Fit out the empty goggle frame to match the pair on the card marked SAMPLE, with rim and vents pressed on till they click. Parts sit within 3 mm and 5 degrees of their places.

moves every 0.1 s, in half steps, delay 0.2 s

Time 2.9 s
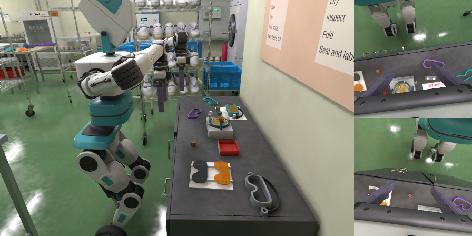C524 R480598499500600500504500600128e460542427 L505595565500600500504500600128e479544634

hold
B500500498
B500500491
B500500482
B500500474
L500500498 B500500466
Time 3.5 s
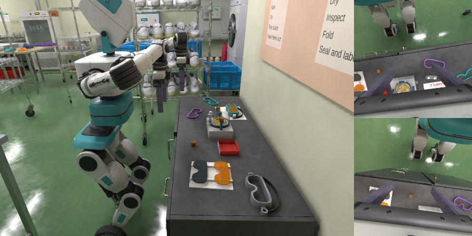C524 R480598497500600500506500600128e458542426 L505595563500600500506500600128e480544633

B500500458
R498500498 B500500450
B500500443
L500500498 B500500438
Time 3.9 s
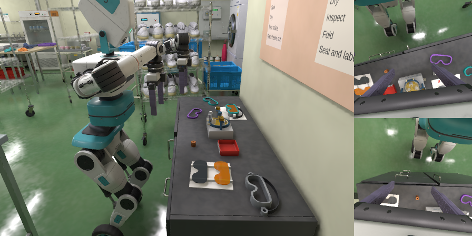C524 R474598488500600500517500599128e446542421 L507595550500600500517500599128e489544624

B500500433
B500500428
B500500425
B500500422
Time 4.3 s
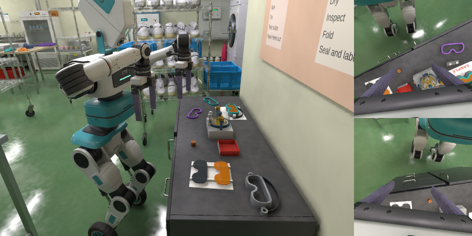C524 R462598474500600500536500593128e423542413 L507595528500600500536500593128e503544604

B500500420
B500500420
B500500421
B500500422
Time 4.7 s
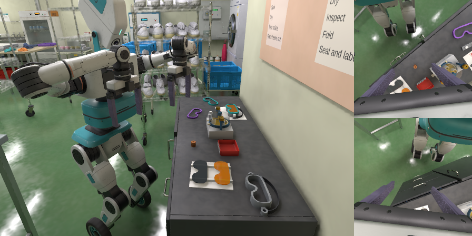C524 R444598460500600500558500582128e391542411 L501595502500600500558500582128e516544577

B500500424
B500500427
B500500431
B500500436
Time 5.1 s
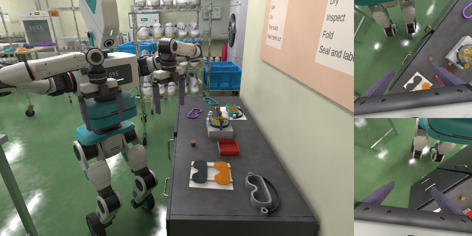C524 R423598451500600500576500565128e361542416 L489595479500600500576500566128e521544548

B500500441
B500500448
B500500455
B500500463
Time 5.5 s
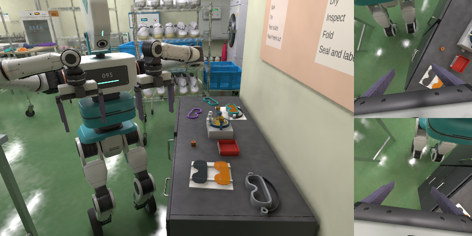C524 R406598448500600500587500550128e336542426 L475595462500600500587500550128e520544523

B500500471
R502500500 L502500502 B500500479
B500500488
B502500494
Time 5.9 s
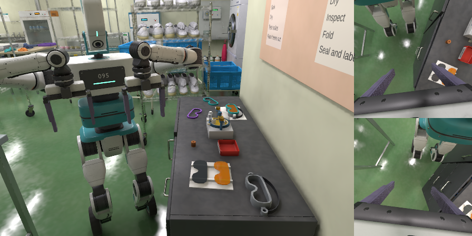C524 R396598447500600500592500540128e323542434 L466595454500600500592500540128e517544508

B511500488
B525499472
B539498456
L498502494 B550498445
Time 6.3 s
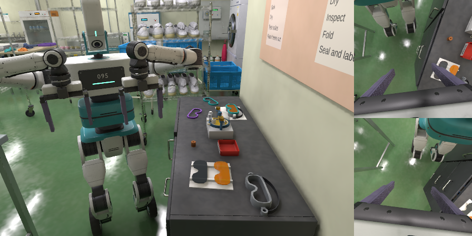C524 R394598445500600500593500537128e321542435 L464594450500600499593500537128e517544503

R498502498 B556497438
B556497437
B551497442
B541498453
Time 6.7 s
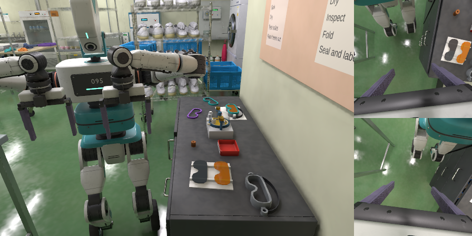C524 R384598425500600500598500520128e311542429 L454595417500600500598500520128e515544465

B529499467
B514500484
R502498502 L502498504
hold
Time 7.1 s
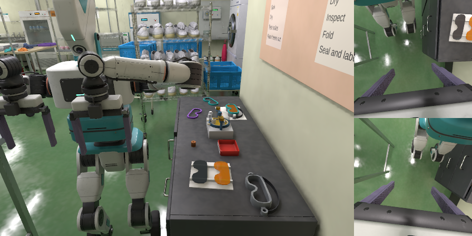C524 R374598412500600500600500507128e302542425 L443595395500600500600500507128e509544430

hold
R500500498
hold
L502500500
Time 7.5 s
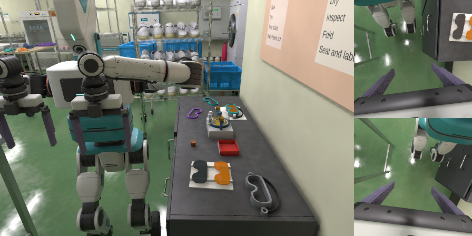C524 R375598413500600500600500507128e301542425 L443595396500600500600500507128e509544429

hold
hold
L516506507500492500460
L537514516500480500460
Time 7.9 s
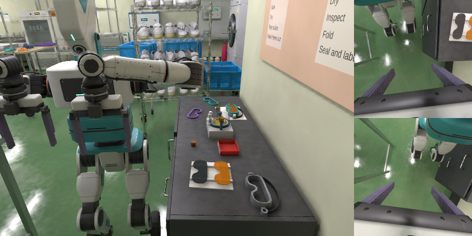C524 R375598412500600500600500507128e301542425 L444595396500600500600500507128e509544429

L560524526502464500460
L578532533502450500500
L588538538500438500460
L594538540500430500465
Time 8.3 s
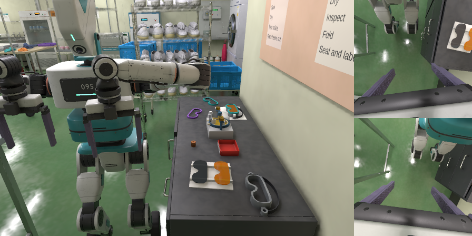C524 R375598412500600500600500507128e301542425 L453599400500600500596500528115e516547433

L593536542502424500500
L592538540502420498500e560518586
L592538540502416498500
L592536540502414500500
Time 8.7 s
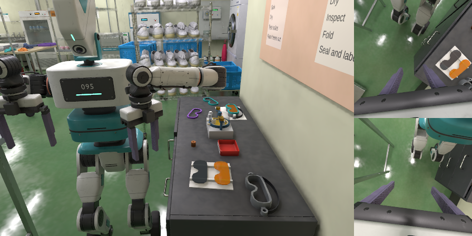C524 R375598412500600500600500507128e301542425 L474607409499600499567501574070e533553450

L592536540502414500500
L590536538502414498500
L588536538500412498500
L588536538500412498500
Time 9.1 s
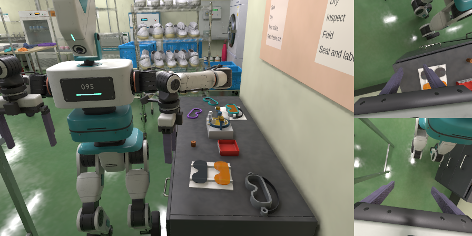C524 R375598412500600500600500507128e301542425 L494615418499600500507500600070e543559471

L592538540502414498500
L594538540502416498500
L592538540500418498500
L592536540500422498500e489516575
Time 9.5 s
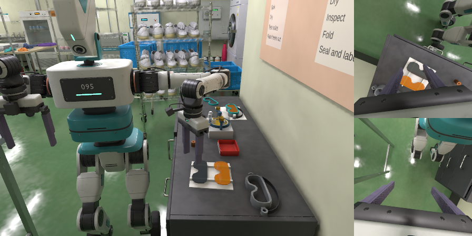C524 R375598412500600500600500507128e301542425 L514624427499600500443499582070e546565492

L594536540500428498500e487516567
L590536538500434500500e486514555
L578532533500446500500
L564526526500460498500
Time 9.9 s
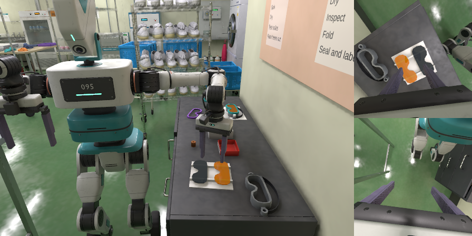C524 R375598412500600500600500507128e301542425 L534632436499600500407499537070e544568509

L545518519500474498500
L529510512500484498500
L516506507500492498500
hold
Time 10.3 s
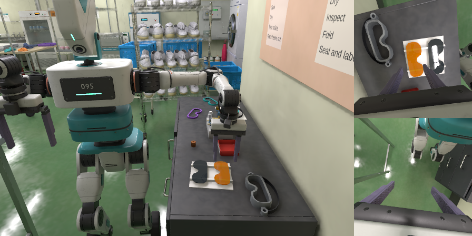C524 R375598412500600500600500507128e301542425 L547637442499600500400499510070e542569516

hold
hold
L491510487500504500500
L486520475500506500500
L486528473500506500500
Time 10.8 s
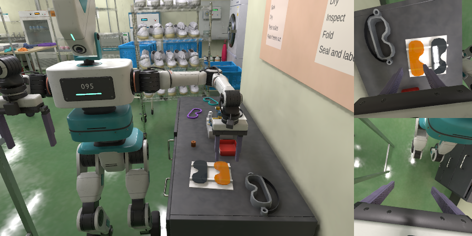C524 R375598412500600500600500507128e301542425 L548638442500600500400500507070e541569517

L487532479500506500500
L493532489
L498528496
L500524500
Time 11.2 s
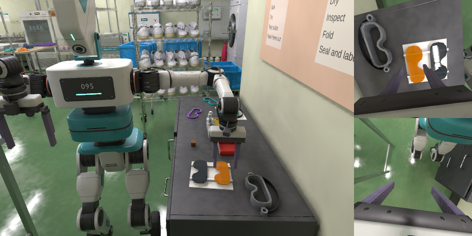C524 R375598412500600500600500507128e301542425 L545644437500600501401500512070e543568511

L500518500
L500510500
hold
hold
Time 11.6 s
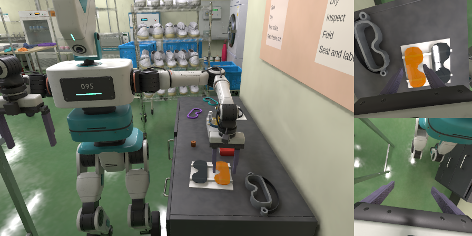C524 R375598412500600500600500507128e301542425 L545649437500600501401500512070e544568510

hold
L500500500500500500460
L500502500500500500460
L500502500500500500460
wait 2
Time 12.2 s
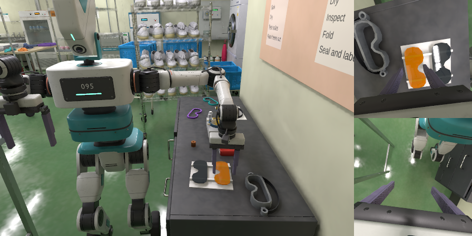C524 R375598412500600500600500507128e301542425 L545650437500600500401500512070e544568510

L500500500500500500460
L500500500500500500460
L500498500500500500460
L500484500500500500460
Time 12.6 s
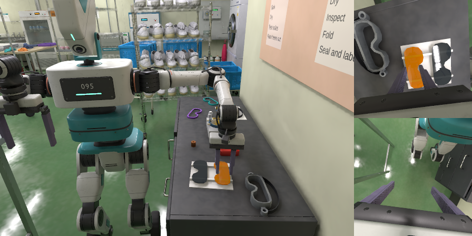C524 R375598412500600500600500507128e301542425 L545650437500600500401500512043e544567510

L502468496
L509454481500498500500
L518448463
L526464444500496500500
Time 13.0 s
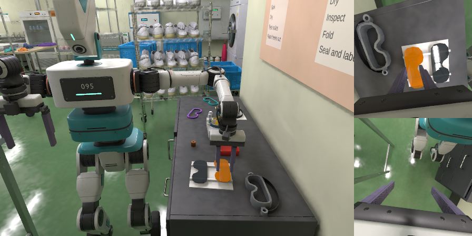C524 R375598412500600500600500507128e301542425 L545645436500600500401500512043e543567511

L533484432500494500500
L530498436
L526506448498496498500
L516506463
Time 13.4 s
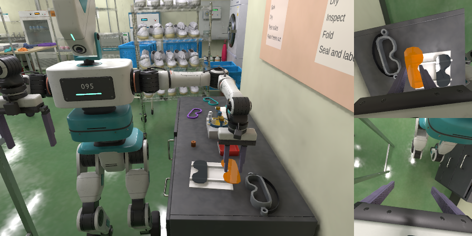C524 R375598412500600500600500507128e301542425 L552638423499600501400499509043e545566500

L512504477
L507502488
hold
L500500500
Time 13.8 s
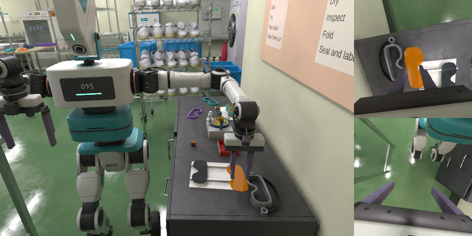C524 R375598412500600500600500507128e301542425 L555639416500600500400500507043e546565491

hold
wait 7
L529504492
L557508482
L566512478
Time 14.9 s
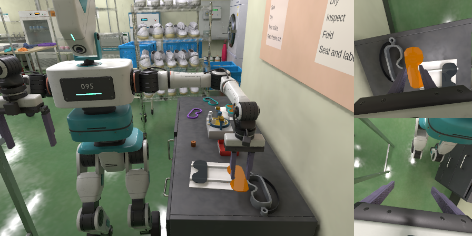C524 R375598412500600500600500507128e301542425 L556640416500600500400500507043e546565490

L564514478500500498500
L553514483
L539516489
L520514493
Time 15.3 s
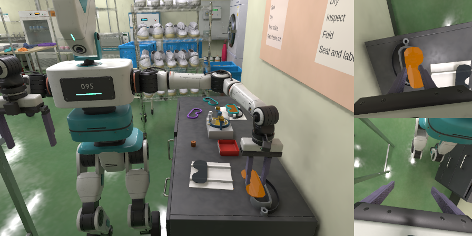C524 R375598412500600500600500507128e301542425 L570642411499600500400499507043e545565482

L504514498
L500510500
L500506500
L500504500
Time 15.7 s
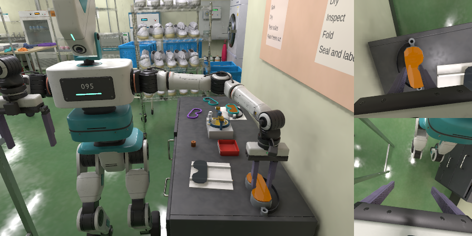C524 R375598412500600500600500507128e301542425 L574646410500600500400500507043e545566479

L500504500
L500504500
L500504500
hold
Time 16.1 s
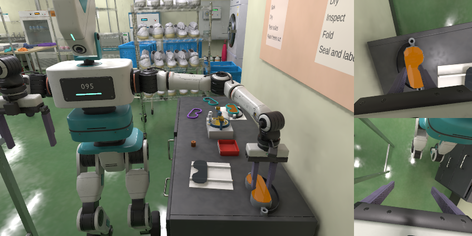C524 R375598412500600500600500507128e301542425 L574647410500600500400500507043e545566479

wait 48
L500500500500500500518
hold
hold
hold
hold
hold
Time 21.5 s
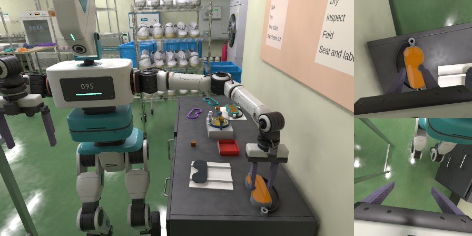C524 R375598412500600500600500507128e301542425 L574647410500600500400500507061e545566478

L498496500
L494480500
L486462499
L468442500
L452430501
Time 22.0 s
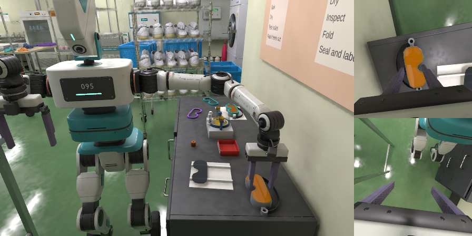C524 R375598412500600500600500507128e301542425 L573645410500600500400500507061e545566479

L442424502
L444428500
L452438501
L460450501
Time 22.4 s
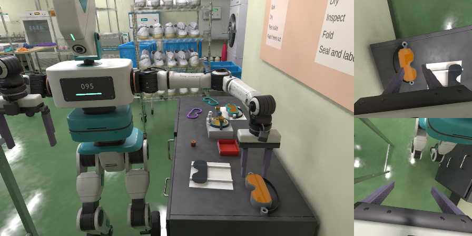C524 R375598412500600500600500507128e301542425 L563630410501600500400501507061e545564484

L472466500
L482478499
hold
L498498502
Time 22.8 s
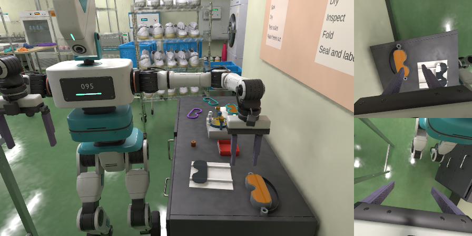C524 R375598412500600500600500507128e301542425 L555619410501600500400501507061e545563484

hold
hold
B498500501
B492500506
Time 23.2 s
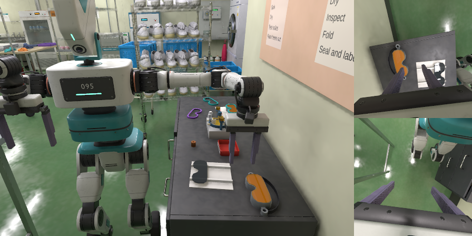C524 R375598412500600500600500507128e301542425 L554618411500600500400500507061e545563484

B482500514
B471499522
B460499529
B451499536
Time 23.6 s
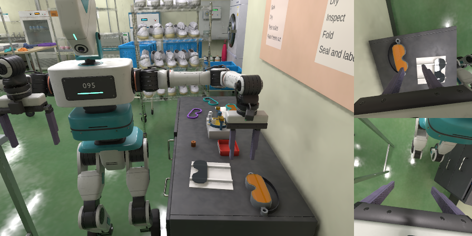C524 R377598416500600500600500510128e303542427 L556618420500600500400500504061e545563491

R502498502 L500500504 B445498542
B440497546
R500500500 B437497548
L500498500 B435497548
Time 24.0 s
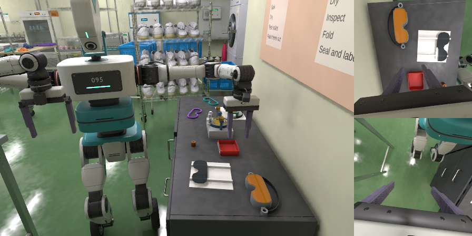C524 R384598436500600500598500522128e309542436 L561618461500600500400500493061e543563526

B436497548
B439497546
B444498542
B451498537
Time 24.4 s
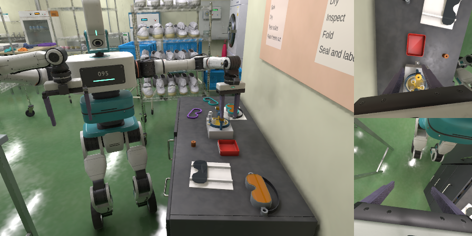C524 R390598462500600500593500536128e315542451 L561618513500600500403500478061e533563575

B459499531
B469499524
B479500516
R498502498 L500502494 B490500508
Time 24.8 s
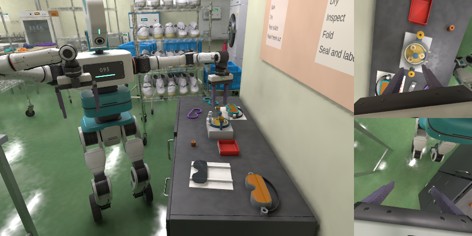C524 R391598481500600500589500546128e319542462 L556618550500600500405500467061e521563611

hold
hold
R500500498 L500500500
hold
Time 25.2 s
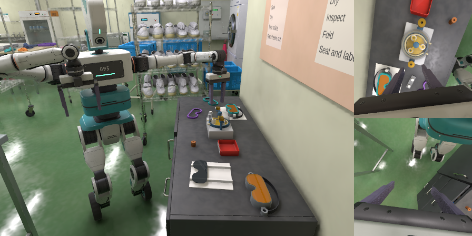C524 R391598484500600500588500548128e319542466 L555618556500600500406500465061e517563620

hold
hold
L501500520500500500519
L503500544
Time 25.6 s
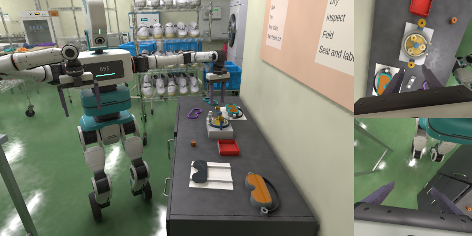C524 R391598484500600500588500548128e319542465 L555618556500600500406500465061e517563620

L507506571
L508512591
L507520603
L509526607
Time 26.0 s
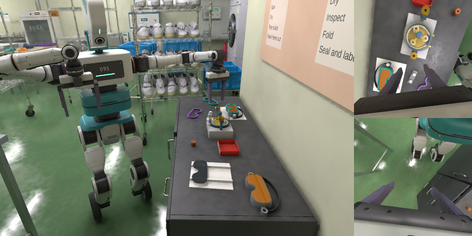C524 R391598484500600500588500548128e319542465 L556619568500600500406500465080e514564627

L509528607
L509528607e458514553
L509528607e459514549
L509528607e457512545
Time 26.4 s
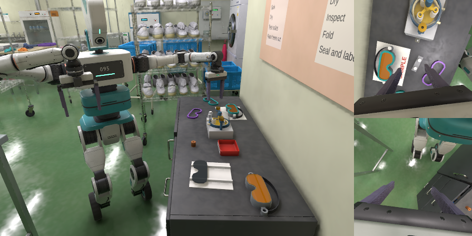C524 R391598484500600500588500548128e319542465 L557624592500600500406500465080e505566642

L509526607
L509526605
L507528607
L509528607e470506524
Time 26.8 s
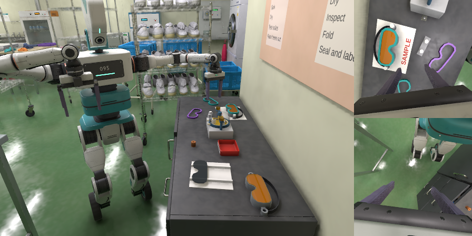C524 R391598484500600500588500548128e319542465 L559631615500600500406500465080e496569652

L509528607e475512518
L509526603
L508522589
L505520575502498500500
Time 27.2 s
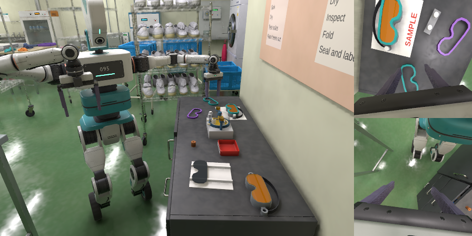C524 R391598484500600500588500548128e319542465 L561637639500600500406500465080e489570658

L504514554
L504508534
L503504516
hold
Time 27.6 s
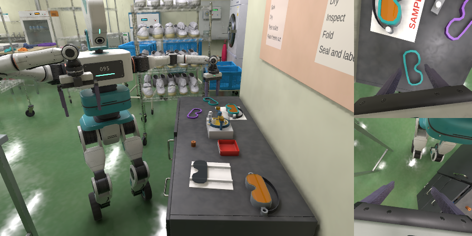C524 R391598484500600500588500548128e319542465 L562641654499600500406499465080e487570659

hold
hold
hold
hold
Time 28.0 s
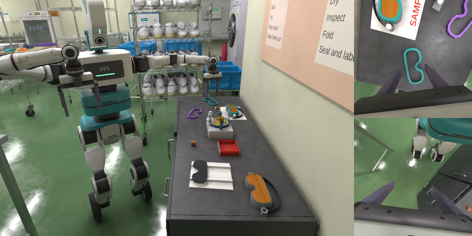C524 R391598484500600500588500548128e319542465 L562641655500600500406500465080e487570659

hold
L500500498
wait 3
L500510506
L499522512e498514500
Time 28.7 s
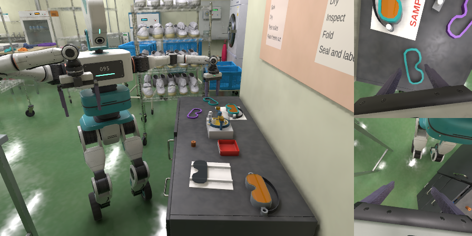C524 R391598484500600500588500548128e319542465 L562641655500600500406500465080e487570659

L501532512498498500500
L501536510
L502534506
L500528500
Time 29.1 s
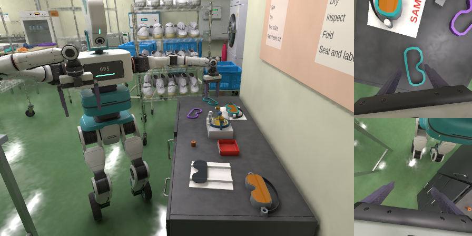C524 R391598484500600500588500548128e319542465 L562646657499600500407499464080e487572658

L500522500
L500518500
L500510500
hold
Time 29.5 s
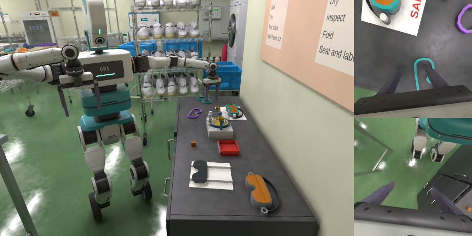C524 R391598484500600500588500548128e319542465 L562652657499600500407499464080e488574658

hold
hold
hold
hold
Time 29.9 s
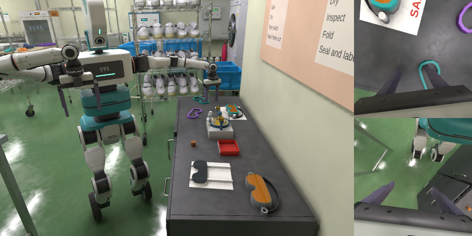C524 R391598484500600500588500548128e319542465 L562653657500600500407499464080e488574658

hold
L500484500
L498466500502498498500
L488446505502496498500e481490515
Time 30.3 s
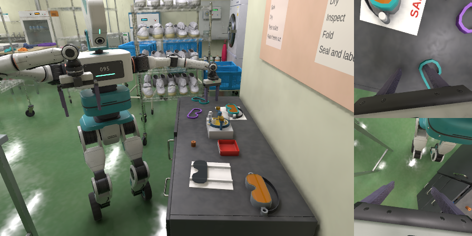C524 R391598484500600500588500548128e319542465 L562653657500600500407499464080e488574658

L473436510500490500500
L451452517498478502500
L432474524500468502500
L434496526500468500500
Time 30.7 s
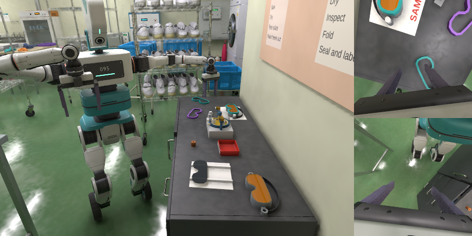C524 R391598484500600500588500548128e319542465 L558641659501600500409501458080e484571661

L447510520500474500500e444510522
L461512513500482502500
L473508508498488502500
L486504505
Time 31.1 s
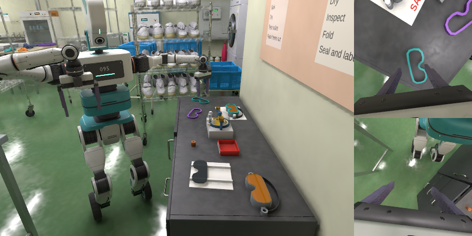C524 R391598484500600500588500548128e319542465 L545640664501600501420501439080e470571667

hold
hold
L500512498
L500522498
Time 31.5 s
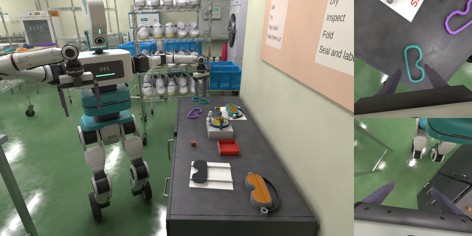C524 R391598484500600500588500548128e319542465 L542641664500600500423500437080e467572668

L502530498500498500500
L502534500
L500534500
L500530500e500516498
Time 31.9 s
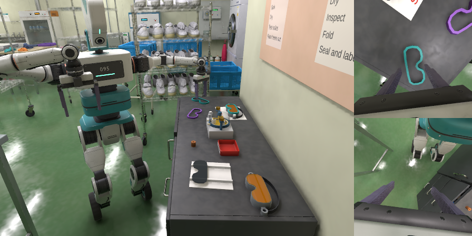C524 R391598484500600500588500548128e319542465 L542646664500600500423500436080e467573668

L500524500e500516498
L500518500
L500510500
hold
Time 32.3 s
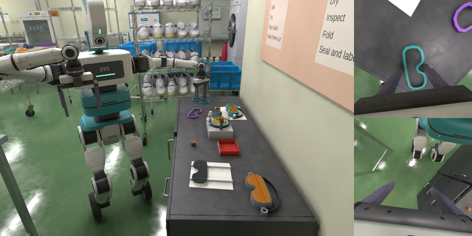C524 R391598484500600500588500548128e319542465 L542652664500600500423500436080e468576668

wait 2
L500500500500500500460
L500502500500500500460
L500502500500500500460
hold
L500500500500500500460
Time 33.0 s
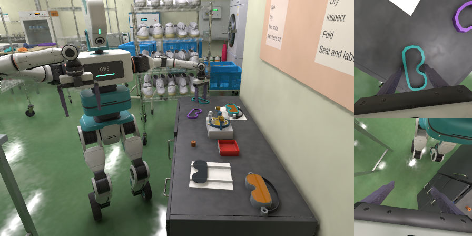C524 R391598484500600500588500548128e319542465 L542653664500600500423500436080e468577668

L500496500500500500460
L500482500500500500460
L500464500500500500460
L500440500
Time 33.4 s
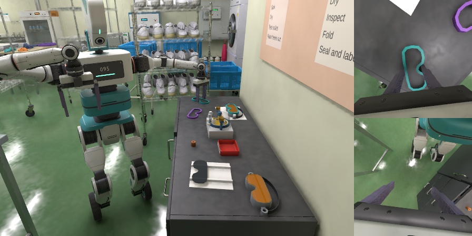C524 R391598484500600500588500548128e319542465 L542653664500600500423500436057e468576668

L498418500e498474504
L498408500500500502500e500470502
L500408500e504466500
L502420498e506472498
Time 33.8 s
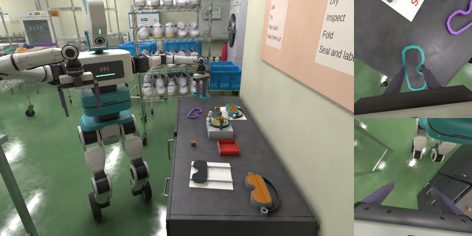C524 R391598484500600500588500548128e319542465 L542640664501600500423500436057e467572668

L500436498e508478499
L500454500e506480496
L500470500e504488498
L500486500
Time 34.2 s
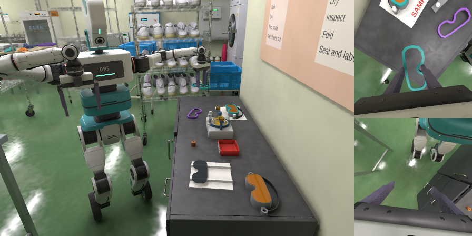C524 R391598484500600500588500548128e319542465 L542622664500600500423500436057e468565668

L502496500
hold
L500500500
hold
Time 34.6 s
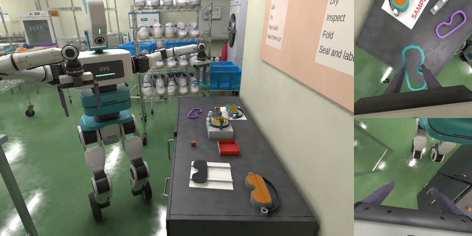C524 R391598484500600500588500548128e319542465 L542618664500600500423500436057e469564668

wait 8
B501500499
B502500498
B504500497
B505500496
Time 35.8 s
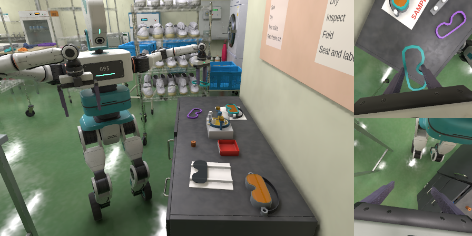C524 R391598484500600500588500547128e319542465 L543618663500600500423500436057e469564668

B507500495
B508500494
B509500493
B509500492
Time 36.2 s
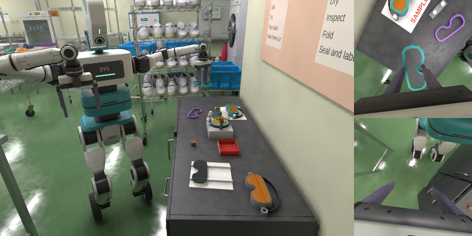C524 R391598482500600500589500546128e319542464 L545618659500600500422500437057e471564665

B509500491
B510500491
B510500492
B510500492
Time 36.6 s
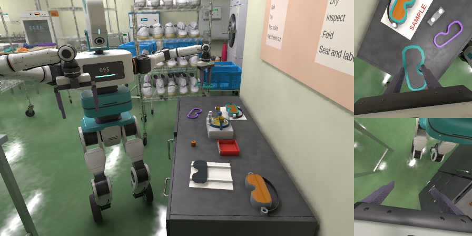C524 R390598478500600500590500544128e318542462 L549618651500600500421500439057e475564659

B509500493
B508500493
B507500494
B506500495
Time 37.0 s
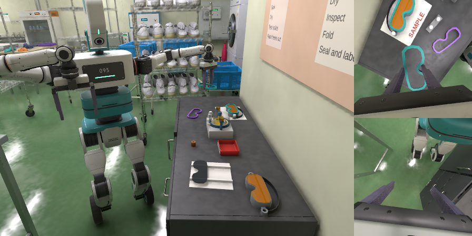C524 R390598474500600500591500542128e317542460 L553618644500600500419500441057e479564653

B504500497
B502500498
hold
B501500499
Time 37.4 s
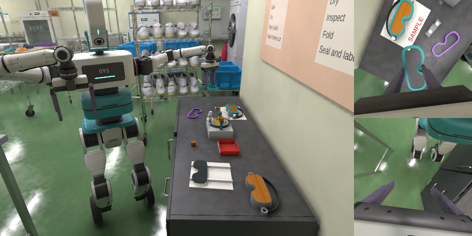C524 R390598472500600500591500541128e317542459 L555618639500600500418500442057e481564649

B502500498
B504500497
B506500496
B507500494
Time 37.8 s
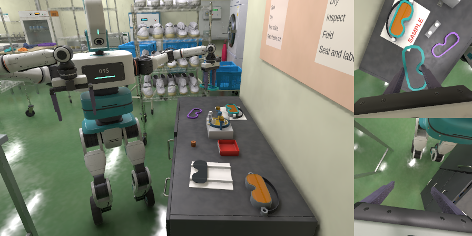C524 R390598471500600500592500540128e316542459 L555618638500600500418500443057e482564649

B508500493
B508500493
B509500492
B510499492
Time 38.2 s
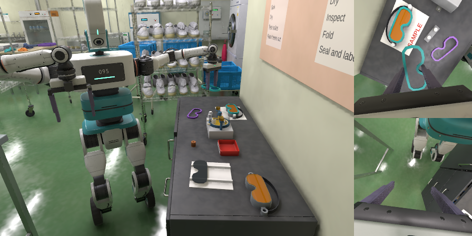C524 R389598468500600500592500539128e316542457 L558618632500600500417500444057e485564644

B510499492
B510500492
B509500492
B509500492
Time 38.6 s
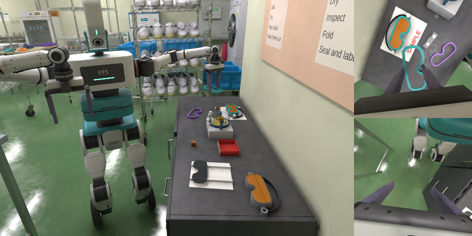C524 R388598464500600500593500536128e315542455 L561618624500600500416500446057e488564638

B508500493
B507500494
B505500495
B504500497
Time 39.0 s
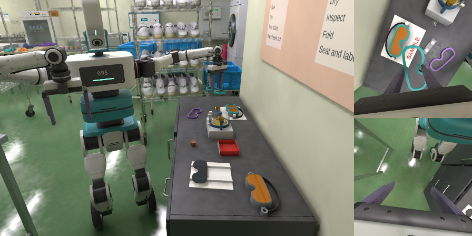C524 R388598461500600500594500534128e314542453 L564618616500600500415500448057e491564632

B503500498
hold
hold
B502500498
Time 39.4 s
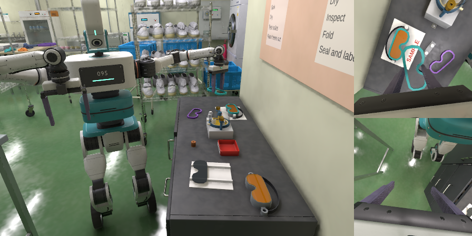C524 R387598459500600500594500533128e313542452 L565618613500600500414500449057e493564629

B504500496
B506500495
B507500495
B508500494
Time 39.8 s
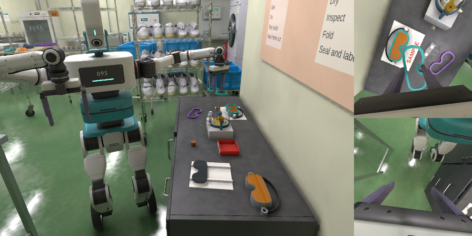C524 R387598458500600500595500532128e313542452 L566618611500600500414500450057e494564628

B509500493
B509500492
B510500491
B510500491
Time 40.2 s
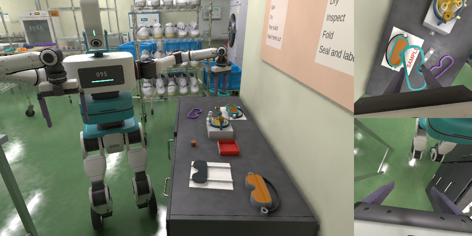C524 R386598455500600500595500531128e312542450 L568618604500600500413500451057e496564623

B510500492
B509500492
B509500493
B508500494
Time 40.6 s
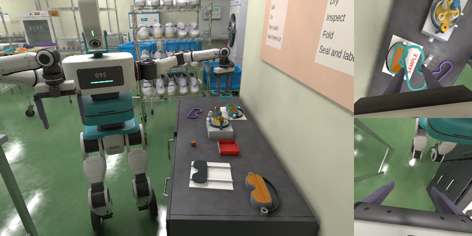C524 R385598451500600500596500528128e311542449 L571618595500600500411500454057e499564616

B507500494
B505500495
B503500497
B502500498
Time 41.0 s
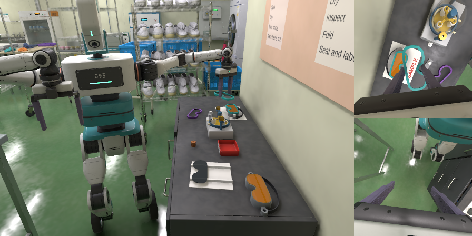C524 R384598448500600500597500526128e310542447 L573618588500600500411500455057e502564610

hold
B501500499
B503500498
B505500497
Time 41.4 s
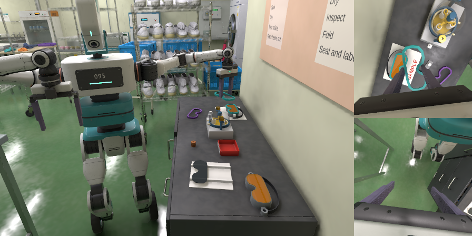C524 R384598448500600500597500526128e309542447 L573618587500600500410500456057e503564608

B506500495
B507500494
B508500493
B509500493
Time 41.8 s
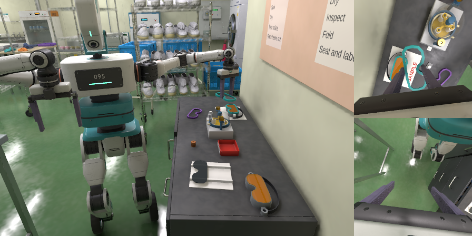C524 R383598446500600500597500525128e309542446 L574618583500600500410500457057e504564606

B509500492
B510500491
B510500491
B510500492
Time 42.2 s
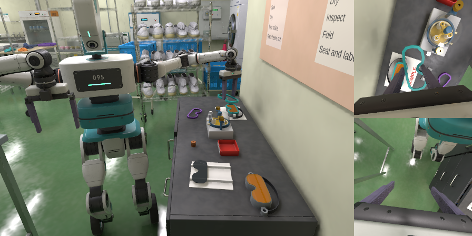C524 R382598442500600500598500522128e308542444 L576618575500600500409500459057e506564600

B509500493
B508500493
B507500493
B507500494
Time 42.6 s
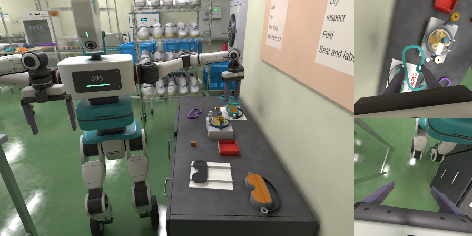C524 R381598439500600500598500520128e307542442 L578618566500600500408500461057e509564593

B505500496
B503500498
B502500499
hold
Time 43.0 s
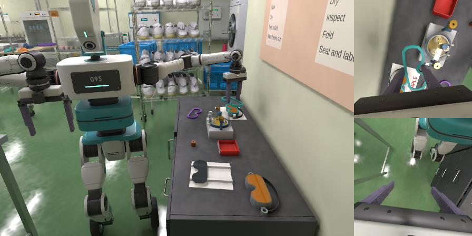C524 R380598436500600500598500518128e306542441 L579618561500600500407500463057e511564588

B501500498
B503500497
B505500496
B506500495
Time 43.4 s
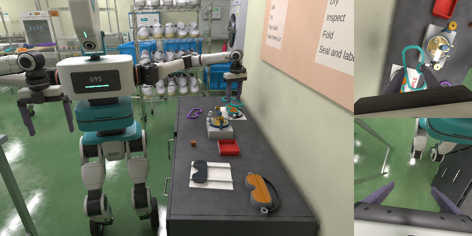C524 R380598436500600500598500518128e305542441 L580618559500600500407500463057e511564587

B508499494
B509499493
B509500492
B509500492
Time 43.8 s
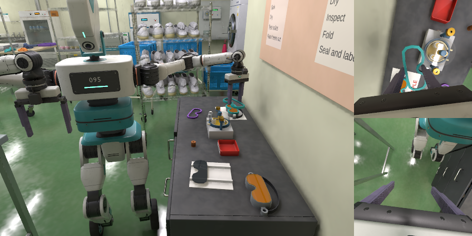C524 R378598433500600500599500516128e304542440 L581618554500600500406500465057e512564583

B510500492
B510500492
B510500492
B509500492
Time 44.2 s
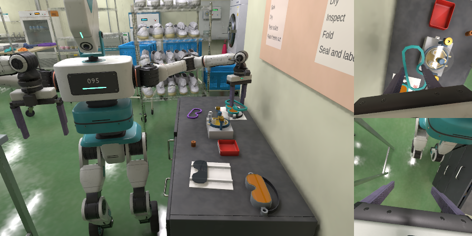C524 R377598430500600500599500514128e303542438 L582618546500600500406500467057e514564576

B508500493
B507500494
B506500495
B504500496
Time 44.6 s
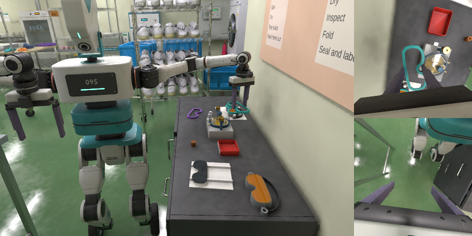C524 R375598426500600500599500511128e302542436 L583618537500600500405500469057e516564569

B502500498
hold
B501500499
B502500499
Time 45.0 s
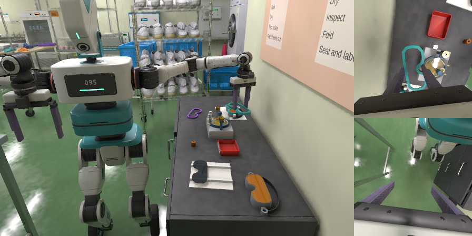C524 R375598425500600500599500510128e301542436 L583618534500600500405500470057e517564566

hold
hold
hold
hold
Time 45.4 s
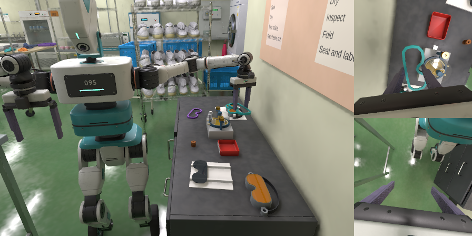C524 R375598425500600500599500510128e301542435 L583618533500600500405500470057e517564565

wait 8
L500500496
L499502482
L497504462500502500500
L494504433500504500500
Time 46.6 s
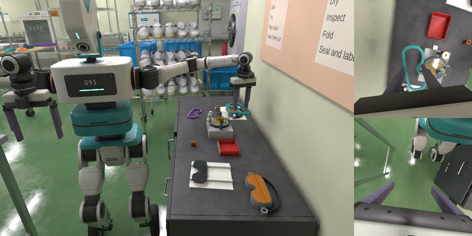C524 R375598425500600500599500510128e301542435 L583618533500600500405500470057e517564565

L492506409500506500500e528504472
L491508399500508500500e537508462
L491510395500508500500e537504456
L491516395500510500500e539502451
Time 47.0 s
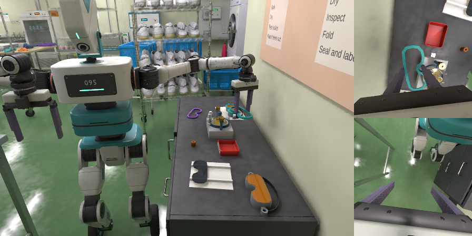C524 R374598425500600500599500510128e301542435 L582620519500600500404500473057e521564561

L491520395500510500500e538504448
L491520393498510500500e536502444
L491522395498510500500e536500438
L491522395498510500500e534502434
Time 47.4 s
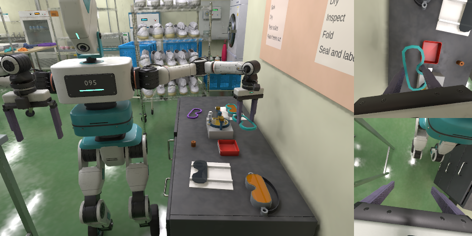C524 R374598425500600500599500510128e301542435 L581622498500600501402500479057e530564550

L491520395498510500500e531502428
L493520395498510500500
L493522397500510498500
L491522395500510498500
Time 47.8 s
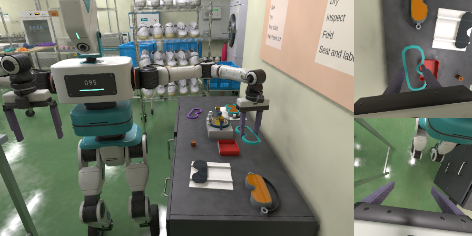C524 R375598425500600500599500510128e301542435 L579628472500600500401500488057e538565534

L491522395498510500500
L491522395498510500500
L491520395498510498500
L493520395498508498500
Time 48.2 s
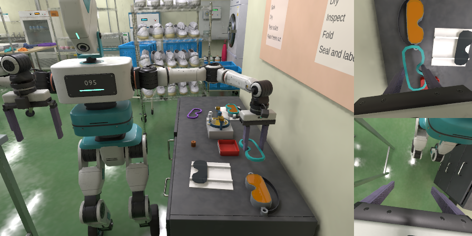C524 R375598425500600500599500510128e301542435 L577633448499600501400499495057e543565515

L493520401500508498500e489504401
L492520413500506498500e482502411
L495516427498504498500
L497512450
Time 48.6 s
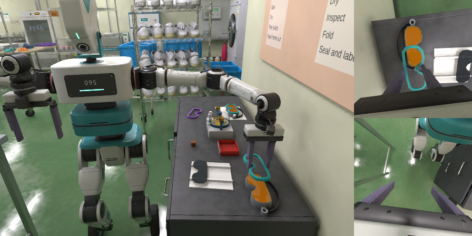C524 R375598425500600500599500510128e301542435 L575637426499600501400499502057e542566492

L498506468498502500500
L499502484
hold
hold
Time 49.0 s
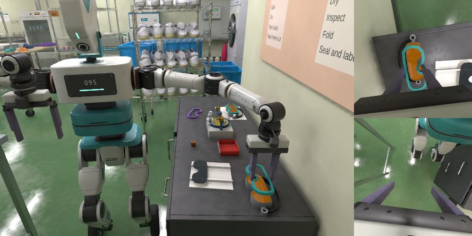C524 R375598425500600500599500510128e301542435 L574640414500600500400500504057e538567479

hold
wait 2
L500500502
hold
hold
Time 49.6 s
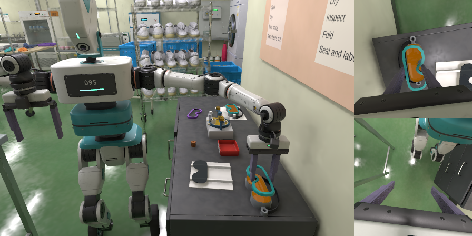C524 R375598425500600500599500510128e301542435 L574640413500600500400500504057e538567479

hold
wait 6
L498506494500502500500
L495514488
L493518485502502500500
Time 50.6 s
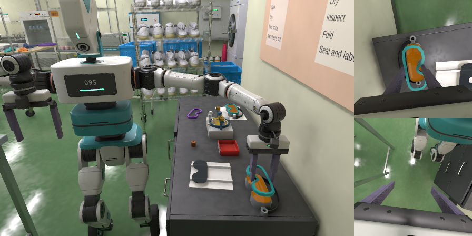C524 R375598425500600500599500510128e301542435 L574640413500600500400500505057e538567479

L497520490
L498516494
L500512500
L500510500
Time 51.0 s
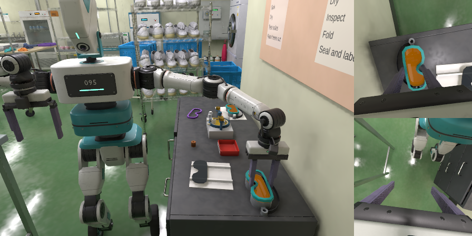C524 R374598425500600500599500510128e301542435 L573644410500600501400500506057e536569475

L500510500
L500508500
L500506500
L500504500
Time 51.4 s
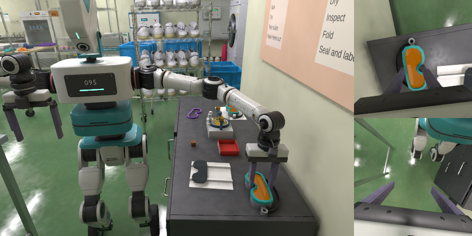C524 R375598425500600500599500510128e301542435 L573647410500600501400500506057e536570475

hold
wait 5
L500508500
L500514500
L500520500
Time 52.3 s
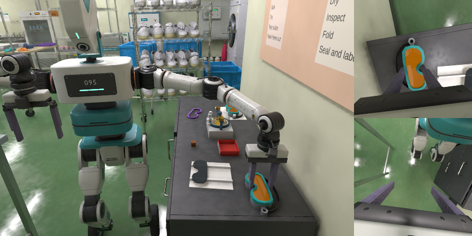C524 R374598425500600500599500510128e301542435 L573647410500600500400500506057e536570475

L500526500
L500530500
L500532500
hold
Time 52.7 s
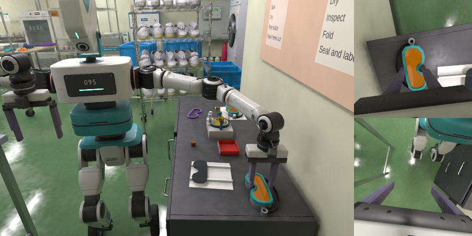C524 R374598425500600500599500510128e301542435 L573647410500600500400500506057e536571474

hold
L500524500
L500516500
L500508500
L500502500
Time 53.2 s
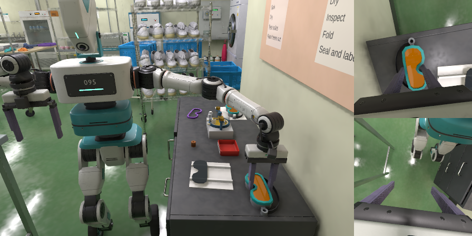C524 R374598425500600500599500510128e301542435 L573648410500600500400500506057e536571474

hold
hold
hold
hold
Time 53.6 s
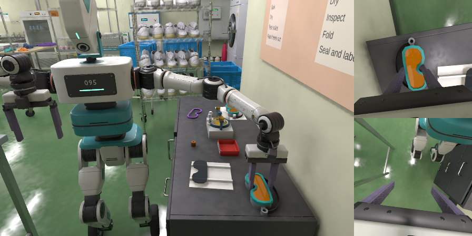C524 R374598425500600500599500510128e301542435 L573648410500600500400500506057e536570475

L500502500
hold
hold
hold
hold
hold
hold
L500502500500500500500
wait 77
L500502500500500500518
hold
hold
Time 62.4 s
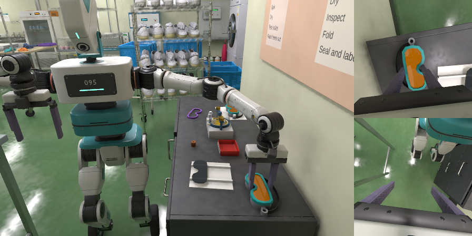C524 R374598425500600500599500510128e301542435 L573648410500600500400500506057e536570475

hold
hold
hold
L498490500
L496476502
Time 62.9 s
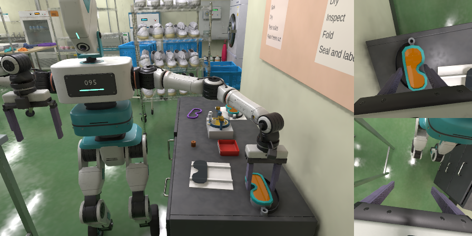C524 R375598425500600500599500510128e301542435 L573648411500600500400500506075e536570475

L483458511
L464444522
L448438533
L437440538
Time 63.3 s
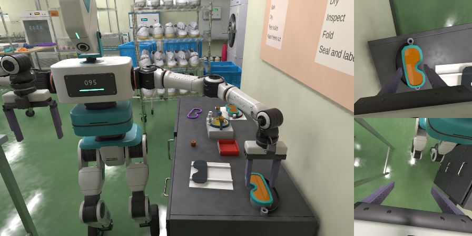C524 R375598425500600500599500510128e301542435 L571643411500600500400500506075e538568478

L433442540
L433444540502500502500
L439448536
L448456531
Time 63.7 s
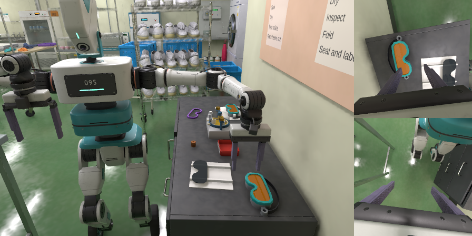C524 R375598425500600500599500510128e301542435 L558629419501600499400501506075e542565493

L460466523
L473478516
L483488509
hold
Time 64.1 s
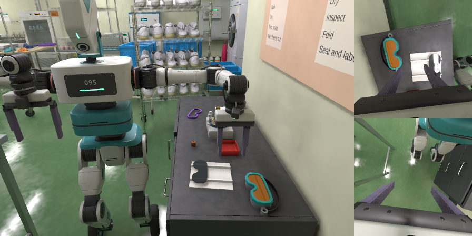C524 R374598425500600500599500510128e301542435 L547619426501600500400501506075e543564500

hold
L500500500
hold
B503500498
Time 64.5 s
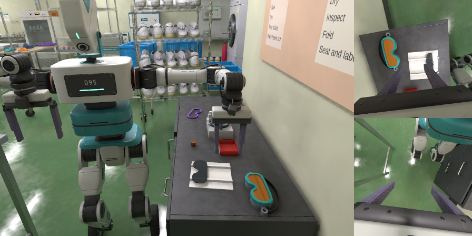C524 R375598425500600500599500510128e301542435 L545618427500600500400500506075e543563501

B513500494
B527500488
B540499482
B550499477
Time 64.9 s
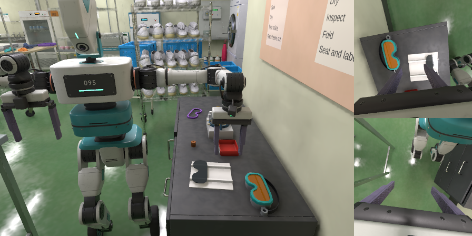C524 R374598422500600500600500509128e300542434 L544618422500600500400500507075e543563498

B556499474
B559499472
B558498473
L498500498 B554498475
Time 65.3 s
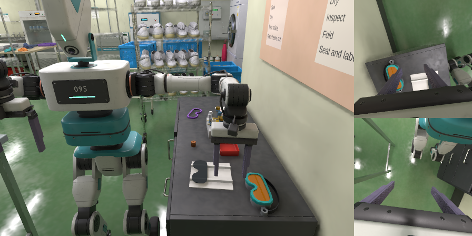C524 R369598401500600500600500502128e297542420 L539618389500600500401500515075e543563468

B546499479
B535500484
L504500504 B522500490
hold
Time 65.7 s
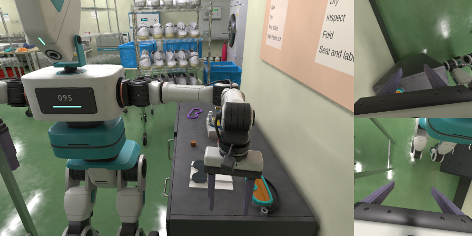C524 R362598381500600500600500494128e291542405 L531618356500600501402500522075e541563432

B500500506
L500498504 B499500518
B500500530
L502500500 B500500542
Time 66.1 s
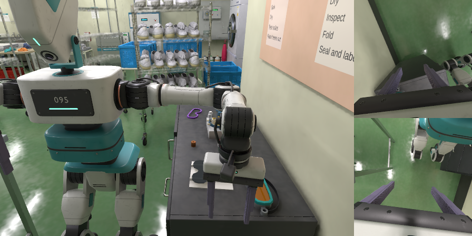C524 R362598378500600500600500495128e290542400 L531618354500600500402500521075e540563425

R502500500 B500500552
B501500560
B501500567
L500502500 B500500572
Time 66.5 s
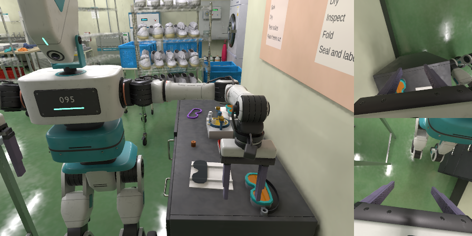C524 R372598374500600500600500506128e299542387 L543618369500600500401500510075e543563443

B500500574
B500500574
L500500500 B500500573
B500500569
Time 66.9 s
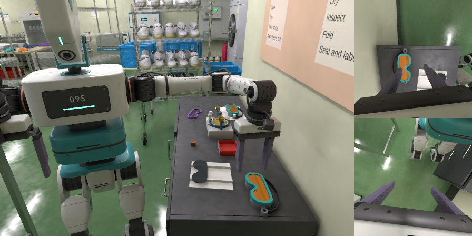C524 R394598368500600500595500530128e317542365 L561618406500600500401500485075e544563473

B500500562
B500500554
B500500544
L500500498 B500500533
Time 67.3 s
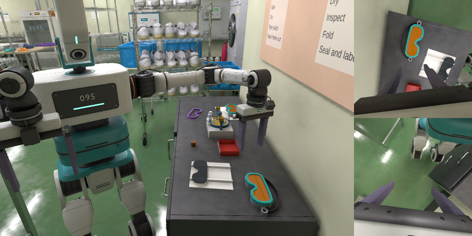C524 R414598368500600500587500549128e340542349 L569618439500600500406500465075e538563503

B500500521
B500500509
R498500500 L498500496
hold
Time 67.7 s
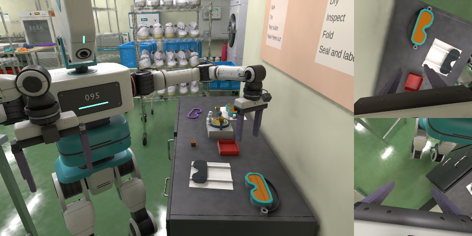C524 R422598369500600500582500557128e352542343 L570618453500600500410500457075e533563517

hold
hold
L497500518500500500464
L493500540
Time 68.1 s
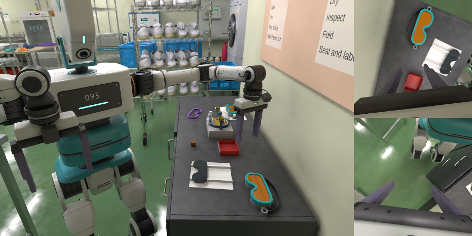C524 R422598369500600500582500557128e352542342 L570618452500600500410500457075e533563516

L491500568500502500500
L488498589
L485498601500502500500
L485500605500504502500
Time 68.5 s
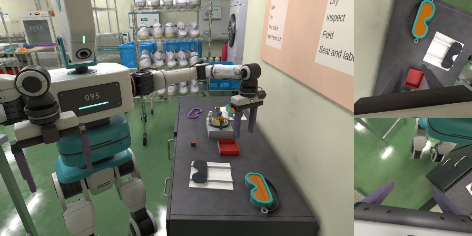C524 R422598369500600500582500557128e352542342 L568618464500600500409500458052e529564523

L485500605500504502500
L485500605502504500500e442508560
L485498605502504500500e439512550
L485498605e439500550
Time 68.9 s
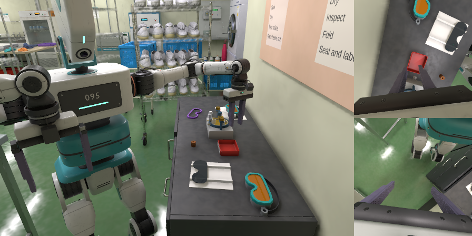C524 R422598369500600500582500557128e352542342 L565618487500600500408500460039e516564540

L485500605500504502500e439488544
L485500605e435478538
L487500605502504500500e436472534
L487500605502504500500e444484526
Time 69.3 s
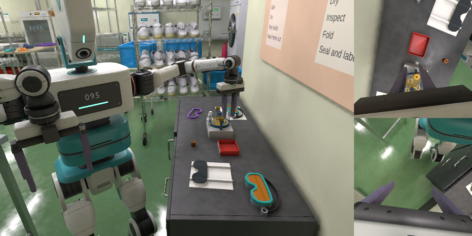C524 R422598369500600500582500557128e352542342 L561618510500600499407500463039e502565551

L485498605500504500500e446496522
L485500605500504500500e451502519
L485500605502504500500
L485500605502504500500
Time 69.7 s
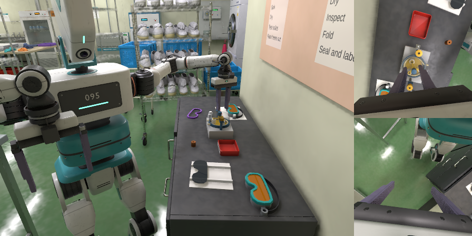C524 R422598369500600500582500557128e352542342 L558617534500600499406500466039e489561557

L485500605
L487504603502502500500e482500505
L488522597502504500500e486512505
Re500498500 L488544589e490518503
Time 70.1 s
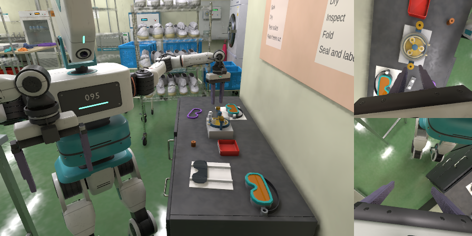C524 R422598369500600500582500557128e352542342 L555617554500600499405500468039e481560560

L491564580e494522504
L491570570502502500500
L492562558
L493554548
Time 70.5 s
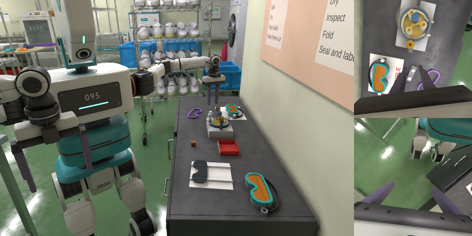C524 R422598369500600500582500557128e352542342 L551628576499600500405499470039e479564560

L496538534
L499524522
L499512512
hold
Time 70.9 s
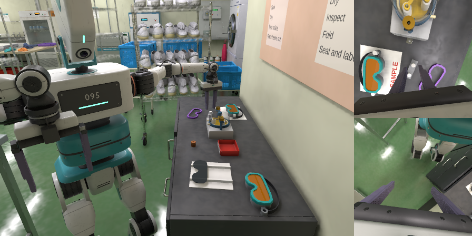C524 R422598369500600500582500557128e352542342 L550639586499600500404499471039e480568560

hold
hold
L500508498
L498516496500500498500
L498522496
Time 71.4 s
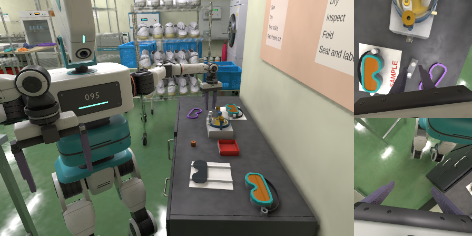C524 R422598369500600500582500557128e352542342 L550640587499600500404500471039e480569560

L496526498
L498528498
L500528500e502520498
L500524500
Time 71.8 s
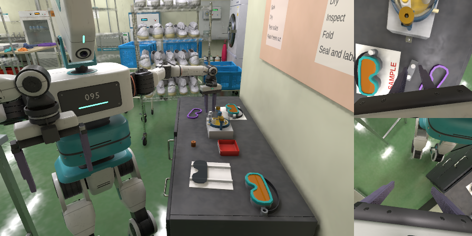C524 R422598369500600500582500557128e352542342 L549644586500600500404500471039e479571560

L500518500
hold
hold
hold
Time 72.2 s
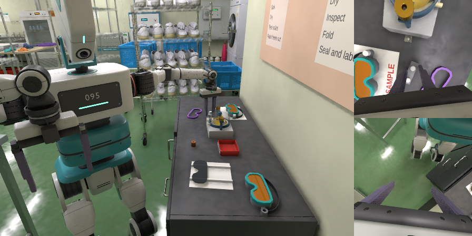C524 R422598369500600500582500557128e352542342 L549650586500600500404500471039e479574560

L500502500500500500461
L500504500
hold
hold
hold
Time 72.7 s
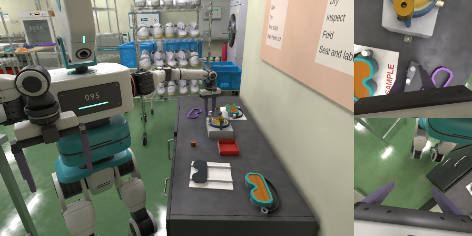C524 R422598369500600500582500557128e352542342 L549650586500600500404500471038e479574559

L500496500
L500480500
L500460496
L501436482500502502500
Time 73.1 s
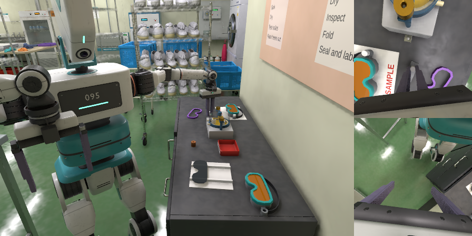C524 R422598369500600500582500557128e352542342 L549650586500600500404500471016e479574560

L504418466
L507414448500502500500e494466504
L508416436498504500500e498476502
L509420430
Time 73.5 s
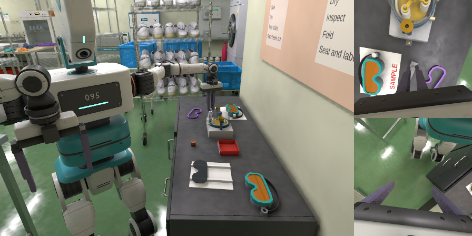C524 R422598369500600500582500557128e352542342 L550637582500600501404500472016e478567560

L511426425498504502500
L514448411498506502500
L515472399498506500500e518496495
L515488393500506500500e524502494
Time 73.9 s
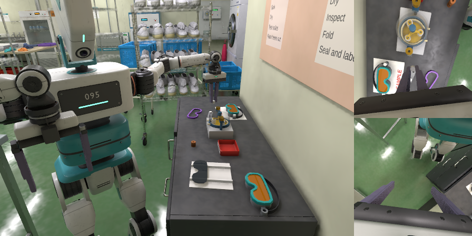C524 R422598369500600500582500557128e352541342 L552619567500600501403500474016e478561560

L515496391498508500500e535500490
L517500391498510500500e539502489
L517502393498508500500e545502485
L515500393498508500500e549500481
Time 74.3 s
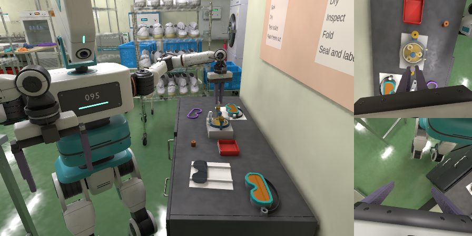C524 R422598369500600500582500557128e352542343 L556615544500600501402500480016e483560559

L515502393498508500500e556500476
L515508393500508500500e556502474
L515516395500510500500e560504468
L515526395498510500500e561508464
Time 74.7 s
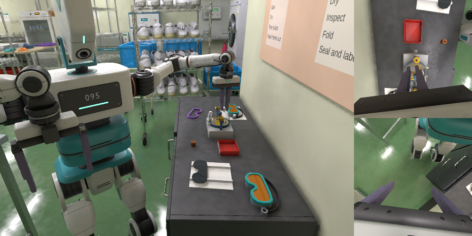C524 R422598369500600500582500557128e352542343 L560615520500600500401500486016e494560555

L515532397498508500500
L517532397498508500500
L515534399500508500500
L515534399500508500500
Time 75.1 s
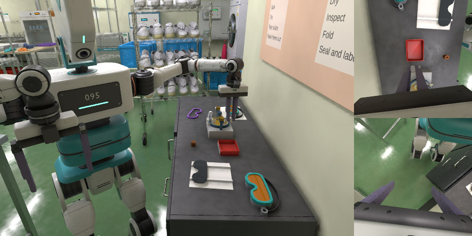C524 R422598369500600500582500557128e352542342 L563620496500600500400500493016e508561547

L517534397498508498500
L515532397498508498500
L515532397498506500500
L515534399498506500500
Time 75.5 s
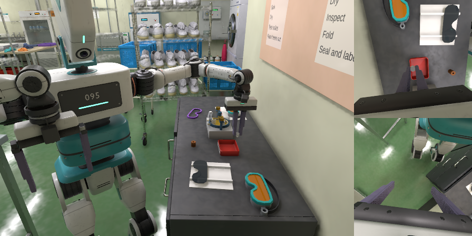C524 R422598369500600500582500557128e352542342 L567628474499600501400499499016e522563533

L514534403498506498500
L514528415500504498500
L511524431500504498500
L507520450
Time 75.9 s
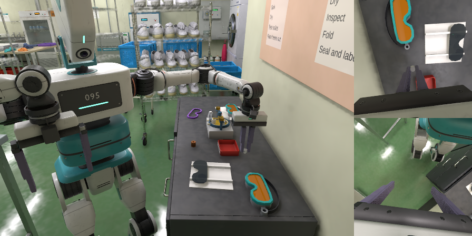C524 R422598369500600500582500557128e352542342 L570635451499600500400499504016e533567516

L504514468
L503506484
hold
hold
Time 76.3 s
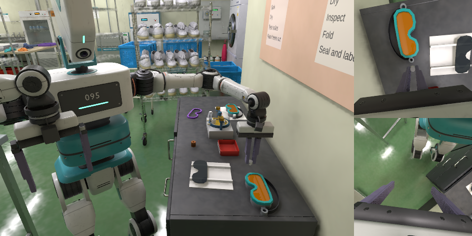C524 R422598369500600500582500557128e352542342 L572640439500600500400500505016e537570505

hold
L499506492
L499514482
L501518482e505500480
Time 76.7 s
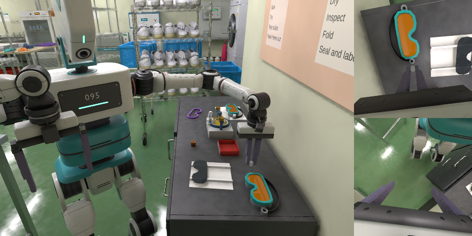C524 R422598369500600500582500557128e352542342 L572640439500600500400500505016e537570505

L501520486
L501518490
L500518498
L500514500
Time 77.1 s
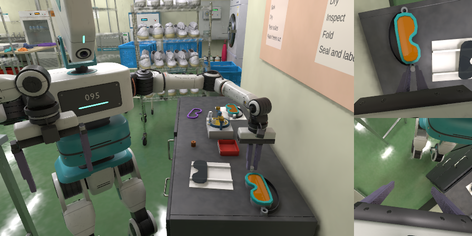C524 R422598369500600500582500557128e352542342 L572644435500600500400500506016e538570501

L500510502
L500508502
L500508500
L500508500
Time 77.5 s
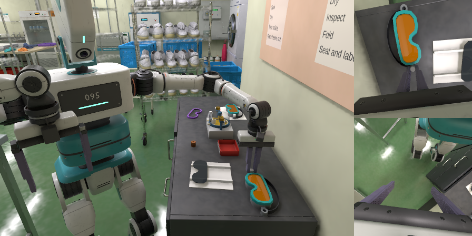C524 R422598369500600500582500557128e352542342 L572647435500600500400500505016e538571501

L500508500
hold
L500502500
hold
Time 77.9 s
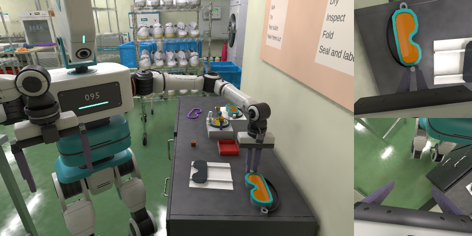C524 R422598369500600500582500557128e352542342 L572649435500600500400500505016e538571501

hold
L500506500
L500512500
L500512500
L500518500
L500522500
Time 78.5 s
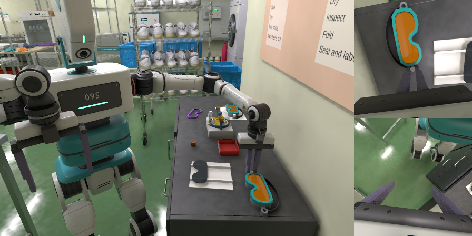C524 R421598369500600500582500557128e352542342 L572649435500600500400500505016e538572501

L500524500
hold
hold
L500516500
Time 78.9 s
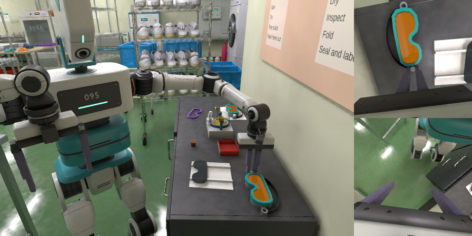C524 R421598369500600500582500557128e352542342 L572649435501600500400501505016e538572501

L500510500
L500502500
L500498500
L500496500
hold
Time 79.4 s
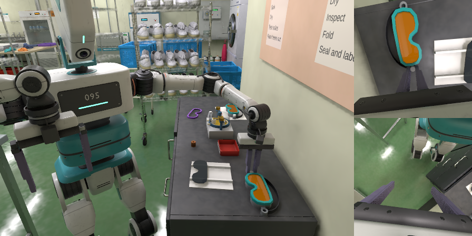C524 R421598369500600500582500557128e352542342 L572649435500600500400500506016e538572501

hold
hold
L500500500500500500523
hold
hold
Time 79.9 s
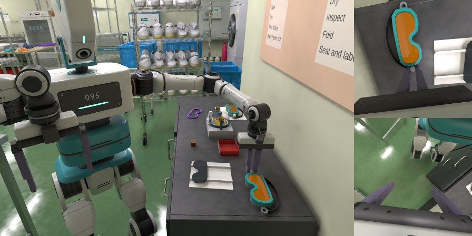C524 R422598369500600500582500557128e352542342 L572649435500600500400500505016e538572501

hold
hold
hold
L500488502
L500470504
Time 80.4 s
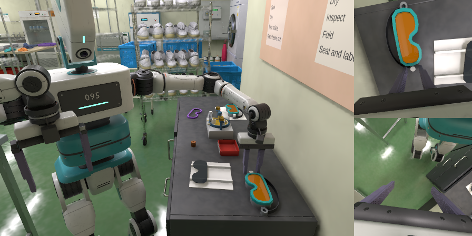C524 R422598369500600500582500557128e352542342 L572649435500600500400500505039e538572501

L497454522
L492446556
L490448584
L489458600
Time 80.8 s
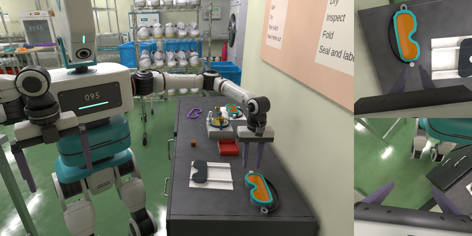C524 R422598369500600500582500557128e352542342 L572642439500600500400500506039e537570503

L489464604
L487468605500500502500
L487468607
L487468607e447488573
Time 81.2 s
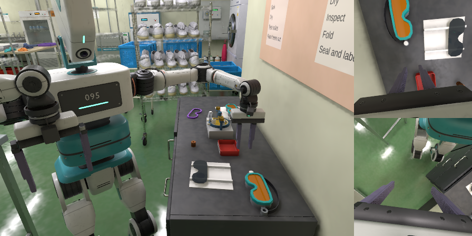C524 R422598369500600500582500557128e352542342 L569632461501600500400501506039e530565522

L489468605e443494566
L489466605
L487466607
L487468605
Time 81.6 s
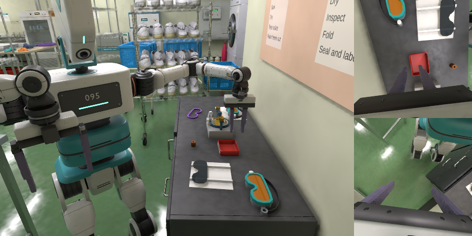C524 R422598369500600500582500557128e352542343 L566625484500600499400500505039e517562539

L489474605e441496542
L489482609e443500536
L489492611e444500532
L489498611e444496528
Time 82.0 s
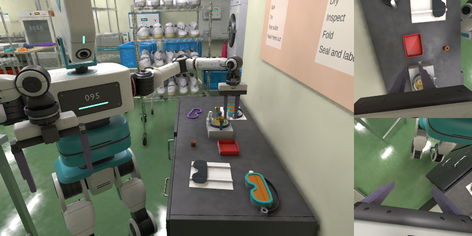C524 R422598369500600500582500557128e352542343 L563618508500600499400500506039e503560550

L487500611e450496523
L487500611e455500519
L489500611e459504515
L489500611
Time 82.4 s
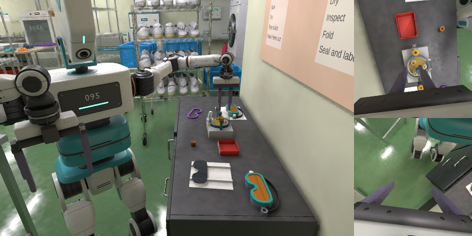C524 R422598369500600500582500557128e352542343 L560618533500600499400500506039e491560556

L487504609
L487510609
L489524605e490506503
L489544598e496520504
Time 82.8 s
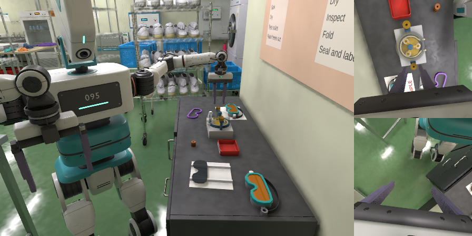C524 R422598369500600500582500557128e352542342 L557618558500600499400500505039e483560559

Re500498500 L490558594e502524502
L492564592e510522499
L492560584e518524495
L495550570e522518493
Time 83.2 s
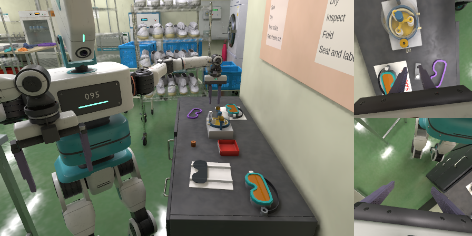C524 R421598369500600500582500557128e352541342 L554629580499600499400499505039e482563559

L496538554e522518493
L498526536
L499516522
hold
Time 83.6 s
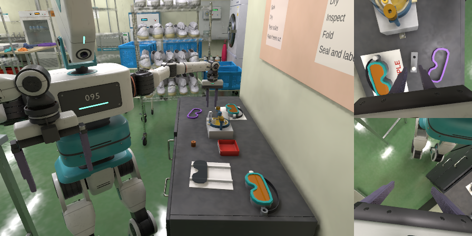C524 R422598369500600500582500557128e352542343 L553638594500600499400500505039e487568558

hold
hold
L502500500
hold
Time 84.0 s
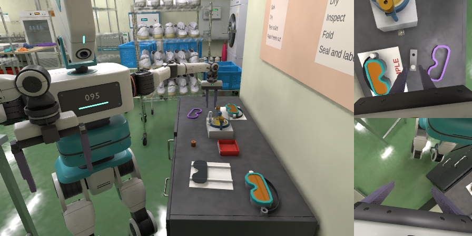C524 R422598369500600500582500557128e352542343 L552640596500600500400500505039e488569557

hold
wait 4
L500508500
L500516500
L500522500
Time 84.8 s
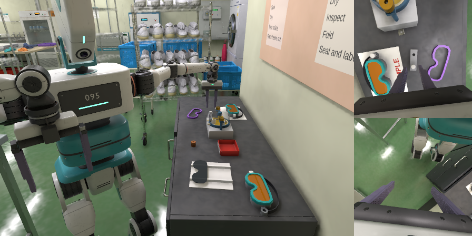C524 R422598369500600500582500557128e352542343 L553640596500600500400500505039e488569557

L500526498
L500528500
L500528500
L500524500
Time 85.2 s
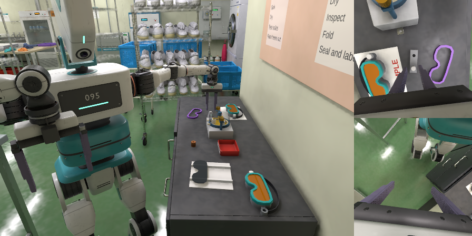C524 R422598369500600500582500557128e352542343 L553645595500600500400500505039e488571557

L500518500
hold
L500502500
hold
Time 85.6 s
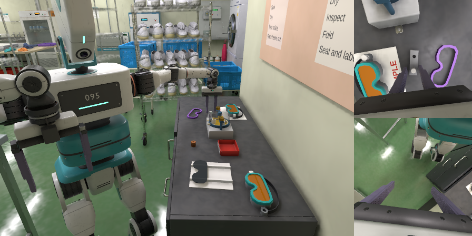C524 R422598369500600500582500557128e352542343 L553650595500600500400500505039e489573557

hold
L500502500500500500461
hold
hold
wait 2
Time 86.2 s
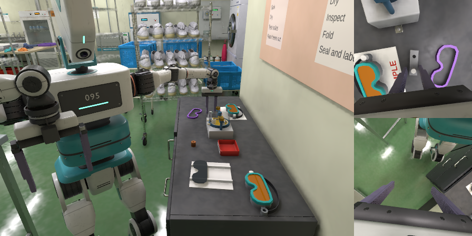C524 R422598369500600500582500557128e352542343 L553650596500600500400500505039e489573557

L498498500
L498480500
L500458498
L501438478
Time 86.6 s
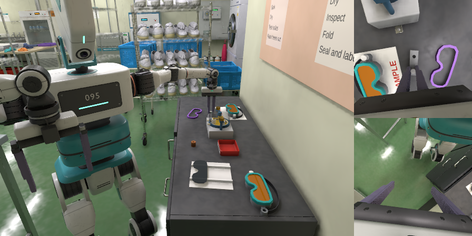C524 R422598369500600500582500557128e352542343 L552650595500600500400500505016e489573557

L503424456e471470510
L504424434
L506432416
L506436408
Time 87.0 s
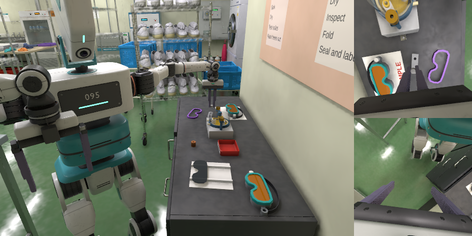C524 R422598369500600500582500557128e352541342 L553635589500600501400500505016e485567559

L508438406
L508442404
L507450400e510486497
L507470394e516496495
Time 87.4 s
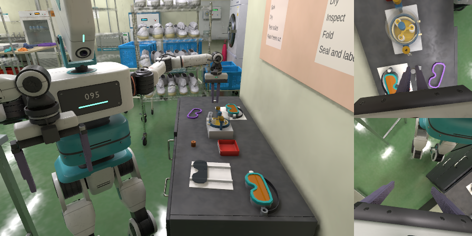C524 R422598369500600500582500557128e352541342 L555621569500600501400500505016e480561560

L509488390e522500493
L509496388e529502492
L507500388e533504490
L507502388e539502487
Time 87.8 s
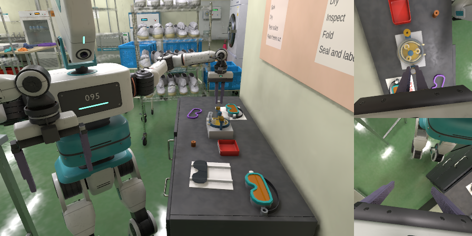C524 R422598369500600500582500557128e352542343 L557615546500600501400500505016e483558559

L509502388e547500481
L509502388e552500477
L507506388e558504472
L507512388e562506466
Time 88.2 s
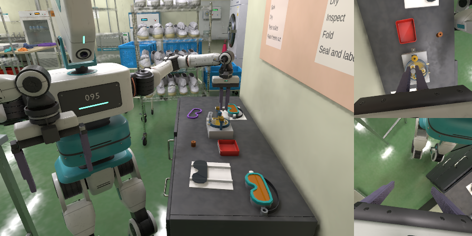C524 R422598369500600500582500557128e352542343 L559615521500600501400500505016e492559556

L509518390e563508462
L509520390
L507520390
L507520392
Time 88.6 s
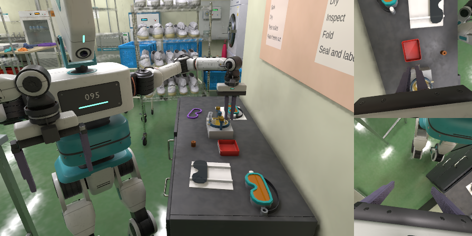C524 R422598369500600500582500557128e352541342 L561618496500600500400500505016e505560549

L509520390
L509520390
L509520390
L507520392
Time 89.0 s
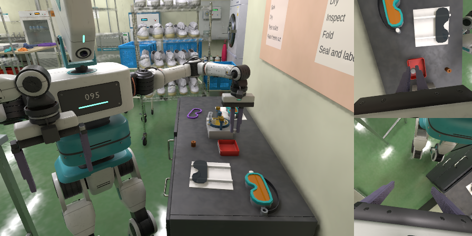C524 R422598369500600500582500557128e352541342 L563623472499600500400499505016e520561536

L507520392
L509520390
L509520390
L509520390
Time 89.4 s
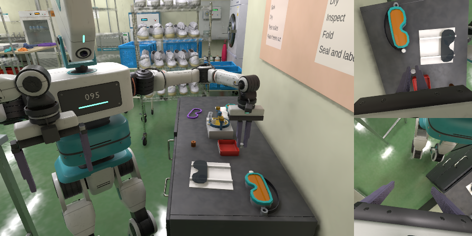C524 R422598369500600500582500557128e352541342 L565627447499600500400499505016e532566517

L509520390
L507518390e513506397
L509518390
L509518392
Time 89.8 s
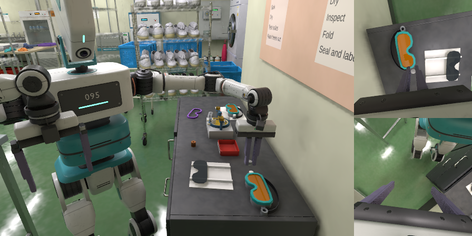C524 R422598369500600500582500557128e352541342 L567632423499600501400499505016e539570495

L509522396
L510522408
L509522424
L508518446
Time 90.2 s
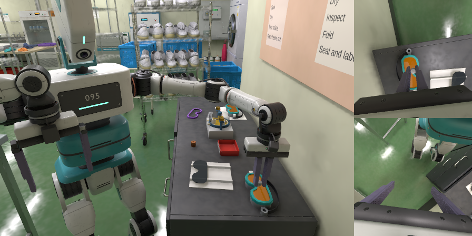C524 R422598369500600500582500557128e352542343 L569636400499600501400499505016e538572470

L506512466
L503506484
hold
hold
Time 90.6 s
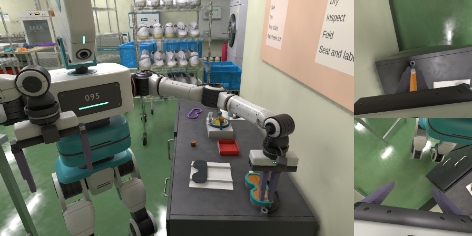C524 R422598369500600500582500557128e352542343 L570640389500600500400500505016e533572455

hold
L500508494
L499514488
L499520488
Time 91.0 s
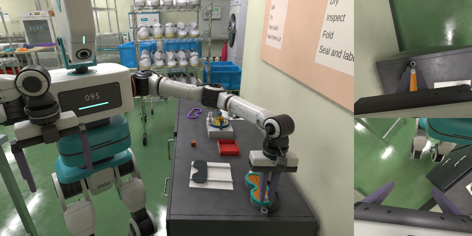C524 R422598369500600500582500557128e352542343 L570640389500600500400500505016e533573455

L501522490
L500522494
L500520498
L500514500
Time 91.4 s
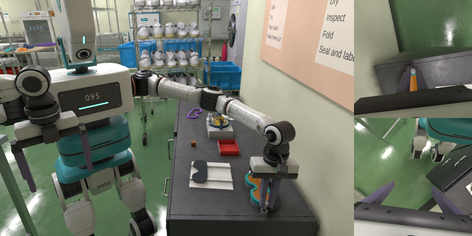C524 R422598369500600500582500557128e352542343 L570644386500600500400500505016e532574451

L500508500
L500508500
L500508500
L500508500
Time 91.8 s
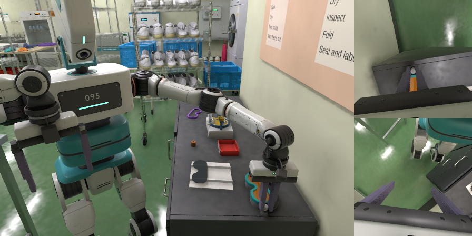C524 R422598369500600500582500557128e352542343 L570647386500600500400500505016e531575451

L500508500
hold
hold
hold
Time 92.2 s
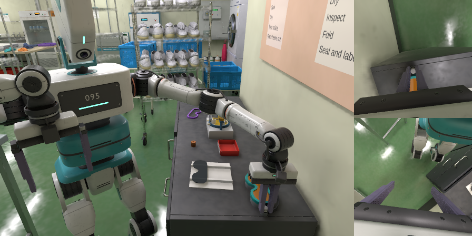C524 R422598369500600500582500557128e352542343 L570649386500600500400500505016e531576450

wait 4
L498506500
L498512500
L498518500
L500522502
L500526502
L500526500
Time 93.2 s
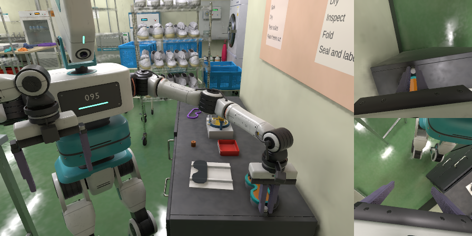C524 R421598369500600500582500557128e352542343 L570649386500600500400500505016e531576450

hold
hold
L500520502
L500514502
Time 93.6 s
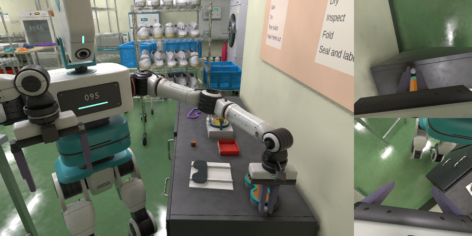C524 R421598369500600500582500557128e352542343 L570649386500600500400500505016e530577450

L500506500
L500502500
L500500500
hold
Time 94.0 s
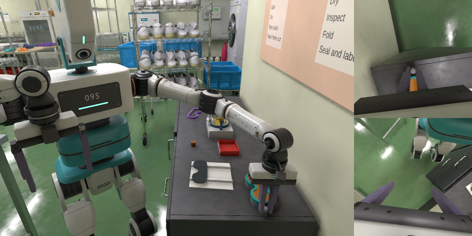C524 R421598369500600500582500557128e352542343 L570649386500600500400500505016e531577450

hold
L498500500500500500534
hold
hold
hold
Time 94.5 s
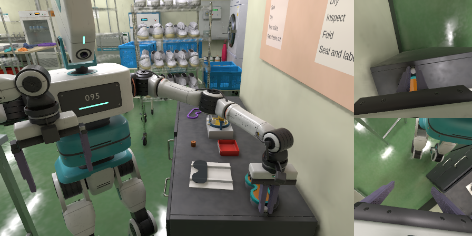C524 R422598369500600500582500557128e352542343 L569649386500600500400500505016e531577451

hold
hold
L500492502
L500476502
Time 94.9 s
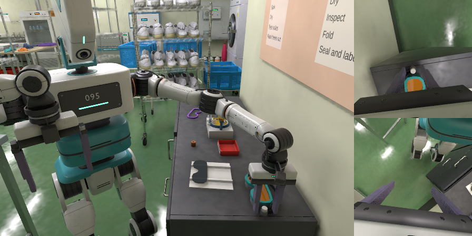C524 R422598369500600500582500557128e352542343 L569649386500600500400500505050e531577451

L491458509
L476442522
L464434536
L453432543
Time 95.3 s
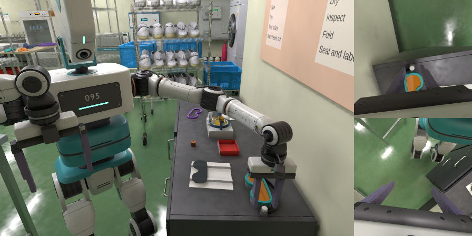C524 R422598369500600500582500557128e352542343 L568643388500600500400500506050e532575453

L449432545
L451434547
L455442543
L464452536
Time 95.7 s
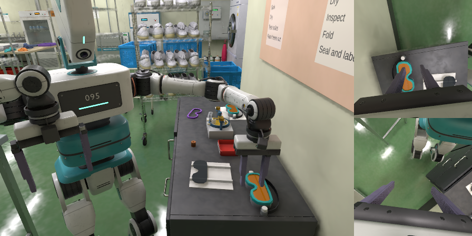C524 R422598369500600500582500557128e352542343 L558628397501600499400501506050e538570468

L470462526
L479474519
L487486511
hold
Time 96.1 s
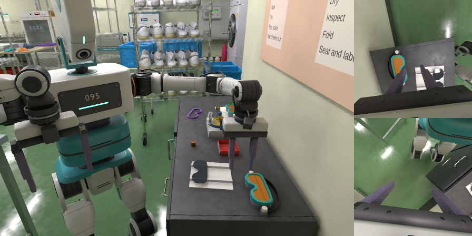C524 R422598369500600500582500557128e352542343 L550618404501600499400501506050e539566477

hold
hold
hold
hold
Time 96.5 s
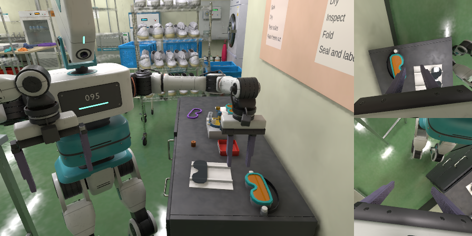C524 R422598369500600500582500557128e352542343 L549617405500600500400500505050e539566478

hold
hold
hold
hold
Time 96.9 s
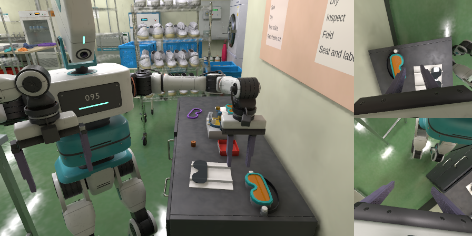C524 R422598369500600500582500557128e352542343 L549617405500600500400500505050e539566478

hold
hold
hold
hold
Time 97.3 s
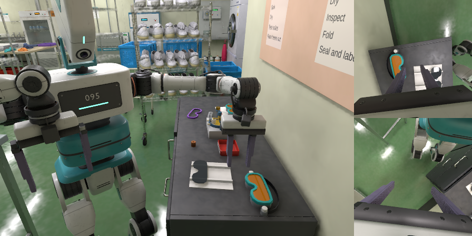C524 R422598369500600500582500557128e352542343 L549617405500600500400500505050e539566478

done
